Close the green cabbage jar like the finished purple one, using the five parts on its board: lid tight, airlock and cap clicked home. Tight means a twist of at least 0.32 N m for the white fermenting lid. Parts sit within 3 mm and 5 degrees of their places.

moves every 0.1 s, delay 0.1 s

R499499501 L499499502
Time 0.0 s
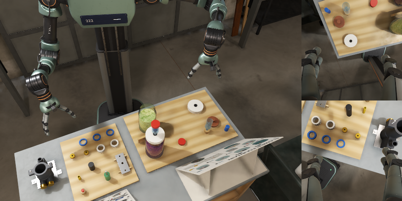C553 R391766415528591468428497431126t500425646i512574647m488574647e362741508 L565732466500600500401500489126t500575645i512426647m488426647e577677545

B498502499
B494508495
B488517489
B483526483
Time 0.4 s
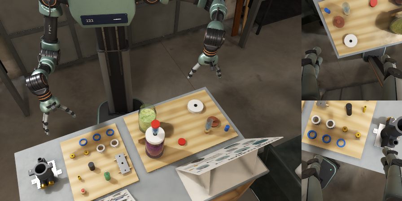C553 R391766417527591468427498431126t500425646i512574647m488574647e363741509 L565732466500600501401500490126t500575645i512426647m488426647e578677545

B478534479
B472542474
B469547471
B466552467
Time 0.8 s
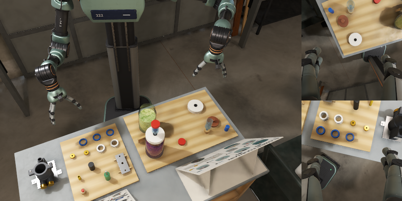C553 R396766432525591466423497436126t500425646i512574647m488574647e373741524 L573732470500600500400500496126t500575645i512426647m488426647e590677547

B464556465
B462558463
B462559463
B463558464
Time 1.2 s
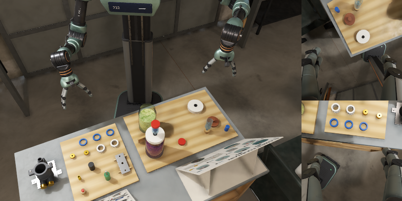C553 R406766455521591463417497445126t500425646i512574647m488574647e392741548 L586732474500600500400500507126t500575645i512426647m488426647e610678549

B463557465
B466552468
B469547470
B473542473
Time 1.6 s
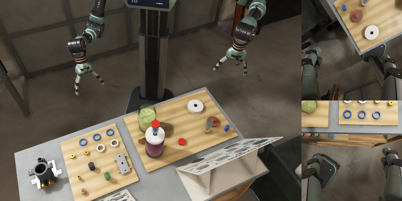C553 R419766476517591461412497453126t500425646i512574647m488574647e414741570 L600732477500600500401500517126t500575645i512426647m488426647e631678549

B477534478
B481527483
B487518488
B493510493
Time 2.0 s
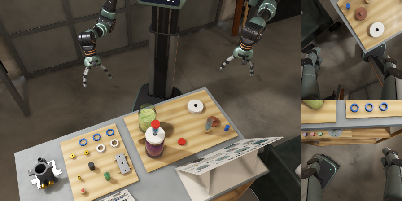C553 R427766488515591460409497459126t500425646i512574647m488574647e431740585 L608732478500600500403500523126t500575645i512426647m488426647e646678547

hold
hold
hold
hold
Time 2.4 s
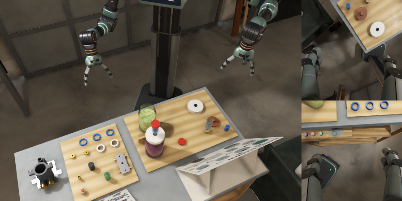C553 R426766489515591461409497460126t500425646i512574647m488574647e431741586 L607732477500600500403500523126t500575645i512426647m488426647e646678547

hold
hold
hold
hold
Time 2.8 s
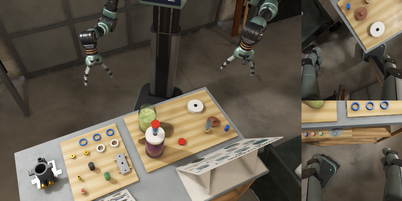C553 R427766489515591460409497460126t500425646i512574647m488574647e432741586 L608732477500600500403500523126t500575645i512426647m488426647e646677547

hold
hold
hold
R500504502e500505499 L500504503e500507500
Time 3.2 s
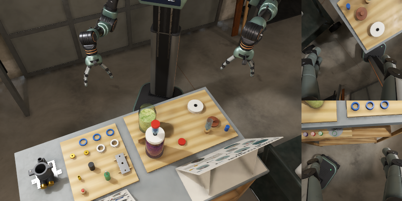C553 R427766489515591460409497460126t500425646i512574647m488574647e432741586 L608732477500600500403500523126t500575645i512426647m488426647e646678547

R500512502e500513499 L500512503e500514500
R499518501e500518499 L500517502e500520500
R499517501e500518499 L500516501e500520500
R499510501e500512499 L500510501
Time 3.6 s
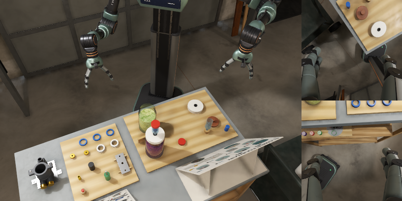C553 R427772489515591460409497460126t500425646i512574647m488574647e432745586 L608738477500600500403500523126t500575645i512426647m488426647e646682547

hold
L500498503
hold
hold
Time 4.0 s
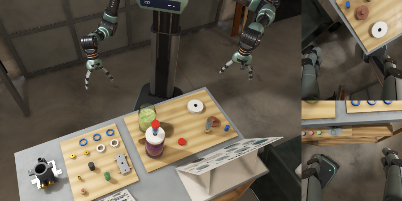C553 R427773489515591460409497460126t500425646i512574647m488574647e432748586 L608739477500600500403500523126t500575645i512426647m488426647e647685547

hold
L498509495498499502500t500492500i500509500m500509500
L496520488496498504500t500488500i500512500m500512500
L493530484496496505500t500489500i500511500m500511500
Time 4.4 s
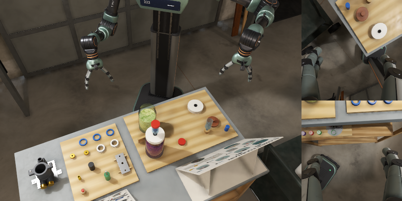C553 R427773489515591460409497460126t500425646i512574647m488574647e432748586 L607743475497600498402498522118t500568646i512433647m488433647e645692547

L491538482497495505500t500491499i500511499m500511499
L487542481500494504500t500493500i500511500m500511500
L485542481502493502500t500494500i500511500m500511500
L481542481503491501500t500494500i500512500m500512500
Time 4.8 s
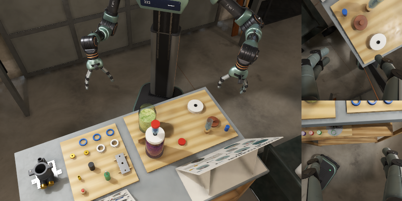C553 R427773489515591460409497460126t500425646i512574647m488574647e432748586 L603758467491600497401492515097t500559646i512445647m488445647e635713544

L479542481503490500500t500493500i500512500m500512500
L478541479503490498500t500493500i500512500m500512500
L478539477503490496500t500492500i500512500m500512500
L481534477501490495500t500491500i500512500m500512500
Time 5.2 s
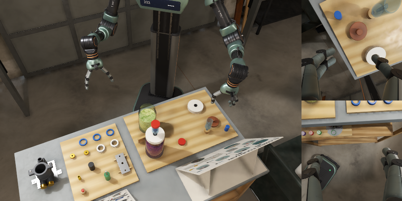C553 R427773489515591460409497460126t500425646i512574647m488574647e432748586 L595777458491600501400491500076t500552646i512458647m488458647e613731536

L484530478499491494500t500491500i500510500m500510500
L489521483498494494500t500491500i500505500m500505500
L493513489498496496500t500491500i500504500m500504500
L497506495498497497500t500489500i500502500m500502500
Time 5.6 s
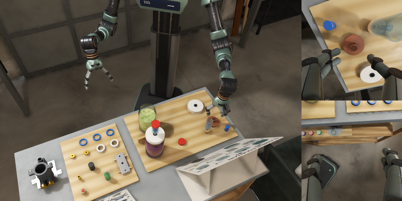C553 R427774489515591460409497460126t500425646i512574647m488574647e432748586 L589788449498600501401498490056t500541646i512468647m488468647e596735529

L500501499t500495499i500506499m500506499
Lt500498500i500501500m500501500
Lt500495499i500503499m500503499
Lt500486497i500508498m500508498
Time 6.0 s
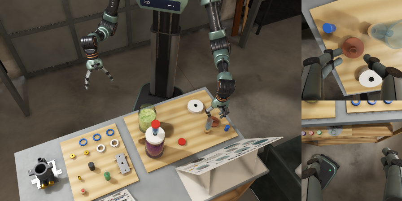C553 R427773489515591460409497460126t500425646i512574647m488574647e432748586 L589789448500600500401500488046t500535645i512472646m488472646e594735528

Lt500498500i500499500m500499500
Lt500501501i500497501m500497501
L501498502
hold
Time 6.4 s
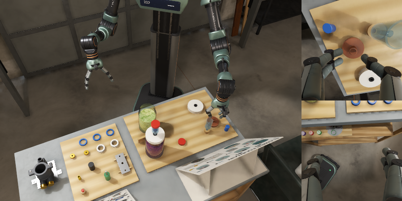C553 R427773489515591460409497460126t500425646i512574647m488574647e432748586 L589789448500600500401500488042t500530645i512472647m488472647e594735528

hold
Li500499500m500499500
hold
L499504501t500495500i500505500m500505500
L499513501
L498519501t500495500
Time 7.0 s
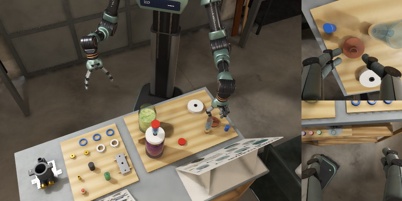C553 R427773489515591460409497460126t500425646i512574647m488574647e432748586 L589791448500600500401500488040t500529646i512472647m488472647e594736528

L498520500i500502500m500502500
L498515500500500500500t500493498i500505499m500505499
L499506501t500497500i500503500m500503500
Lt500492498i500506499m500506499
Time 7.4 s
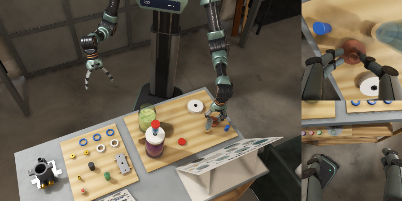C553 R427773489515591460409497460126t500425646i512574647m488574647e432748586 L588798448500600500401500488032t500525645i512476647m488476647e592736528

Lt500501500i500500501m500500501
Lt500501500
Lt500503501i500499500m500499500
Lt500493501i500506500m500506500
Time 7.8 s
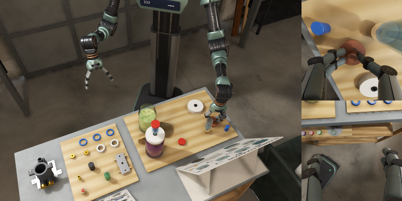C553 R427773489515591460409497460126t500425646i512574647m488574647e432748586 L588798448500600500401500488026t500522645i512479647m488479647e592736528

Lt500491501i500506500m500506500
Lt500495500i500505500m500505500
Lt500502500i500506500m500506500
Lt500496498i500503499m500503499
Lt500489496i500506497m500506497
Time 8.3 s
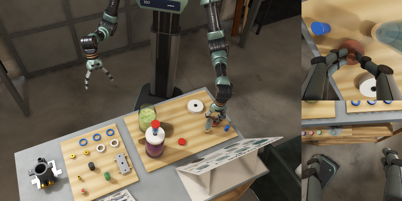C553 R427773489515591460409497460126t500425646i512574647m488574647e432748586 L588798448500600500401500488017t500518646i512484647m488485647e592736528

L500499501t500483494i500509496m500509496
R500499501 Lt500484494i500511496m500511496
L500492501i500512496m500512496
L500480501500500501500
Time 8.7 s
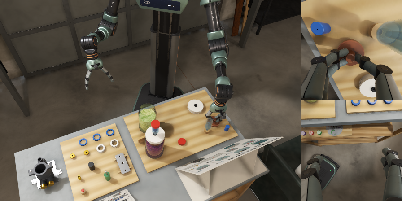C553 R427773489515591460409497460126t500425646i512574647m488574647e432748586 L588798448500600500401500488012t500514645i512485646m488485646e592736528

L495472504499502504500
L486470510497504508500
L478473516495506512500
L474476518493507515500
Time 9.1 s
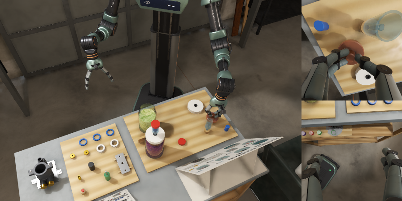C553 R427773489515591460409497460126t500425646i512574647m488574647e432748586 L583787451490599496401490493011t500514645i512487646m488484647e597737532

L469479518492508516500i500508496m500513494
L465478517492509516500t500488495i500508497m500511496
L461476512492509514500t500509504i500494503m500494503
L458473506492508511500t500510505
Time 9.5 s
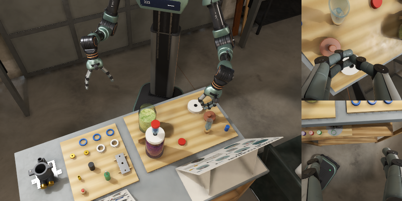C553 R427773489515591460409497460126t500425646i512574647m488574647e432748586 L568777457469594486405469508000t500504641i512494644m488494644e603739540

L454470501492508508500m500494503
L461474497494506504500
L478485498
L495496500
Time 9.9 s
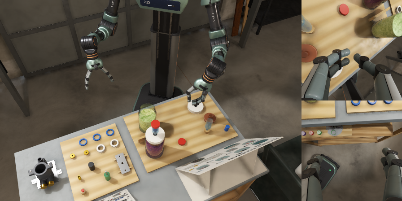C553 R427773489515591460409497460126t500425646i512574647m488574647e432748586 L553768456461590481408464518007t500513646i512488646m488488646e597741539

hold
Lt500501500m500499500
L505502501500498501500t500509500i500491500m500491500
L512507500500496503500t500518500i500482500m500483500
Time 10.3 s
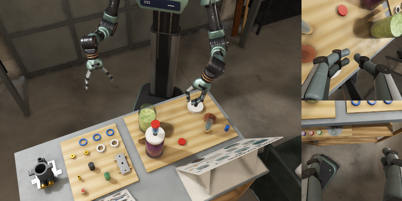C553 R427773489515591460409497460126t500425646i512574647m488574647e432748586 L553768456461590481409464518008t500513646i512488646m488488646e595742539

L522514499502494502500m500483500
L532520499505493497500
L535522498507493492500
L532520497508494489500m500498500
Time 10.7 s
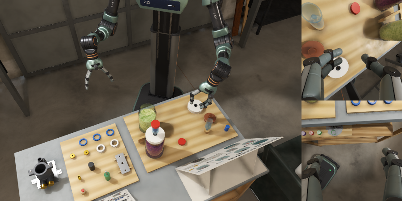C553 R427773489515591460409497460126t500425646i512574647m488574647e432748586 L563775455463591483407464508042t500530646i512471646m488471647e602740541

L530519497508495486500
L526517498507496485500
L524515499507496485500
L523514499507497486500
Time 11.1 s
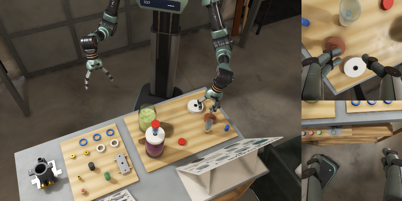C553 R427773489515591460409497460126t500425646i512574647m488574647e432748586 L576783454482598492402482498044t500531646i512470646m488470647e600739537

L520513499506498487500
L515509499504498490500
L509505500502498494500
L504501501500499497500
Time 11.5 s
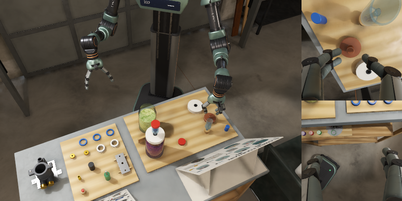C553 R427773489515591460409497460126t500425646i512574647m488574647e432748586 L584789453499600500400499493044t500531646i512470646m488470647e595738532

L500500502500500499500
hold
Lt500499500m500501500
L500504501t500495500i500504500m500505500
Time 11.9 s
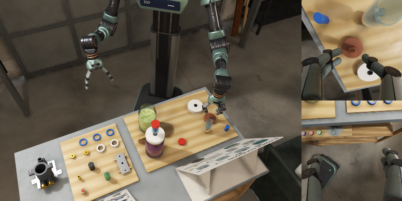C553 R427773489515591460409497460126t500425646i512574647m488574647e432748586 L584789454500600500400500493044t500531646i512470646m488470647e594738532

L500513501
L499520501t500495500i500504500m500505500
L499521501t500495500i500504500m500505500
L500514501i500504500m500504500
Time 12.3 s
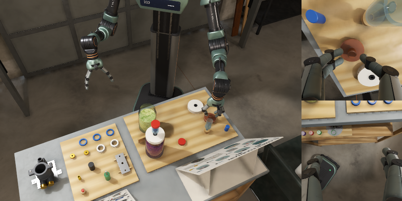C553 R427773489515591460409497460126t500425646i512574647m488574647e432748586 L584796453500600500400500493033t500525646i512474646m488475646e592739533

L500505501t500499500i500500501m500501500
Lt500495498i500503499m500503499
Lt500499500i500502500m500501500
Li500501500
Lt500497501i500504501m500504501
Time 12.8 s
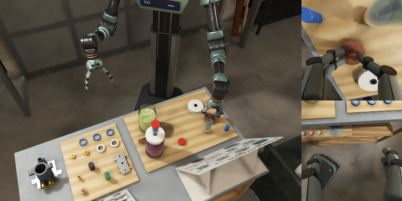C553 R427773489515591460409497460126t500425646i512574647m488574647e432748586 L584798453500600500400500493026t500521645i512478646m488478646e592739533

Lt500496500
Lt500495500i500505500m500505500
Lt500499500i500506500m500506500
Li500506500m500506500
Lt500501500i500505500m500505500
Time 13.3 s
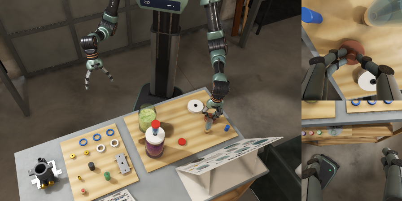C553 R427773489515591460409497460126t500425646i512574647m488574647e432748586 L584798453500600500400500493018t500518646i512482647m488483647e592739533

Li500506500m500501500
Li500506500
Li500503500
Lt500493498i500504498m500507498
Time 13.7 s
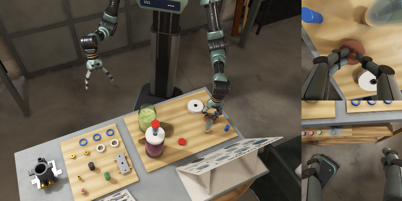C553 R427773489515591460409497460126t500425646i512574647m488574647e432748586 L584798453500600500400500493016t500519646i512487647m488485647e592739533

Lt500487495i500508496m500511496
Lt500483493i500511494m500513494
L500492501t500487495i500509496m500510496
L499480501t500490496i500507497m500508497
L492469500498501501500
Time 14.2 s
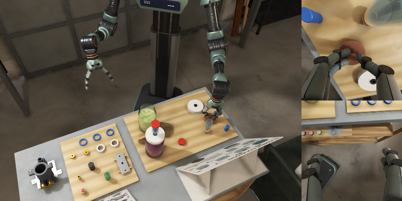C553 R427773489515591460409497460126t500425646i512574647m488574647e432748586 L584796453500600500400500493012t500517645i512489646m488487646e593739533

L480464499497503504500
L469464498495505507500t500488496m500509497
L462465496494506508500t500487495i500509497m500511496
L458466495494507509500t500485494i500510496m500512495
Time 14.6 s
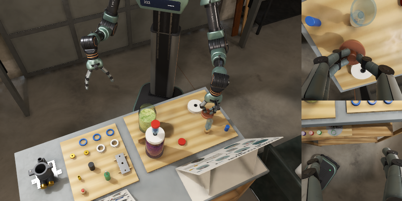C553 R427773489515591460409497460126t500425646i512574647m488574647e432748586 L575782452493600494400493499012t500517645i512489646m488487647e591739532

L458466495493507509500
L458466495493506509500t500486494
L458468496493506508500
L456468495493507507500
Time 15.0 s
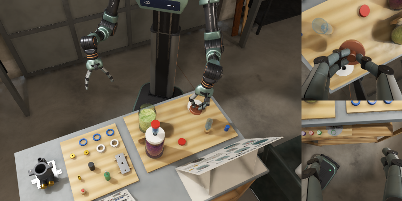C553 R427773489515591460409497460126t500425646i512574647m488574647e432748586 L556768449480597486402481509012t500517645i512489646m488487647e583740530

L455471495494507505500
L453474495496508502500
L451477494497509500500
L450480494498509497500
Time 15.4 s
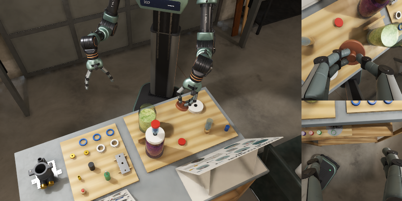C553 R427773489515591460409497460126t500425646i512574647m488574647e432748586 L540758446473594481405477520012t500517645i512489646m488487647e571739526

L449484494500509494500
L447488494502510491500
L447493494504511489500
L453497495505510488500
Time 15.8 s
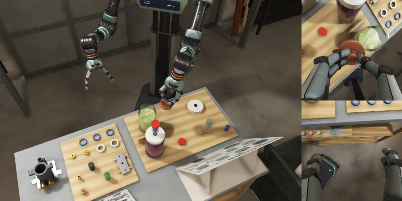C553 R427773489515591460409497460126t500425646i512574647m488574647e432748586 L515752442480597486407486535012t500517645i512489646m488487647e544726519

L461500495506509488500
L469501496506508489500
L475501497505507491500
L483501499503504494500
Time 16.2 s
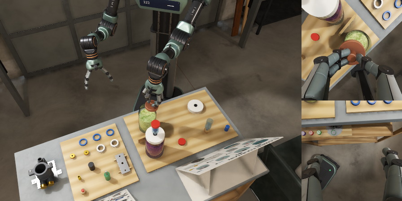C553 R426774489515591460409497460126t500425646i512574647m488574647e432748586 L500752440495600496411497545012t500517645i512489646m488487647e535712513

L492500501501502497500
hold
L502498502
hold
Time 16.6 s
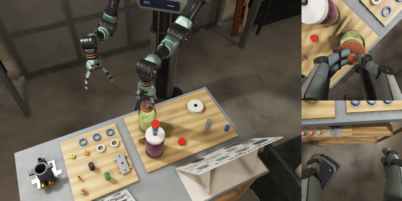C553 R426774489515591460409497460126t500425646i512574647m488574647e432748586 L495753439501600500413501549012t500517645i512489646m488487647e532704510

L502500501
L502505500500500499500
L503509500
L503512501500500499500
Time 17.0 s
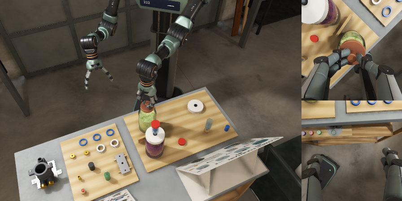C553 R426774489515591460409497460126t500425646i512574647m488574647e432748586 L496755439501600500413501549012t500517645i512489646m488487647e532703510

L502514501
L501514502
L501514502500500500500
L502514502
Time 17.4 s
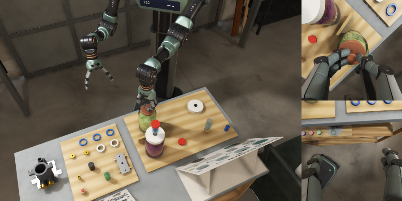C553 R427773489515591460409497460126t500425646i512574647m488574647e432748586 L496761439502600500413502549012t500517645i512489646m488487647e532703509

L502511501
L502506502
hold
hold
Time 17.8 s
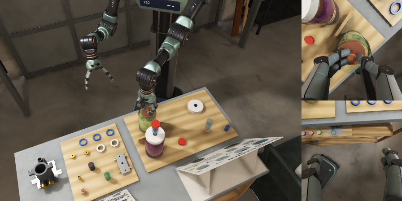C553 R426774489515591460409497460126t500425646i512574647m488574647e432748586 L496765438502600500413502549012t500517645i512489646m488487647e533703509

hold
L501498502
Lt500488496i500509496m500511496
Lt500495498i500504498m500505498
Lt500501500i500499500m500499500
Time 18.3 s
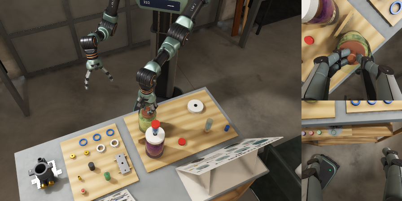C553 R426774489515591460409497460126t500425646i512574647m488574647e432748586 L496765438502600500413502549012t500517645i512489646m488487647e533703509

Lt500502500i500498500m500498500
Lt500503500i500497500m500497500
Lt500503500i500496500m500496500
Lt500503500i500492500m500494500
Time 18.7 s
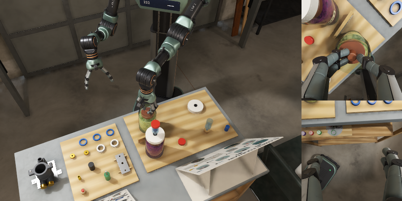C553 R426773489515591460409497460126t500425646i512574647m488574647e432748586 L496765438502600500413502549017t500520645i512486646m488485647e533703509

Lt500501500
Lm500496500
Li500495501m500496500
hold
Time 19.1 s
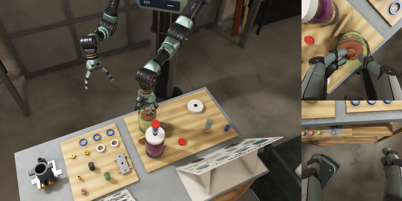C553 R426774489515591460409497460126t500425646i512574647m488574647e432748586 L496765439502600500413502549024t500522645i512481646m488480646e533703509

hold
L503493501500500501500i500496501m500497500
L503487501
L502484502500500502500m500499500
L501485503i500501500m500501500
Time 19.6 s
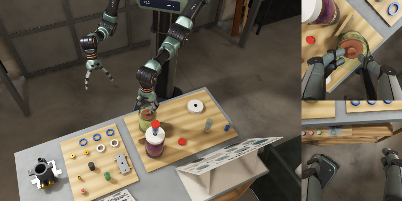C553 R427774489515591460409497460126t500425646i512574647m488574647e432748586 L496762438501600500413501549027t500522645i512478647m488477646e533704509

L501490503
hold
Lm500501500
hold
hold
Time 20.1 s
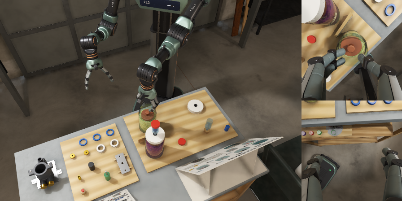C553 R426774489515591460409497460126t500425646i512574647m488574647e432748586 L496759439500600500413500549026t500522645i512479647m488479646e533704510

hold
L502498501
L503498501
hold
hold
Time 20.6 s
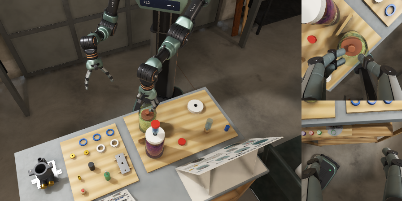C553 R426773489515591460409497460126t500425646i512574647m488574647e432748586 L496759439500600500413500549026t500522645i512479647m488479646e533704510

L501499502
hold
Lt500509500i500492499m500492500
Lt500517500i500484499m500483500
Lt500525500i500476500m500476500
Lt500527500i500472500m500472500
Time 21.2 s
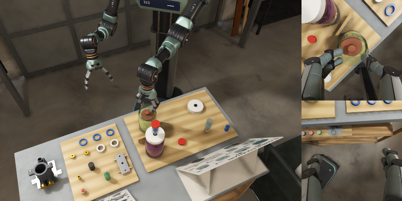C553 R426773489515591460409497460126t500425646i512574647m488574647e432748586 L496759439500600500413500549053t500536646i512466647m488466647e533704510

Lt500529500i500472500m500472500
Lt500529500i500472500m500472500
Lt500519500m500481500
Lt500510500i500488500m500488500
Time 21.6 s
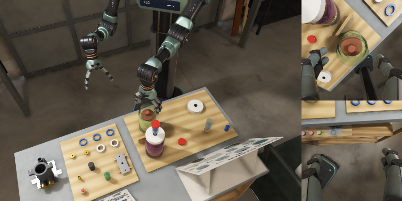C553 R426773489515591460409497460126t500425646i512574647m488574647e432748586 L496759439500600500413500549114t500567646i512436647m488436647e533704510

Lt500506499i500494499m500494499
hold
L502499502500496501500t500502499
L505499505500487501500m500499500
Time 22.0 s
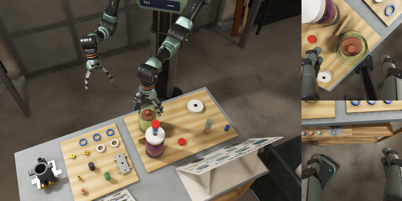C553 R426773489515591460409497460126t500425646i512574647m488574647e432748586 L496759439500600500412500547126t500575645i512427647m488427646e533705510

L508499507500476500500i500499500
L509499509500467500500
L510499510500461500500
L511499510500459500500
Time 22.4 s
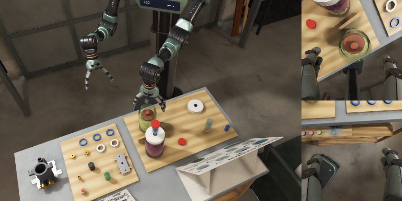C553 R427773489515591460409497460126t500425646i512574647m488574647e432748586 L499759441500600500401500513126t500575645i512426646m488426647e533710512

L511499510500459500500
L510499510501460500500
L510500510501459500500
L510499509500460500500
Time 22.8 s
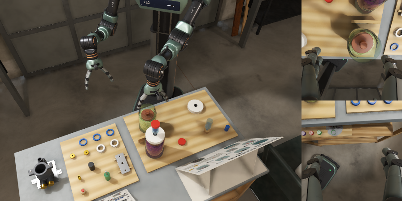C553 R426773489515591460409497460126t500425646i512574647m488574647e432748586 L502759445499600500411500455126t500575645i512426646m488426647e534716516

L510499509500462500500
L509499508500468500500
L507500506500475500500
L504499504501486500500
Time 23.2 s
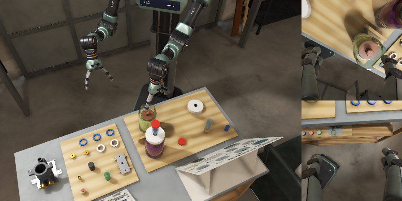C553 R427773489515591460409497460126t500425646i512574647m488574647e432748586 L506759448499600499448499415126t500575645i512426646m488426647e535722520

L502499502
hold
hold
L501508501499501499500
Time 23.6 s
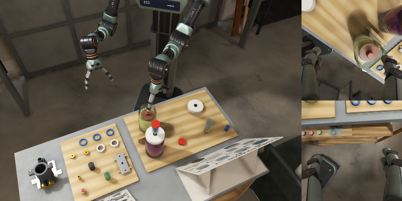C553 R426774489515591460409497460126t500425646i512574647m488574647e432748586 L506759448499600501451500413126t500575645i512426646m488426647e536722520

L501518501
L501520501
L501517501
L501515501
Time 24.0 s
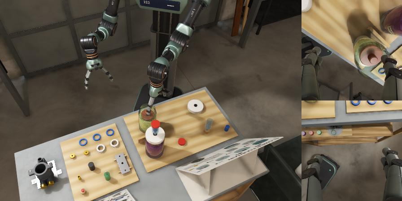C553 R427773489515591460409497460126t500425646i512574647m488574647e432748586 L506766448500600500451500413126t500575645i512426647m488426647e536723521

L501514501
L501509502
L501504504
L500500504
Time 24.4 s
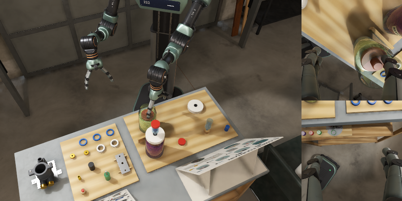C553 R427773489515591460409497460126t500425646i512574647m488574647e432748586 L506771449500600500451500413126t500575645i512426647m488426647e537724522

L500499504
L500499504
L501499504
L501499503
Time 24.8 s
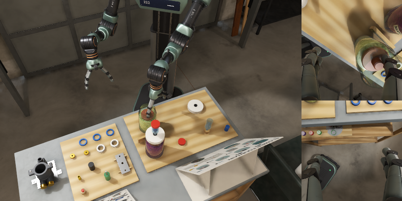C553 R427773489515591460409497460126t500425646i512574647m488574647e432748586 L506771450500600500451500413126t500575645i512426647m488426647e536725523

hold
Lt500500501
hold
L501498501t500499501i500504500m500504500
L501491500t500499500i500505500m500505500
L502481500i500505500
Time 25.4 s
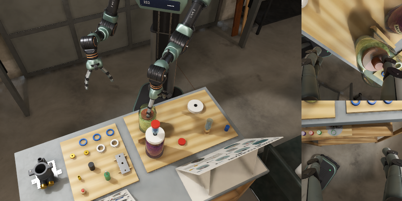C553 R427773489515591460409497460126t500425646i512574647m488574647e432748586 L506770450500600500451500413126t500575646i512429647m488430647e536725523

L504470502499501502500i500504500m500504500
L508466504497503504500i500505500m500504500
L516478507494507507500t500496502i500502501m500502501
L524494510491511509500t500497500i500502500m500502500
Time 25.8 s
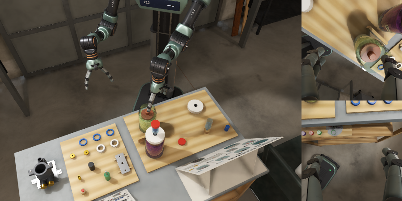C553 R426774489515591460409497460126t500425646i512574647m488574647e432748586 L509759451494600495446493416123t500574646i512435647m488434647e537728525

L528504512490513510500t500495500
L528506512489513509500
L528508512489512508500t500496499
L529510513489513507500t500498500
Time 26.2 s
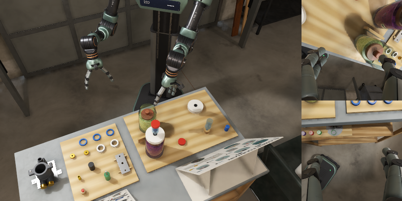C553 R427773489515591460409497460126t500425646i512574647m488574647e432748586 L519760455481597483435475428117t500569646i512435647m488435647e545738533

L533514514490515505500t500493502i500506501m500506501
L538519515492516501500t500498500i500500499m500500499
L541524516495517497500t500494501i500504501m500503501
L540526516498517493500t500501498i500497499m500497499
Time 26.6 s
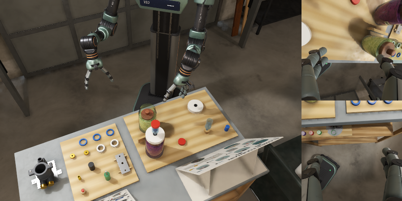C553 R427773489515591460409497460126t500425646i512574647m488574647e432748586 L533767461472593475423463448109t500564647i512438647m488438647e563747544

L539528515500517490500t500501499
L537528514503516489500
L535529514505515488500
L533527512506513488500t500501500
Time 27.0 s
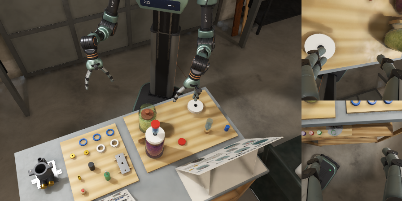C553 R427773489515591460409497460126t500425646i512574647m488574647e432748586 L549779468480597483408476468112t500565646i512436647m488436647e579749550

L532527512507513488500
L529526511508512488500
L523521509507510490500
L517515507505507493500
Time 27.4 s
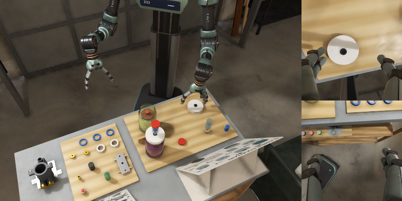C553 R427773489515591460409497460126t500425646i512574647m488574647e432748586 L562791473495600496401494484113t500566645i512436646m488435646e584749551

L510507504502504496500
L503502502
L500500501500500499500
L500499501
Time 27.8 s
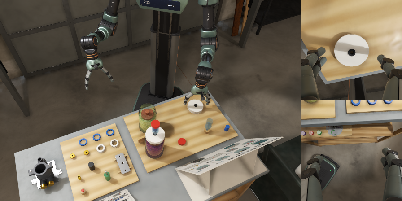C553 R427773489515591460409497460126t500425646i512574647m488574647e432748586 L565794474500600500401500490113t500566645i512436646m488435646e585749551

hold
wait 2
L499499501
hold
L499499500
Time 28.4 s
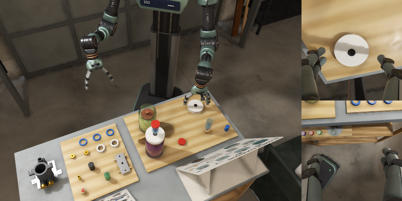C553 R427773489515591460409497460126t500425646i512574647m488574647e432748586 L565794474500600500401500489113t500566645i512436646m488435646e584749550

hold
hold
hold
L501508502t500494500i500506500m500505500
L501517502
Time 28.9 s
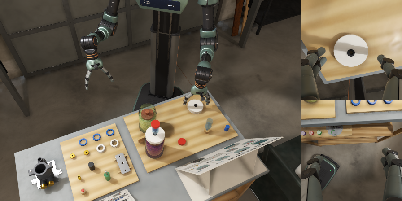C553 R427773489515591460409497460126t500425646i512574647m488574647e432748586 L565794474500600500401500489113t500566645i512436646m488435646e584749550

L501520502m500505500
L501518501i500504500m500505500
L501511501500500500500t500499500i500503500
Lt500498500
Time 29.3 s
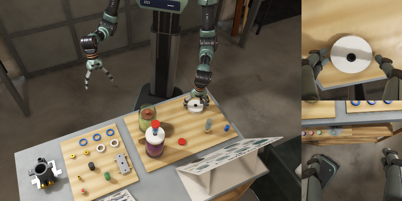C553 R427773489515591460409497460126t500425646i512574647m488574647e432748586 L565803474500600500401500489101t500560646i512442646m488442646e583750552

hold
Lt500497501i500504501m500505501
R501500499t500503500i500497500m500497500 Lt500498500i500505500m500505500
R507503492499498498500t500506502i500496501m500496501 Lt500496500i500505500m500505500
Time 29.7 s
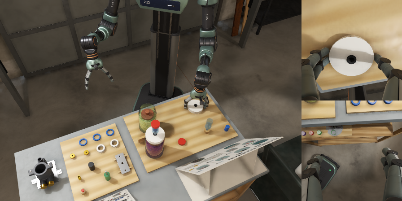C553 R427774489515591460409497460126t500426646i512573647m488573647e432748585 L565803474500600500401500489094t500557646i512446647m488446647e583750552

R515507483498496496500t500503500i500497500m500497500 Li500504500m500504500
R524511474496493494500t500507502i500495502m500495502 Lt500497500i500505500m500505500
R530513468494492492500t500499499i500500499m500500499 Lt500497500i500505500m500505500
R534513466492492491500t500505501i500496501m500496501 Lt500496500i500505500m500505500
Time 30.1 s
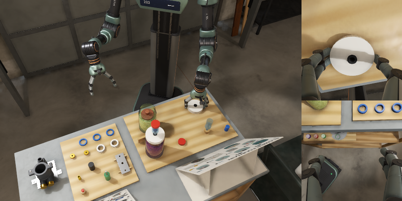C553 R436778479526587458412503452120t500432647i512568648m488568648e439748578 L565803474500600500401500489087t500555646i512451647m488450647e583750552

R536513467490492491500t500497499i500502499m500502499 Lt500497500i500502500m500502500
R537512470489493491500t500497499 Lt500488500i500509500m500509500
R539511471487494490500 Lt500479499i500516499m500516499
R539510473485495490500t500498499 Lt500476499i500518499m500518499
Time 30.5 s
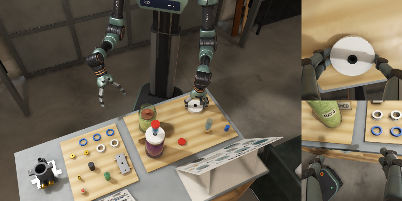C553 R453784465542575449419507442124t500429646i512570647m488570647e447747572 L565803474500600500401500489084t500553645i512452646m488451646e583750552

R538508477485496490500 L500497501t500474498i500520499m500520499
R537507479485497490500 L500488501i500520499m500521499
R537506481484497491500 L498476500500500501500
R537506482483497491500 L490467495498499503500
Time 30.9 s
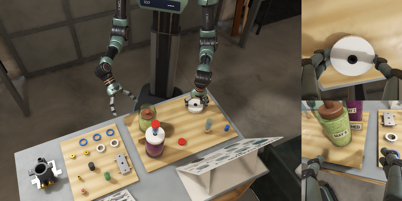C553 R467787456554558439423506437125t500428646i512570647m488570647e452747570 L565800474500600500401500489083t500552645i512453646m488452646e583750552

R537506482484498491500 L481463491497498506500
R537509480486499492500 L472461487496498510500
R536512479490499495500 L468463484495498511500
R532514481496499499500 L467463482494497512500
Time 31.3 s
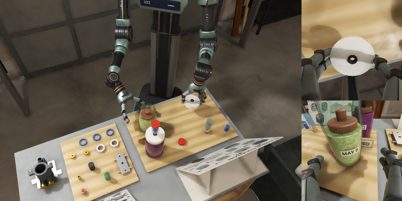C553 R486791446562536431425501433125t500428646i512570647m488570647e459743562 L555783468488599493402487487083t500552645i512453646m488452647e581748546

R525514484500500502500 L466463483495497512500
R519513488503500503500 L465465483495497511500
R514510491503500503500 L464467483496497509500
R508505495502500502500 L460469482498497506500
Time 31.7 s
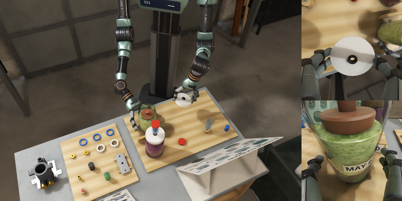C553 R494796441562539432426500433125t500428646i512570647m488570647e461738553 L542770460474596486405472484083t500552645i512453646m488452647e576746541

L458473482500497503500
L454477481501497500500
L453481480503496496500
L452486480505496493500
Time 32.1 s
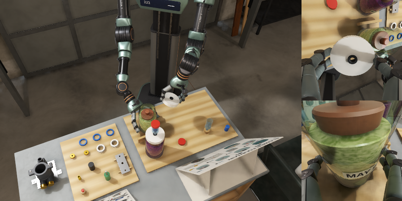C553 R495797439561541432426500433125t500428646i512570647m488570647e461735549 L524760452472595485407470480083t500552645i512453646m488452647e560741531

L452490480506496490500
L459495484506496489500
L466498487505497489500
R501498502 L471499489504497490500
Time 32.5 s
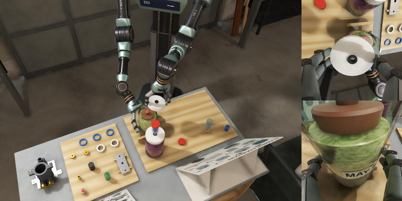C553 R495797439561541432425500433125t500428646i512570647m488570647e461735549 L506757443487599494405486472083t500552645i512453646m488452647e541725520

L477500492504498492500
L480500494503498493500
L488500497502499495500
hold
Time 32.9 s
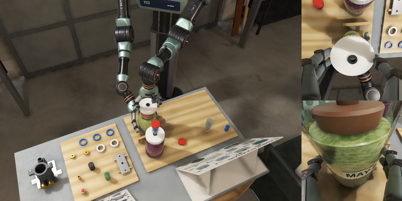C553 R495797439561541432426500433125t500428646i512570647m488570647e461735549 L496758439499600500405499469083t500552645i512453646m488452647e533707511

hold
hold
hold
hold
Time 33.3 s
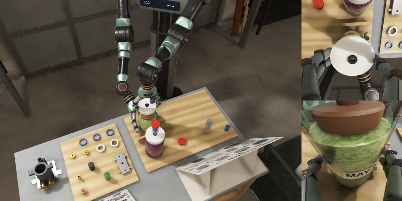C553 R495797439561541432426500433125t500428646i512570647m488570647e461735549 L496758439500600500405500469083t500552645i512453646m488452647e532704510

R500497503 L501499502
R500496504 L502499502
hold
hold
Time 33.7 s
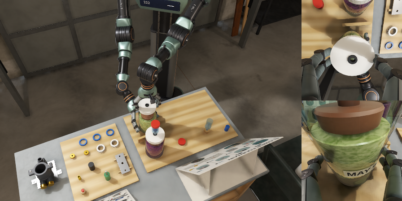C553 R495797440561541432425500433125t500428646i512570647m488570647e462736551 L496758439500600500405500469083t500552645i512453646m488452647e533705510

hold
hold
Rt500506500i500496500m500496500 L501503503
R500498501 L501506503
L501508503
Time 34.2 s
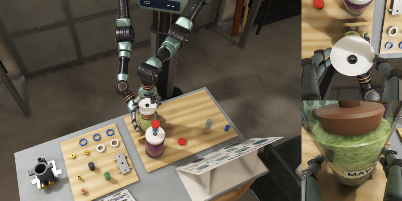C553 R495797440561541432426500433123t500429646i512569647m488569647e462736551 L496758439500600500405500469083t500552645i512453646m488452647e533705510

R500498501t500503500i500497500m500497500 L501508502
R500498501i500496500m500496500 L501509502
Rt500502500 L501508502499503500500
R500498501t500502500i500497500m500497500 L501504502499521500500
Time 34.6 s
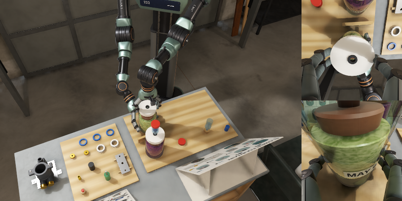C553 R495797440561541432426500433112t500435646i512564647m488564647e461735550 L496763439500600500405500469083t500552645i512453646m488452647e533706510

Rt500503499i500497499m500497499 L501501502500540500500
Ri500497499m500497499 L501501502501551499500
Rt500503500i500497500m500497500 L501501502500553499500
Rt500503500i500495500m500495500 L501501502500553500500
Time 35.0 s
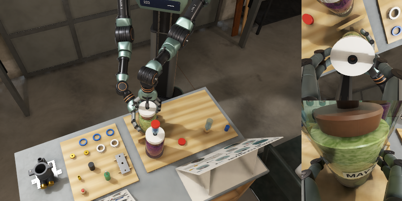C553 R495797440561540432426500433104t500439645i512560647m488560647e461735550 L496764439500600500401500516083t500552645i512453646m488452647e533706510

Rt500503500i500495500m500495500 L501501502500553500500
Rt500503500 L502501502500553500500
Rt500503500i500495500m500495500 L502501502500553499500
Rt500503500i500495500m500495500 L501501502500553499500
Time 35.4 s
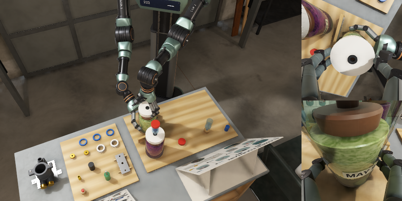C553 R495797440561541432426500433095t500442645i512555647m488555647e461735550 L496764439500600500447500585083t500552645i512453646m488452647e533706510

Rt500503500i500495500m500495500 L501501502500553499500
Rt500504500i500499500m500500501 L502501502500552500500
Rt500500501i500499500m500499500 L502501502500552500500
Rt500509501i500492500m500492500 L501501502500553500500
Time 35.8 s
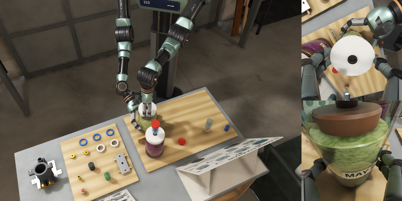C553 R495797439561540432425500433091t500444645i512552646m488553646e461735550 L496764439500600500511500599083t500552645i512453646m488452647e533705510

Rt500518500i500485500m500484500 L501501502500553500500
Rt500524499i500480500m500480500 L502501502500553500500
Rm500480500 L502501502500553500500
Rt500524498i500479499m500478499 L501501502500553500500
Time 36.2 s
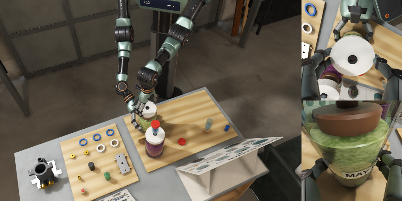C553 R495797439561541432426500433088t500447646i512551646m488552647e461735550 L496764439500600500577500564083t500552645i512453646m488452647e533705510

Rm500479499 L501501502500552500500
L502501502499553500500
L501501502499554500500
L501501502500554499500
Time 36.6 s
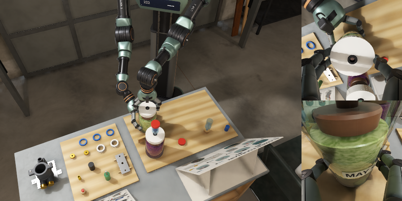C553 R495797439561541432425500433087t500447646i512551647m488552647e461735550 L496764439500600500600500494083t500552645i512453646m488452647e533705510

L501501502500552499500
L501501502500552500500
L501501502500549500500
L501501501500532500500
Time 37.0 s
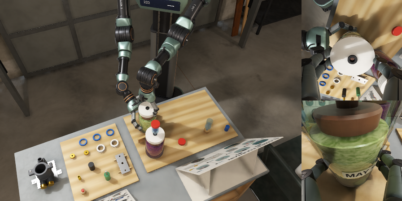C553 R495797439561541432425500433087t500447645i512551647m488552647e461735550 L496764439500600500568500427083t500552645i512453646m488452647e533705510

L501501501500513500500
hold
hold
L502500502t500481499i500515499m500515499
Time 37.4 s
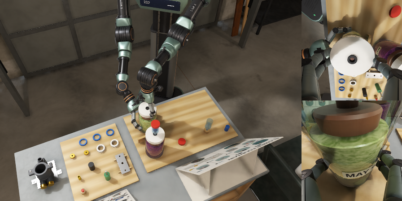C553 R495797439561541432425500434087t500447645i512551647m488552647e461735550 L496765439500600500544500410083t500552645i512452647m488452647e533705510

L503499502t500493500i500505500m500505500
Lt500501500i500499500m500499500
Lt500502500i500498500m500498500
Lt500503500i500497500m500497500
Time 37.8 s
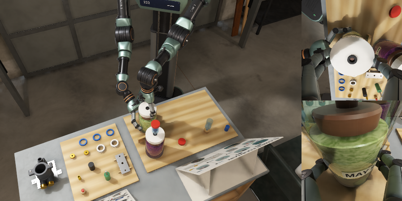C553 R495797439561541432425500433087t500447645i512550647m488551647e461735550 L496765439500600500544500410085t500553645i512451646m488451646e533706510

L502498502500496500500t500504500i500496500m500496500
L501498501500477500500t500509500i500490500m500490500
L501498501499457500500t500507500m500492500
L501499502499446500500t500504500
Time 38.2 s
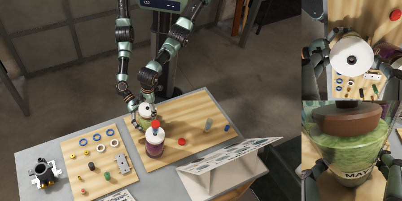C553 R495797439561541432425500433087t500447645i512551647m488551647e461735550 L496764439500600500555500417095t500558645i512446647m488446647e533705510

L501499503500444500500i500498500
L501498503500444500500
L501498502500443500500
L501499503500444501500
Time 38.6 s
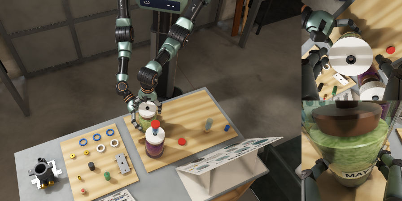C553 R495797439561541432425500433087t500447645i512551647m488551647e461735550 L496764439501600500600499492104t500562645i512440647m488440647e533706510

L501498502499444501500
L501499503500445500500
L500499502500445500500
L501499502500444500500
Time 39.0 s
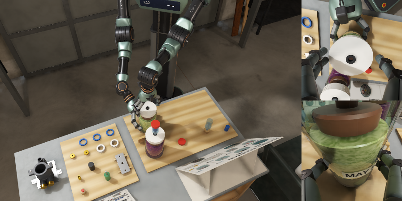C553 R495797439561541432425500433087t500447645i512551647m488552647e461735550 L496764439500600500580500560104t500562645i512440647m488440647e533707511

L501498502500444500500
L501498502500443500500
L501499502500443500500
L501499502500444500500
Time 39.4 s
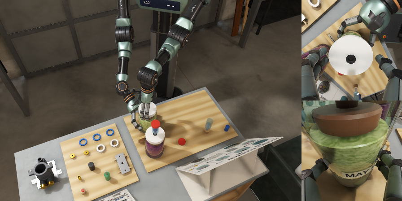C553 R495797439561541432425500433087t500447645i512551647m488551647e461735550 L496764439500600500502500600104t500562645i512440647m488440647e533706510

L500499502499443500500
L500498502499444500500
L501499502500443500500
L501499501500445500500
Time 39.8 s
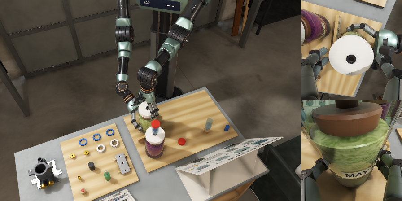C553 R495797439561541432425500433087t500447645i512551647m488551647e461735550 L496764439500600500435500576104t500562645i512440647m488440647e533706511

L501499501500444500500
L501499502499444500500
L501498502499445500500
L501499503500444500500
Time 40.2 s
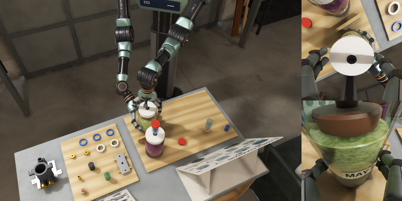C553 R495797439561541432425500433087t500447645i512551647m488551647e461735550 L496765439500600500400500494104t500562645i512440647m488440647e533706510

L501498502500448500500
L502499501500467500500
hold
L501499502500498500500
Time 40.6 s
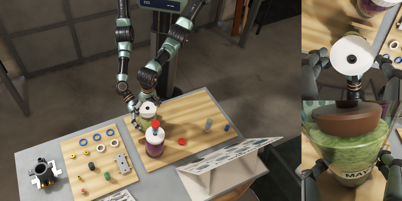C553 R495797439561541432425500433087t500447645i512551647m488551647e461735550 L496764439500600500421500439104t500562645i512440647m488440647e533705510

hold
hold
Lt500494500i500504500m500504500
Li500505500m500505500
Lt500494500i500505500m500505500
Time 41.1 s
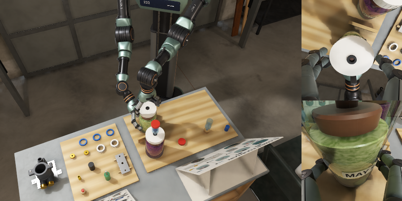C553 R495797439561541432425500433087t500447645i512551647m488551647e461735550 L496764439500600500421501438100t500559645i512442647m488442647e533705510

Li500505500m500505500
Li500505500m500505500
Lt500499500i500505500m500505500
Lt500498500i500505500m500505500
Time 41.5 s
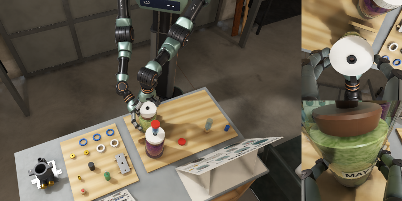C553 R495797439561541432425500433087t500447645i512551647m488551647e461735550 L496764439500600500421501438091t500555645i512448646m488448646e533705510

Lt500497500i500505500m500505500
Lt500496500i500501500m500501500
Lt500500501i500501500m500501500
Lt500493501i500506501m500506501
Lt500486500i500512500m500512500
L501498502499504500500t500481499i500516500m500516500
L501499502500522500500
L501499502500542500500t500481499i500517499m500517499
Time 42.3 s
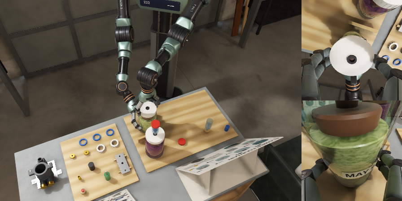C553 R495797439561541432425500433087t500447645i512551647m488551647e461735550 L496765439500600500418500443084t500552646i512451647m488451647e533705510

L501499502500553501500
L501499503500555501500
L501499503500555500500
L500499503500555500500
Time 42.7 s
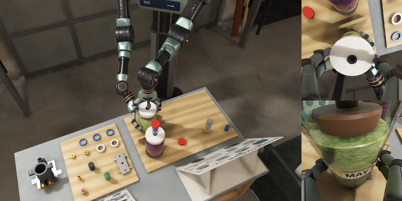C553 R495797439561541432425500433087t500447645i512551647m488551647e461735550 L496765439500600500401500514083t500552646i512451646m488452646e533706510

L500499503500556500500
L501499503500555500500
L501500504500555500500
L501500504500554500500
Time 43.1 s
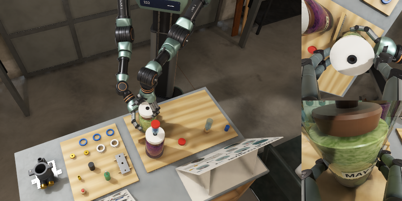C553 R495797439561541432425500433087t500447645i512550646m488551647e461735550 L496765439500600500442500581083t500552646i512451646m488452646e533706510

L501500504500555500500
L501500503501555500500
L501500503501555500500
L502500503500555500500
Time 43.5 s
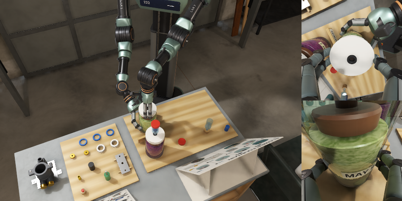C553 R495797440561541432425500433087t500446645i512550646m488551646e461735550 L496765439500600500508500600083t500552646i512451646m488451646e533706510

L502500503500556500500
L502500503500554500500
L502500503500545500500
L502500503500533499500
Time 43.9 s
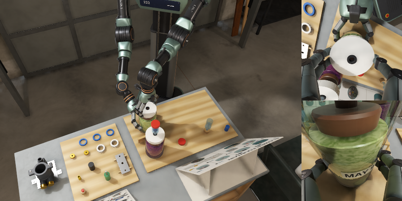C553 R495797440561541432425500433087t500446645i512550646m488551646e461735550 L496765439500600500576501564083t500552646i512451646m488452646e533707511

L502499502500520499500
hold
hold
Ri500482500m500482500
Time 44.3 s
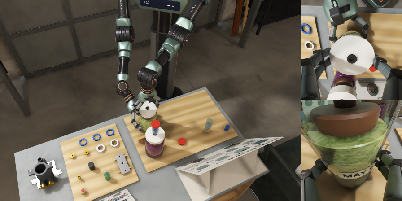C553 R495797440560540431424500434087t500445645i512549646m488550646e462736551 L496765439500600499592500539083t500552646i512451646m488452646e533706510

Rt500519500i500487500m500486500 Lt500486500i500513500m500512500
Rt500506500i500495500m500495500 Lt500495500i500504500m500504500
Rt500499500i500501500m500501500 Lt500501500i500499500m500499500
Rt500498500i500502500m500502500 Lt500502500i500498500m500498500
Rt500497500i500503500m500503500 Lt500504500i500497500m500497500
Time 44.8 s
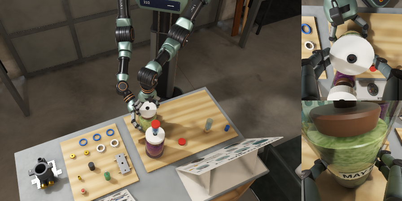C553 R495797439560541431425500434091t500443645i512551646m488552646e462736551 L496765439500600499592500539086t500553646i512449646m488450646e533706510

Rt500496500i500504500m500504500 L502499503t500504500i500497500m500496500
Rt500493500i500511500m500509500 Lt500507500i500492500m500490500
Rt500495500i500509500 Lm500492500
Rt500498500m500505500 L501499502i500496500m500495500
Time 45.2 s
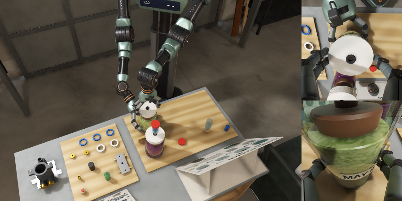C553 R495797439561541432425500433103t500438645i512558646m488558646e461735550 L496765439500600500593500538098t500558646i512443646m488443647e533707511

hold
hold
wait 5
R493492508498500499500t500494500i500506500m500506500 L501486502t500491500i500509500m500509500
R485486514497500497500t500491500i500509500m500510500 L502475502500499501500t500487500i500513500m500512500
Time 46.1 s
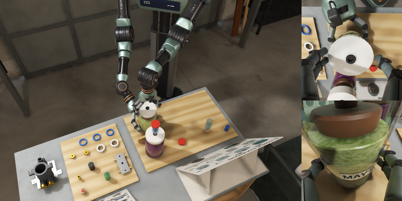C553 R495797439561541432426500433106t500438645i512561646m488561646e461735550 L496765439500600500593500538103t500560646i512441646m488441647e533707511

R478483518497500496500 L510475501497491502500i500513500m500512500
R476483518498501497500 L520483501494482503500i500513500m500512500
R474486519502502498500 L529490499491476505500t500497500i500513500m500512500
R467491520509503500500 L538495497489469508500t500497500i500505500m500511500
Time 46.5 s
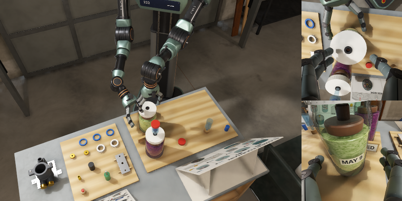C553 R487791445562536430425501434124t500429645i512570646m488571646e460743561 L500757439498600495587504549077t500548646i512454646m488453647e534712513

R463495521514504501500 L543500496489464511500t500494500i500505500m500505500
R462497520517505503500 L544502496489463514500t500492500i500503500m500503500
R463498520517506503500 L544503496490463515500t500496500i500501500m500501500
R463499520517507504500 L544504496491462516500t500496500i500506500m500506500
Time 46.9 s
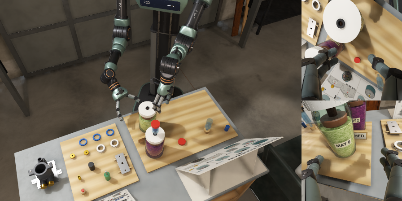C553 R472789453557549434421511439125t500429645i512570646m488571646e454747569 L516756437490597476552526581064t500543646i512462646m488462647e544729522

R464499521516508504500 L542504496493463516500t500499500i500501500m500501500
R463498523516509504500 L542507497495463517500t500495499i500503500m500503500
R463496527514510505500 L542508498497463517500t500486498i500509499m500509499
R465494531512512506500 L541510499498463518500t500497500i500499500m500499500
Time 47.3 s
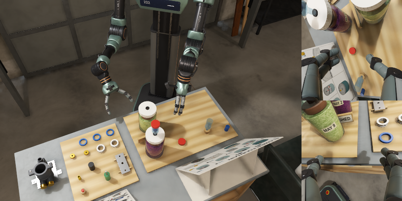C553 R455789462547567442414519453125t500429645i512570646m488571646e447748573 L535758435486590458494541591058t500540646i512465646m488465647e560740529

R465493536511514506500 L541511499498462518500
R467491539509515506500 L540512500499462518500
R468490541506515507500 L540513500500462518500t500503500
R469489543504515507500 L539515500500462519500
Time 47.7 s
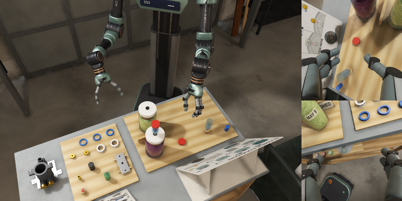C553 R438786478526580447404516476125t500429645i512570646m488571646e440751589 L554764434490585448433532566054t500536646i512465646m488465647e580744537

R472489543502515506500 L537515500500463518500
R473489544500516506500 L537516500500464517500
R475488544498516506500 L533514500499467516500
R477487545497515506500 L527511501499473513500
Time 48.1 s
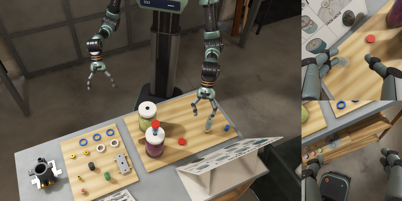C553 R426782494509583445400508496125t500429645i512570646m488571646e433750604 L568770434496583444405513527055t500537645i512464646m488465647e589744540

R480488542496513505500 L518507502499481509500
R483491534496511504500 L509503501500490504500
R488493524497508503500
L500500500500500500500
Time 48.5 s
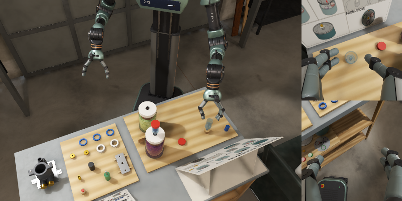C553 R417778511492580440401501515125t500429645i512570646m488571646e421742624 L577773434501582443400500498056t500537645i512464646m488465647e595744543

R499499503
hold
hold
L500498502
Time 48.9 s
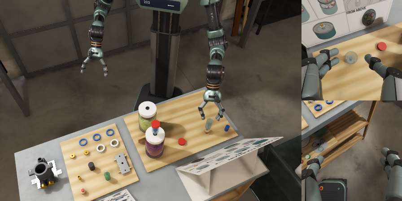C553 R415777513489579440402500519125t500429645i512570646m488571646e419739628 L577774434501582443400500498056t500537645i512464646m488465647e595744543

hold
R500500501
hold
hold
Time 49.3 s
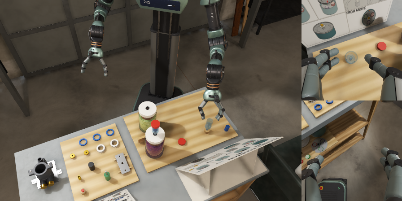C553 R415777513489579440402500518125t500429645i512570646m488571646e419739628 L577773434501582443400500498056t500537645i512464646m488465647e595744543

hold
hold
L500510501t500495500i500505500m500505500
L500521500
L500526500t500495500m500505500
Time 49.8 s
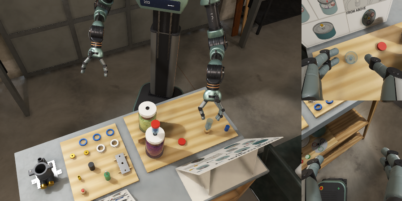C553 R415777513489579440402500518125t500429645i512570646m488571646e419739628 L577775434501582443400500498055t500536645i512465646m488465647e595744543

L500522500t500495500i500505500m500505500
L500514501t500497500i500502500m500502500
Lt500489497i500509498m500509498
Lt500496499i500503499m500503499
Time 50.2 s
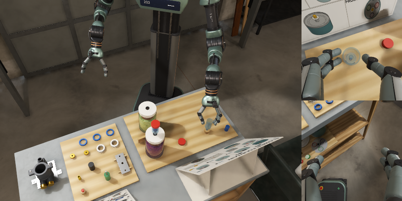C553 R415777513489579440402500518125t500429645i512570646m488571646e419739628 L576785434501582443400500498042t500530645i512470646m488471647e592745545

L501499501t500489497i500508498m500509498
Lt500500502i500502501m500502501
Lt500498501i500502501m500503501
L500499501i500500501m500501501
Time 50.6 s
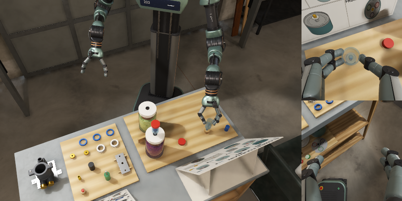C553 R415777513489579440402500518125t500429645i512570646m488571646e419739628 L577785434501582443400500498029t500523644i512476645m488477645e592745545

Lt500488496i500508498m500508498
Lt500479491i500515495m500515494
Lt500477490i500518494m500518493
L500497501t500476490i500520494m500520493
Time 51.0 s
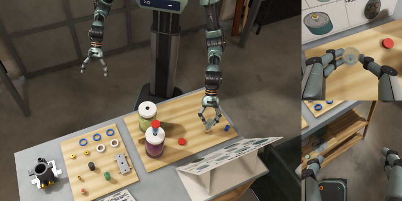C553 R415777513489579440402500518125t500429645i512570646m488571646e419739628 L577785434501582443400500498026t500521644i512477646m488478646e592745545

L500486501t500477490
L500474501
L495465501500502499500i500519493
L489462502500505499500
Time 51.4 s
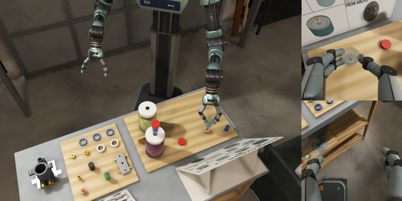C553 R415777513489579440402500518125t500429645i512570646m488571646e419739628 L576779434501582443400500498025t500520644i512478646m488478646e593745544

L476460503501511499500
L465462504502516499500
L458462504502518499500
L457463505502519499500
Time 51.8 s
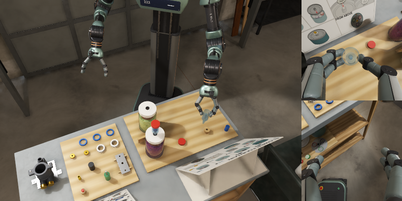C553 R416777513489579440402500518125t500429645i512570646m488571646e419739628 L565762435492583445401501516025t500520644i512478646m488478646e587743537

L456464505502520499500
L456468505501520499500
L457472505501519499500
L457476505501519498500
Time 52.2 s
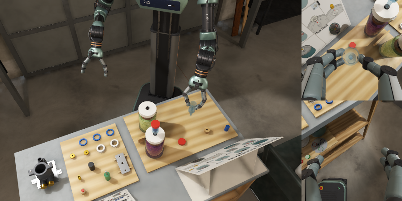C553 R415777513489579440402500519125t500429645i512570646m488571646e419739628 L546748436479584451410503543025t500520644i512478646m488478646e574740529

L459482505502519498500
L459485505502520499500
L458488505502520500500
L459491505502520500500
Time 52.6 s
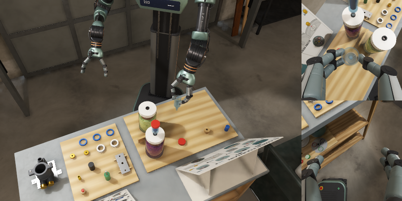C553 R415777513489579440402500518125t500429645i512570646m488571646e419739628 L527741438468586460426503567025t500520644i512478646m488478646e560735523

L459493505501520500500
L459495505501520501500
L461498504501519501500
L463499503501518501500
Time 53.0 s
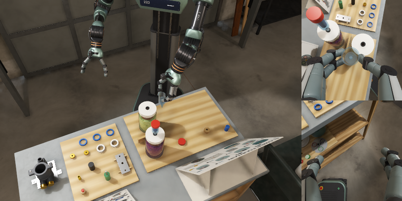C553 R415777513489579440402500518125t500429645i512570646m488571646e419739628 L511739439459587472446502584025t500520644i512478646m488478646e552731521

L469499503500515502500
L478499503500511502500
L489499503500506501500
hold
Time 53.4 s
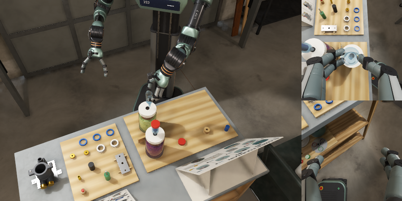C553 R415777513489579440402500518125t500429645i512570646m488571646e419739628 L498739440453586482465500594025t500520644i512478646m488478646e545726518

hold
hold
hold
hold
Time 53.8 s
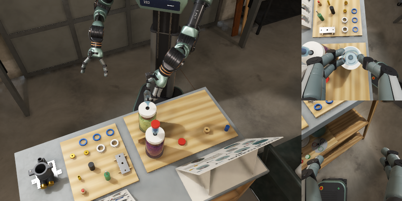C553 R415777513489579440402500518125t500429645i512570646m488571646e419739628 L497739440452586483467500594025t500520644i512478646m488478646e545725518

L501499500
hold
L501499500
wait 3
L502503502498500502500
L502507503496500504500
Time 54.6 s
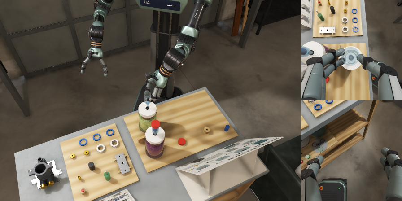C553 R415777513489579440402500518125t500429645i512570646m488571646e419739628 L496740440451586482467501594025t500520644i512478646m488478646e545726518

L502509504
L502509503
L501510501
L501512501
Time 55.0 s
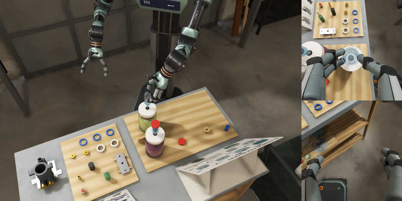C553 R415777513489579440402500518125t500429645i512570646m488571646e419739628 L497743440449584480467502594025t500520644i512478646m488478646e546729521

L501511501
L501510501
L501511501
L502514501500500500500i500518494m500520492
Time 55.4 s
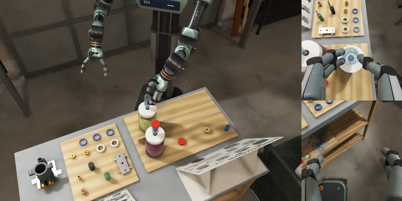C553 R415777514489579440402500518125t500429645i512570646m488571646e419739628 L497747440449583479467503594025t500520644i512478646m488478646e547730522

L502514501
Li500519493m500519493
L502507500
L502501501
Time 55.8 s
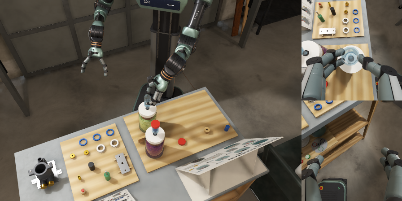C553 R415777514489579440402500519125t500429645i512570646m488571646e419739627 L497747440448583478467504594025t500520644i512477646m488478645e547731523

L501498501
L501495501
L502495501
hold
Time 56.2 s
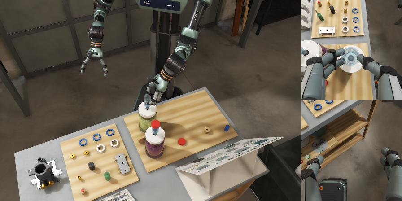C553 R415777513489579440402500518125t500429645i512570646m488571646e419739628 L497747440449584480467502594025t500520644i512478646m488478646e547730522

hold
L501497501t500488496i500510497m500510497
L501498501t500500499i500501500m500501500
Lt500501500i500499500m500499500
L502496502t500502500i500497500m500497500
L507487504t500503500i500496500m500496500
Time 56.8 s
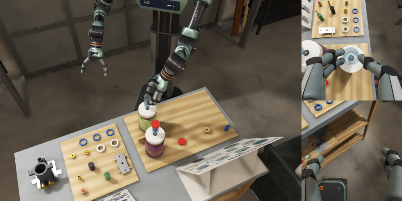C553 R415777513489579440402500518125t500429645i512570646m488571646e419739628 L497746440449584480467503594029t500523644i512476646m488477646e547730522

L515480506t500509500i500492500m500491500
L528483505501495500500t500513501i500488500m500489500
L538493504502490500500i500490500
L545508501503485500500t500507501i500495500
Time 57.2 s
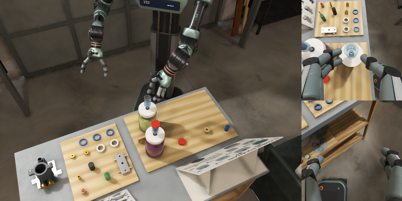C553 R415777513489579440402500518125t500429645i512570646m488571646e419739628 L502740442450584478464503593043t500530644i512469646m488470646e550731521

L546519498503483500500
L548526497503481500500
L548526497503480500500
L548525498502480501500m500499501
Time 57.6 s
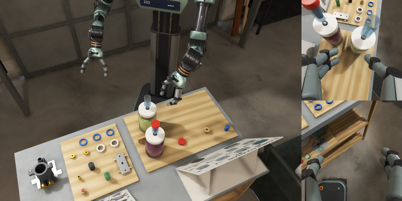C553 R415777513489579440402500518125t500429645i512570646m488571646e419739628 L522747441456585470443499582055t500536645i512464646m488465646e564737525

L549525498502480501500
L549525498503480500500
L548524497504481500500
L547524497504481500500
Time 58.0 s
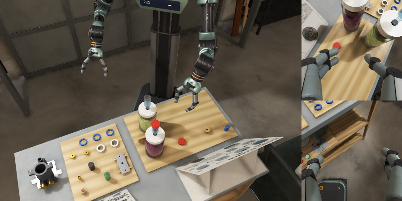C553 R415777513489579440402500518125t500429645i512570646m488571646e419739628 L544759440466586462420495559056t500536645i512464646m488464647e584742533

L547524497504481499500
L547524497503480498500
L548523498503480498500
L547523498503481498500
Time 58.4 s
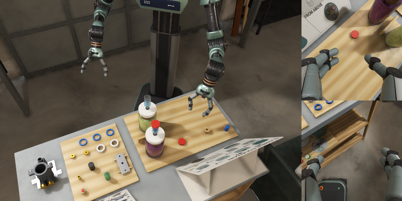C553 R415777513489579440402500518125t500429645i512570646m488571646e419739628 L565770439479588458406493534056t500537645i512464646m488464647e596741538

L547523497503481498500
L546523497503481497500
L547522497502480497500
L546522498501480497500
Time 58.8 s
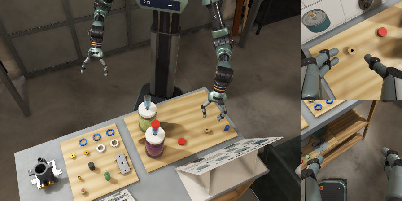C553 R416777513489579440402500518125t500429645i512570646m488571646e419739628 L585780438493591459400495506056t500537645i512464646m488464647e604738539

L544521498501481497500
L537516498501485497500
L527512499500489497500
L515506500500493498500
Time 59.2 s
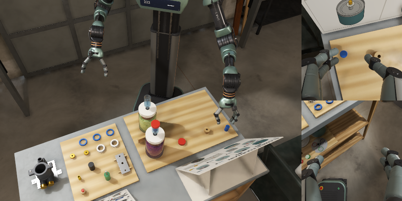C553 R416777513489579440402500518125t500429645i512570646m488571646e419739628 L602788437506592460402499482056t500537645i512464646m488464647e607737539

hold
hold
hold
hold
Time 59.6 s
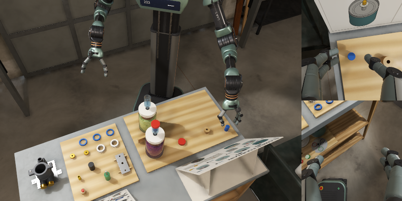C553 R415777513489579440402500518125t500429645i512570646m488571646e419739628 L605789437509592461403500477056t500537645i512464646m488464647e607737539

hold
L498499502
hold
L499499501
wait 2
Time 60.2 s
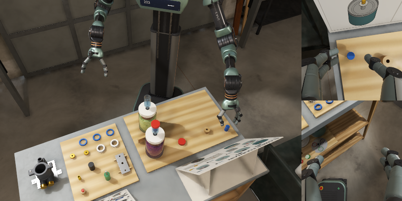C553 R415777513489579440402500518125t500429645i512570646m488571646e419739628 L604789437509592461403500477056t500537645i512464646m488464647e606737539

L500508501t500496500i500504500m500504500
L500517501499500500500t500488500i500512500m500512500
L500521502t500488500m500512500
L500518502t500490500i500511500m500512500
L501510501t500493498i500505499m500506498
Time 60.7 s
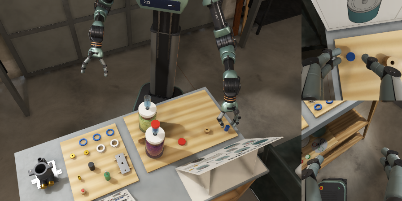C553 R415777513489579440402500518125t500429645i512570646m488571646e419739628 L604796437509591460403500477036t500526646i512474646m488473647e604738539

Lt500497500i500502500m500504500
L500499501t500494498i500504499m500505498
Lt500487496i500510497m500511497
Lt500499500i500501500m500501500
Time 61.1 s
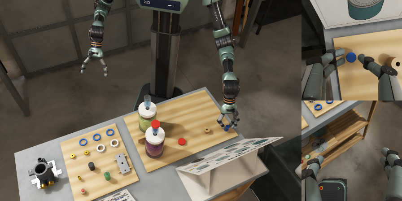C553 R415777513489579440402500518125t500429645i512570646m488571646e419739628 L604798437509591460403500477024t500520644i512478646m488480646e604739539

Lt500501502i500500501m500500501
Lt500503502
Lt500497500i500503500m500502500
Lt500491497i500507498m500507498
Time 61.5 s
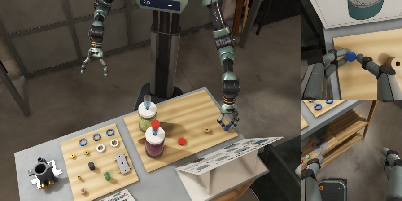C553 R415777513489579440402500518125t500429645i512570646m488571646e419739628 L604798437509591460403500477021t500519645i512480646m488481646e604739539

Lt500496500i500504500m500504500
L500499501t500503501i500498501m500503501
Lt500499500i500501500m500500501
Lt500494498i500504499m500503499
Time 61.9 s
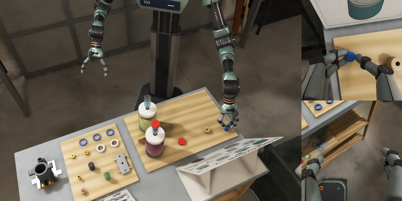C553 R415777513489579440402500518125t500429645i512570646m488571646e419739628 L604798437509591460403500477016t500516645i512482646m488484646e604739539

Lt500492497i500506498m500504498
L500497501t500495498i500504498
L500487501t500494498i500506498m500505498
L498475501500501500500
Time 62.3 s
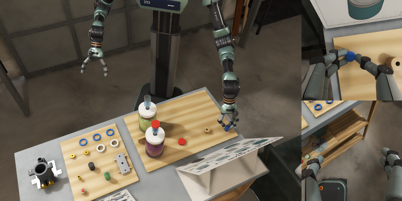C553 R415777513489579440402500518125t500429645i512570646m488571646e419739628 L604797437509591460403500477014t500515644i512483646m488485646e604738540

L487465500499504500500
L475461499499507501500
L465461498499510501500
L459461498498512501500t500493497i500506498m500506498
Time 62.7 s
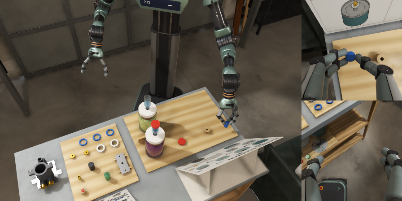C553 R416777513489579440402500518125t500429645i512570646m488571646e419739628 L599785436507591459402499483014t500515645i512483646m488485646e605738539

L458462498498512501500t500492497i500507498
L459462498498512501500
L459463498498512501500
L459463498497512501500
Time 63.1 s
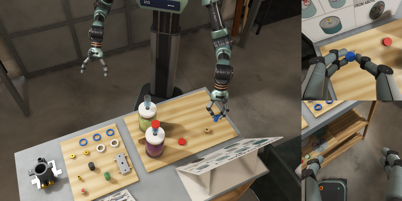C553 R415777513489579440402500518125t500429645i512570646m488571646e419739628 L582769435498590456400498500014t500515644i512483646m488485646e599738535

L458463498497512500500t500492497i500508498
L456463499498513500500m500507498
L455466500498513499500
L455468501499514499500
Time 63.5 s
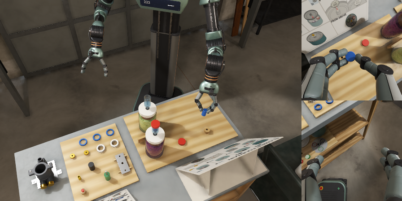C553 R415777513489579440402500518125t500429645i512570646m488571646e419739628 L561752433489588454402498520013t500515644i512483646m488486646e583738527

L454470502500515498500
L452471503500516498500
L451474505501516497500
L450477506502517497500
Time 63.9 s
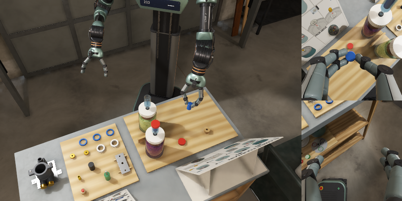C553 R415777513489579440402500519125t500429645i512570646m488571646e419739628 L544742433482588456408501539013t500515644i512483646m488486646e570735522

L450481507503518496500
L451483508503518496500
L452486509504519497500
L453490509505519497500
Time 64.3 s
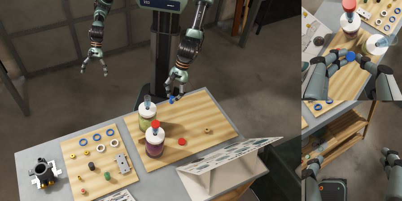C553 R415777513489579440402500519125t500429645i512570646m488571646e419739628 L522734435477591465421504561013t500515644i512483646m488486646e551728518

L457493510505518497500
L459494510505517497500
L467496509504515498500
L476497507503511499500
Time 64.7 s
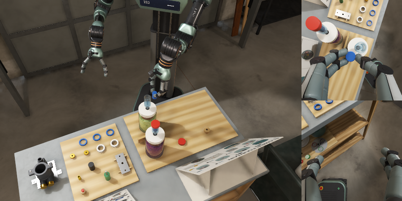C553 R415777513489579440402500519125t500429645i512570646m488571646e419739628 L501730439474594480442501582013t500515644i512483646m488486646e537717515

L487498504501506500500
hold
L502499501500500501500
hold
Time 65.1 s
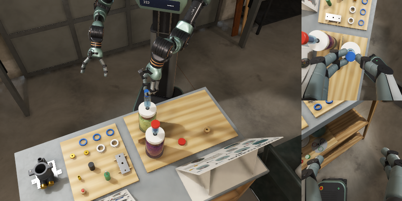C553 R415777513489579440402500518125t500429645i512570646m488571646e419739628 L495730440473595483449500586013t500515644i512483646m488486646e535715515

hold
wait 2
L503499501
L503499500
hold
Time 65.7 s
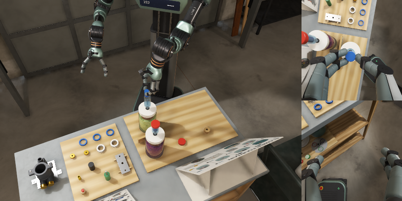C553 R415777513489579440402500518125t500429645i512570646m488571646e419739628 L496730440473595484449500586013t500515644i512483646m488486646e536715514

hold
L502499501
hold
L502501502
L503505502499500502500
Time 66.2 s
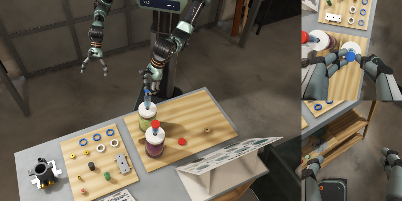C553 R415777513489579440402500518125t500429645i512570646m488571646e419739628 L496731440473595484449500586013t500515644i512483646m488486646e536715514

L503509502499500503500
L503511502
L502511502500500501500
L501511501
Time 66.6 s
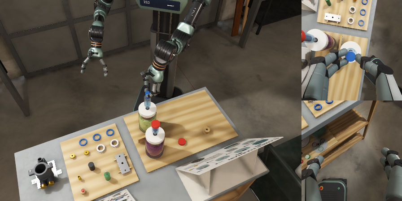C553 R415777513489579440402500518125t500429645i512570646m488571646e419739628 L497735441470594483449499586013t500515644i512483646m488486646e537719516

L501508501
hold
hold
hold
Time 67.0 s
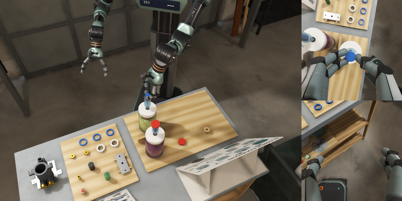C553 R415777513489579440402500518125t500429645i512570646m488571646e419739628 L497737441470594483449499586013t500515644i512483646m488486646e537720517

R500491496 L501500501t500496499i500504499m500503499
R499481491501500500500 Lt500499500i500501500m500501500
R497471486502500500500 Lt500501500i500498500m500498500
R496467483 L501499501t500503500i500497500m500497500
R496464482 L501498501t500504500i500496500m500495500
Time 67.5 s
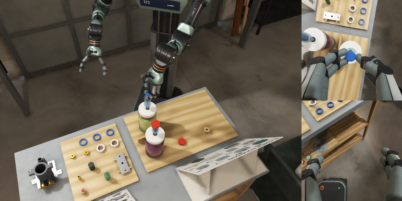C553 R414769509489580441402500519125t500429645i512570646m488571646e415740619 L497738441470594483449499586016t500517645i512482647m488485646e537720517

R497466483499500500500 L502496500t500509500i500492500m500491500
R498472487498500501500 L506489498500498502500t500516500i500484500m500483500
R499479491498500501500 L511484496500496504500t500520500i500482500m500480500
R500488496 L519487490501491507500
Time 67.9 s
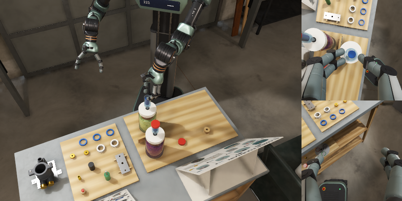C553 R413757502489579440402500519125t500429645i512570646m488571646e412740611 L497736440469594483448499585032t500525645i512475647m488477646e538719516

L526497484502487509500m500491500
L531504481503485510500i500497500
L532507482504485509500
L533513484506485506500
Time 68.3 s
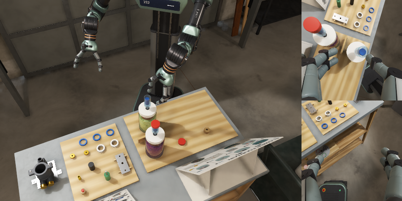C553 R412755501488579440402500519125t500429645i512570646m488571646e411739609 L508734433461590479433488573061t500540645i512461647m488461646e551721512

L534520487508484502500
L532526490509485497500
L530529493510486494500
L528531494510486492500
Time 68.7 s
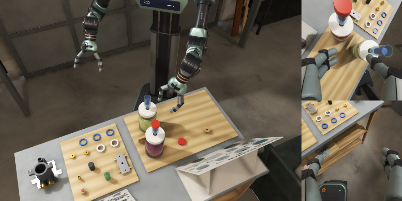C553 R413755501488579440402500519125t500429645i512570646m488571646e411739609 L520742428463591480420480557062t500540645i512461647m488461646e558722510

L527531496509487490500
L525530497509488489500
L524531498509488488500
L523531499508489488500
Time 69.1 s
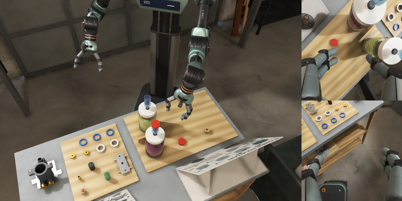C553 R413755501488579440402499519125t500429645i512570646m488571646e411739609 L533757426481598490408485536062t500540645i512461647m488461646e560718507

L521530500507490488500
L518525501505492489500
L513518501504494492500
L507509501502496496500
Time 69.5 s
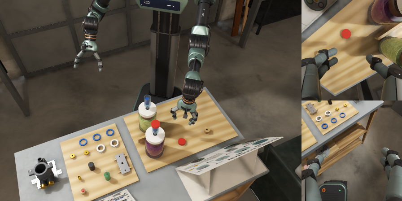C553 R413755501488579440402500519125t500429645i512570646m488571646e411739609 L542770426497600499402498522062t500540645i512461647m488461646e559714505

hold
hold
hold
hold
hold
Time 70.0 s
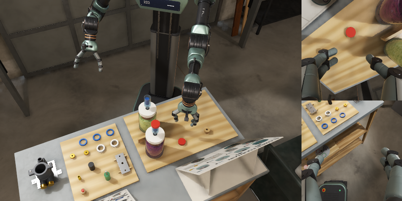C553 R413755501488579440402499519125t500429645i512570646m488571646e411739609 L543771426500600500402500519062t500540645i512461647m488461646e559713504

R500498500
R501498500
hold
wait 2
B499504497
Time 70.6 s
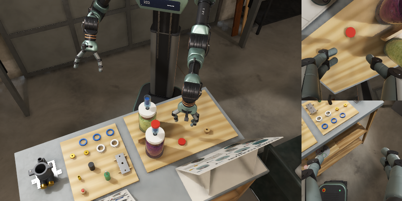C553 R413754501488579440402500519125t500429645i512570646m488571646e412740609 L543771426499600500402500519062t500540645i512461647m488461646e559713504

B498514489
B497529477
B495543466
B494553458
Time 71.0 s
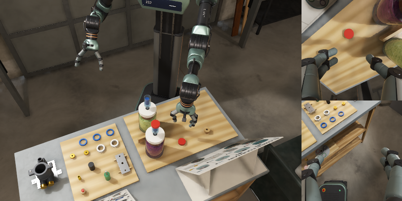C553 R416755506485579440403500524125t500429645i512570646m488571646e423740614 L541771423500600500403500525062t500540645i512461647m488461646e563713501

B493559454
L502499501 B494558454
B494554456
B495545463
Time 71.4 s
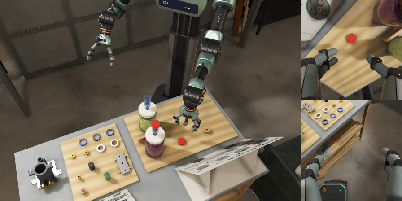C553 R430754516476579443407499537125t500429645i512570646m488571646e449740623 L543771418499600500407499538062t500540645i512461647m488461646e573713492

B497532474
B498517486
hold
hold
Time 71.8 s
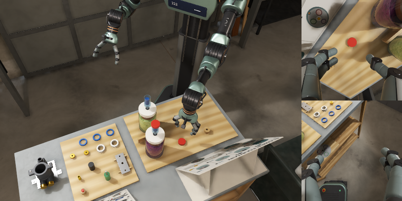C553 R435754519474579444409499542125t500429645i512570646m488571646e459740625 L543771415499600500410499543062t500540645i512461647m488461646e576713488

hold
hold
hold
hold
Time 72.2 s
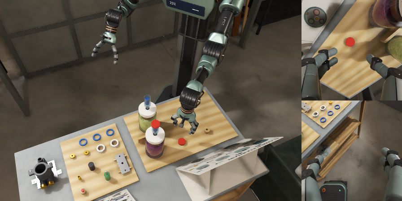C553 R433755520474579444409500542125t500429645i512570646m488571646e459740625 L541771416500600500409500543062t500540645i512461647m488461646e576713488

hold
hold
hold
R500500501
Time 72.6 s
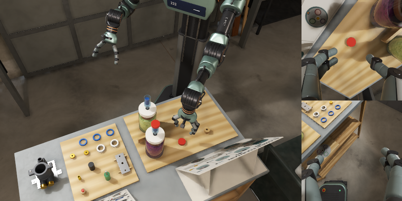C553 R434754520474579444409499542125t500429645i512570646m488571646e459740625 L542771416499600500409500542062t500540645i512461647m488461646e576713488

R501504501e501506498 L501504501e499503499
R501511501e500514498 L502512501e499511499
R501519501e501521498 L502520501e499517499
R501525501e504524498 L501525501e499519499
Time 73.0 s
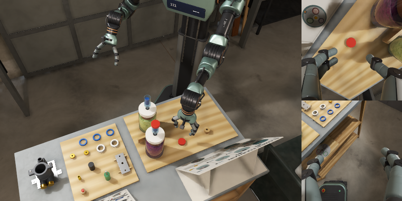C553 R434758520474579444409499542125t500429645i512570646m488571646e459742625 L542775416499600500409500542062t500540645i512461647m488461646e576715488

R501526501e505524499 L500525501e499519499
R501523501e503523499 L501522501e499519499
R501520501e501522498 L501519501e499519499
R501519501e500522498 L502519501e499519499
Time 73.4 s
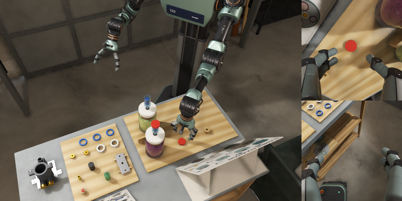C553 R434770520474579444409500542125t500429645i512570646m488571646e460754626 L542787416499600500409500542062t500540645i512461647m488461646e576727488

R501519501e500522498 L501519501e499519499
R501516501e497521497 L501516501e499520499
R500508501e496515497 L501508501e499514499
hold
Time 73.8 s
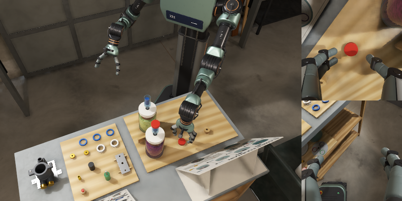C553 R434777520474579444409500542125t500429645i512570646m488571646e460761626 L542794416499600500409500542062t500540645i512461647m488461646e576734488

hold
hold
hold
L501502502t500499500i500501500m500501500
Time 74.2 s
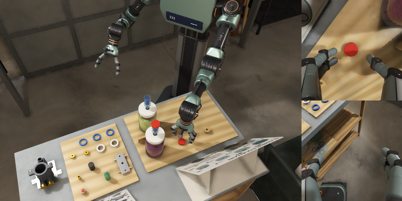C553 R434777520474579444409499542125t500429645i512570646m488571646e459762625 L542793416499600500409500542062t500540645i512461647m488461646e576735488

L501510501t500495500i500505500m500505500
L501519501
L502522501t500495500i500505500m500505500
L502521501t500495500i500505500m500505500
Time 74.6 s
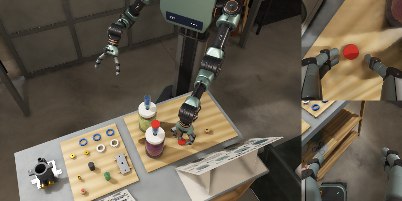C553 R434777520474579444409500542125t500429645i512570646m488571646e459762625 L542800416500600500409500542053t500536645i512465647m488465646e576735488

L501512501t500498500i500502500m500501500
Lt500495499i500505499m500504499
L501501502t500491498i500508499m500507499
Lt500489498i500509499m500509499
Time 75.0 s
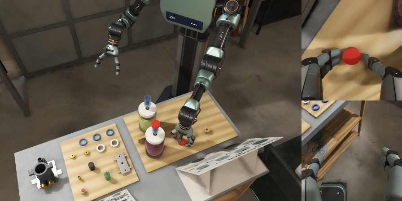C553 R434777520474579444409500542125t500429645i512570646m488571646e459762625 L542803416500600500409500542044t500530644i512469646m488470646e576734487

Lt500488498i500510499m500510499
Lt500483495i500515497m500515497
L501498502t500478492i500519495m500519495
L501488502
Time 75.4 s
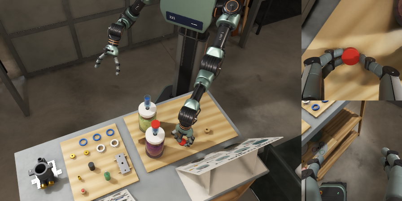C553 R434777520474579444409500542125t500429645i512570646m488571646e459762625 L542803416500600500409500542032t500524644i512475646m488475646e576734487

L500475501t500476491i500520494m500520494
L495462502502501503500i500519494
L489454503505502506500
R501499501 L485448503506503509500
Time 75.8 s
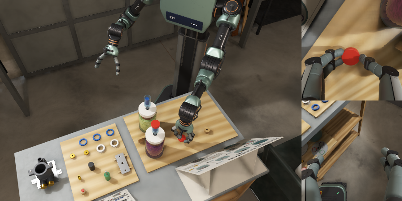C553 R434777520474579444409500542125t500429645i512570646m488571646e459762625 L540792416497600502410496543031t500524644i512476646m488475646e576735488

L483448504507504511500
L482449504508504512500
L480448504508504512500
L480449506507504511500
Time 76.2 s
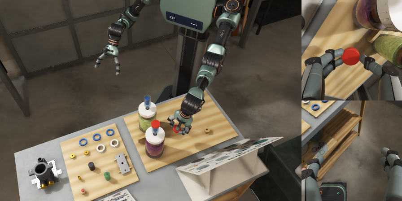C553 R434777520474579444409499542125t500429645i512570646m488571646e459762625 L532771417481598512414478547031t500524644i512476646m488475646e576725483

L479450507506505510500
L476452510504505508500
L472453514501505506500
L469460520498506501500
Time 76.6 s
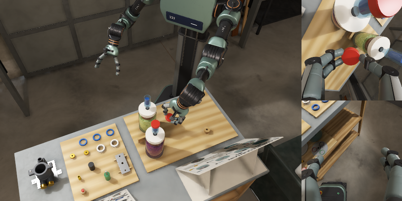C553 R434777520474579444409499542125t500429645i512570646m488571646e459762625 L521750420470593520422464551031t500524644i512476646m488475646e573709479

L467465524495507496500
L466474528492507492500
L467482530489507489500
L469490530489507486500
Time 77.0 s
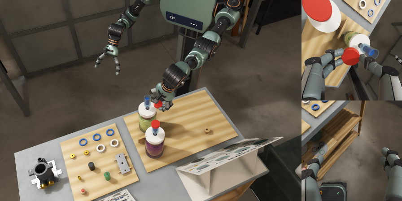C553 R434777520474579444409499542125t500429645i512570646m488571646e459762625 L507737429479597515425474561031t500524644i512476646m488475646e563703484

L474495526489506486500
L482499520491504489500
L488499515494503492500
L495499508497502495500
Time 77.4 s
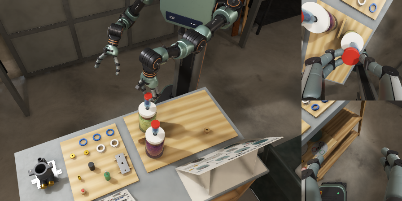C553 R433777520474579444409500542125t500429645i512570646m488571646e459762625 L496736438498600502427497569031t500524644i512476646m488475646e551700493

hold
L503500501
hold
hold
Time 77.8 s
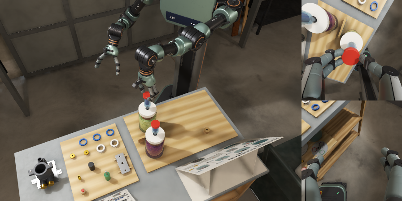C553 R434777520474579444409500542125t500429645i512570646m488571646e459762625 L495736439501600501428500569031t500524644i512476646m488475646e549697494

L503503503501500500500
L503508504502500500500
L503511503
L503511501
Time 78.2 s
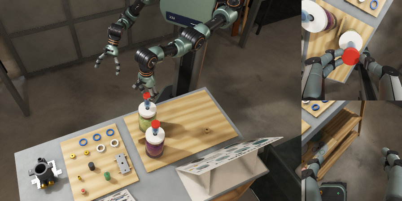C553 R434777520474579444409500542125t500429645i512570646m488571646e459762625 L495738440501600502428499570031t500524644i512476646m488475646e549698494

L503510501
L503509501
L502510502
L502513502
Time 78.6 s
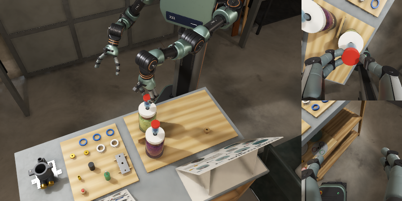C553 R434777520474579444409500542125t500429645i512570646m488571646e459762625 L495741440500600502428499569031t500523644i512476646m488475646e549702495

L502512501501500500500
hold
L502507501
L502502501
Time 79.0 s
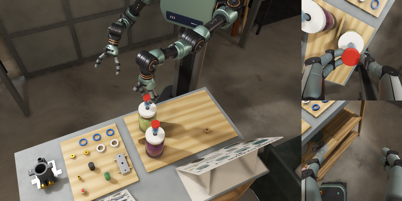C553 R434777520474579444409500542125t500429645i512570646m488571646e459762625 L496742440500600501428499569031t500524644i512476645m488476645e549702495

L502499501
L502496502
L502496502
hold
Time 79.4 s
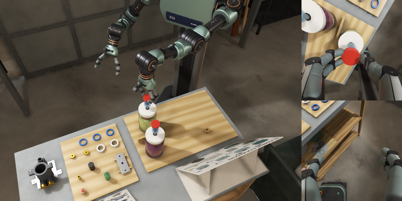C553 R434777520474579444409500542125t500429645i512570646m488571646e459762625 L495741440501600503428499569031t500524644i512476646m488475646e549701495

hold
L503498502t500482494i500515496m500515496
L502499502t500494498i500505499m500505499
Lt500501500i500499500m500499500
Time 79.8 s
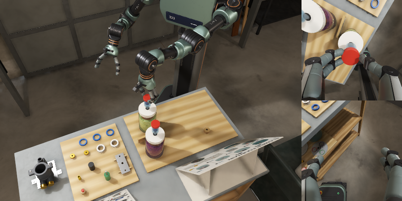C553 R434777520474579444409500542125t500429645i512570646m488571646e459762625 L495741440500600503428499569032t500524644i512475646m488475646e549702495

L502497501t500502500i500498500m500498500
L501487500499500501500t500503500i500497500m500497500
L500477499497500503500t500504500i500497500m500496500
L495474494493500507500t500513500i500488500m500488500
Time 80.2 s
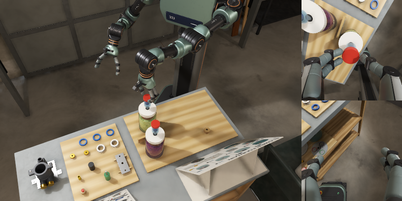C553 R434777520474579444409500542125t500429645i512570646m488571646e459762625 L495738439499600501428499569037t500527645i512473646m488472646e549700494

L490480489490500511500t500519501i500483500m500483500
L486484485488500513500
L483486482487500513500m500491500
L481488480487500513500i500496500
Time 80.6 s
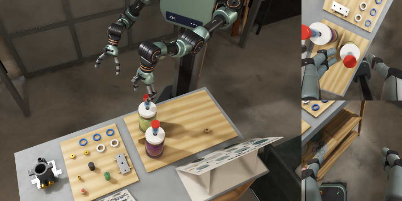C553 R434777520474579444409500542125t500429645i512570646m488571646e459762625 L488729432482597484428498570072t500545646i512457646m488456646e549704495

L481490481488500512500
L485493484490500510500t500501500
L489494489492500508500
L495497494
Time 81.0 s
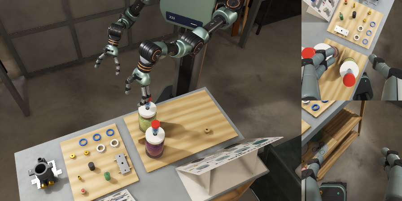C553 R434777520474579444409500542125t500429645i512570646m488571646e459762625 L481726425470591471428499570074t500546646i512455646m488455646e549705495

hold
hold
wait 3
L503499501
hold
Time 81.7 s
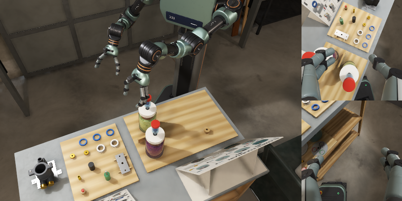C553 R434777520474579444409500542125t500429645i512570646m488571646e459762625 L480726424468590469429499570074t500546646i512455646m488455646e549706496

hold
hold
hold
hold
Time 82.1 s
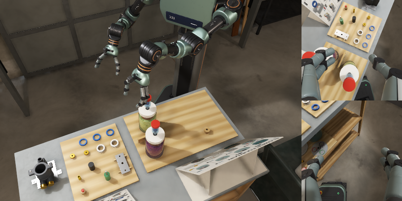C553 R434777520474579444409500542125t500429645i512570646m488571646e459762625 L480726424468590469429499570074t500546646i512455646m488455646e549706496

hold
hold
hold
hold
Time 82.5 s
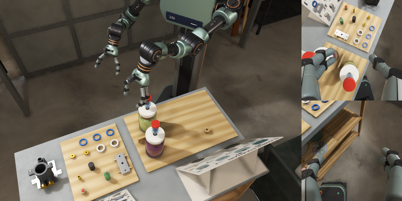C553 R434777520474579444409500542125t500429645i512570646m488571646e459762625 L480726424468590469429499570074t500546646i512455646m488455646e549706496

done
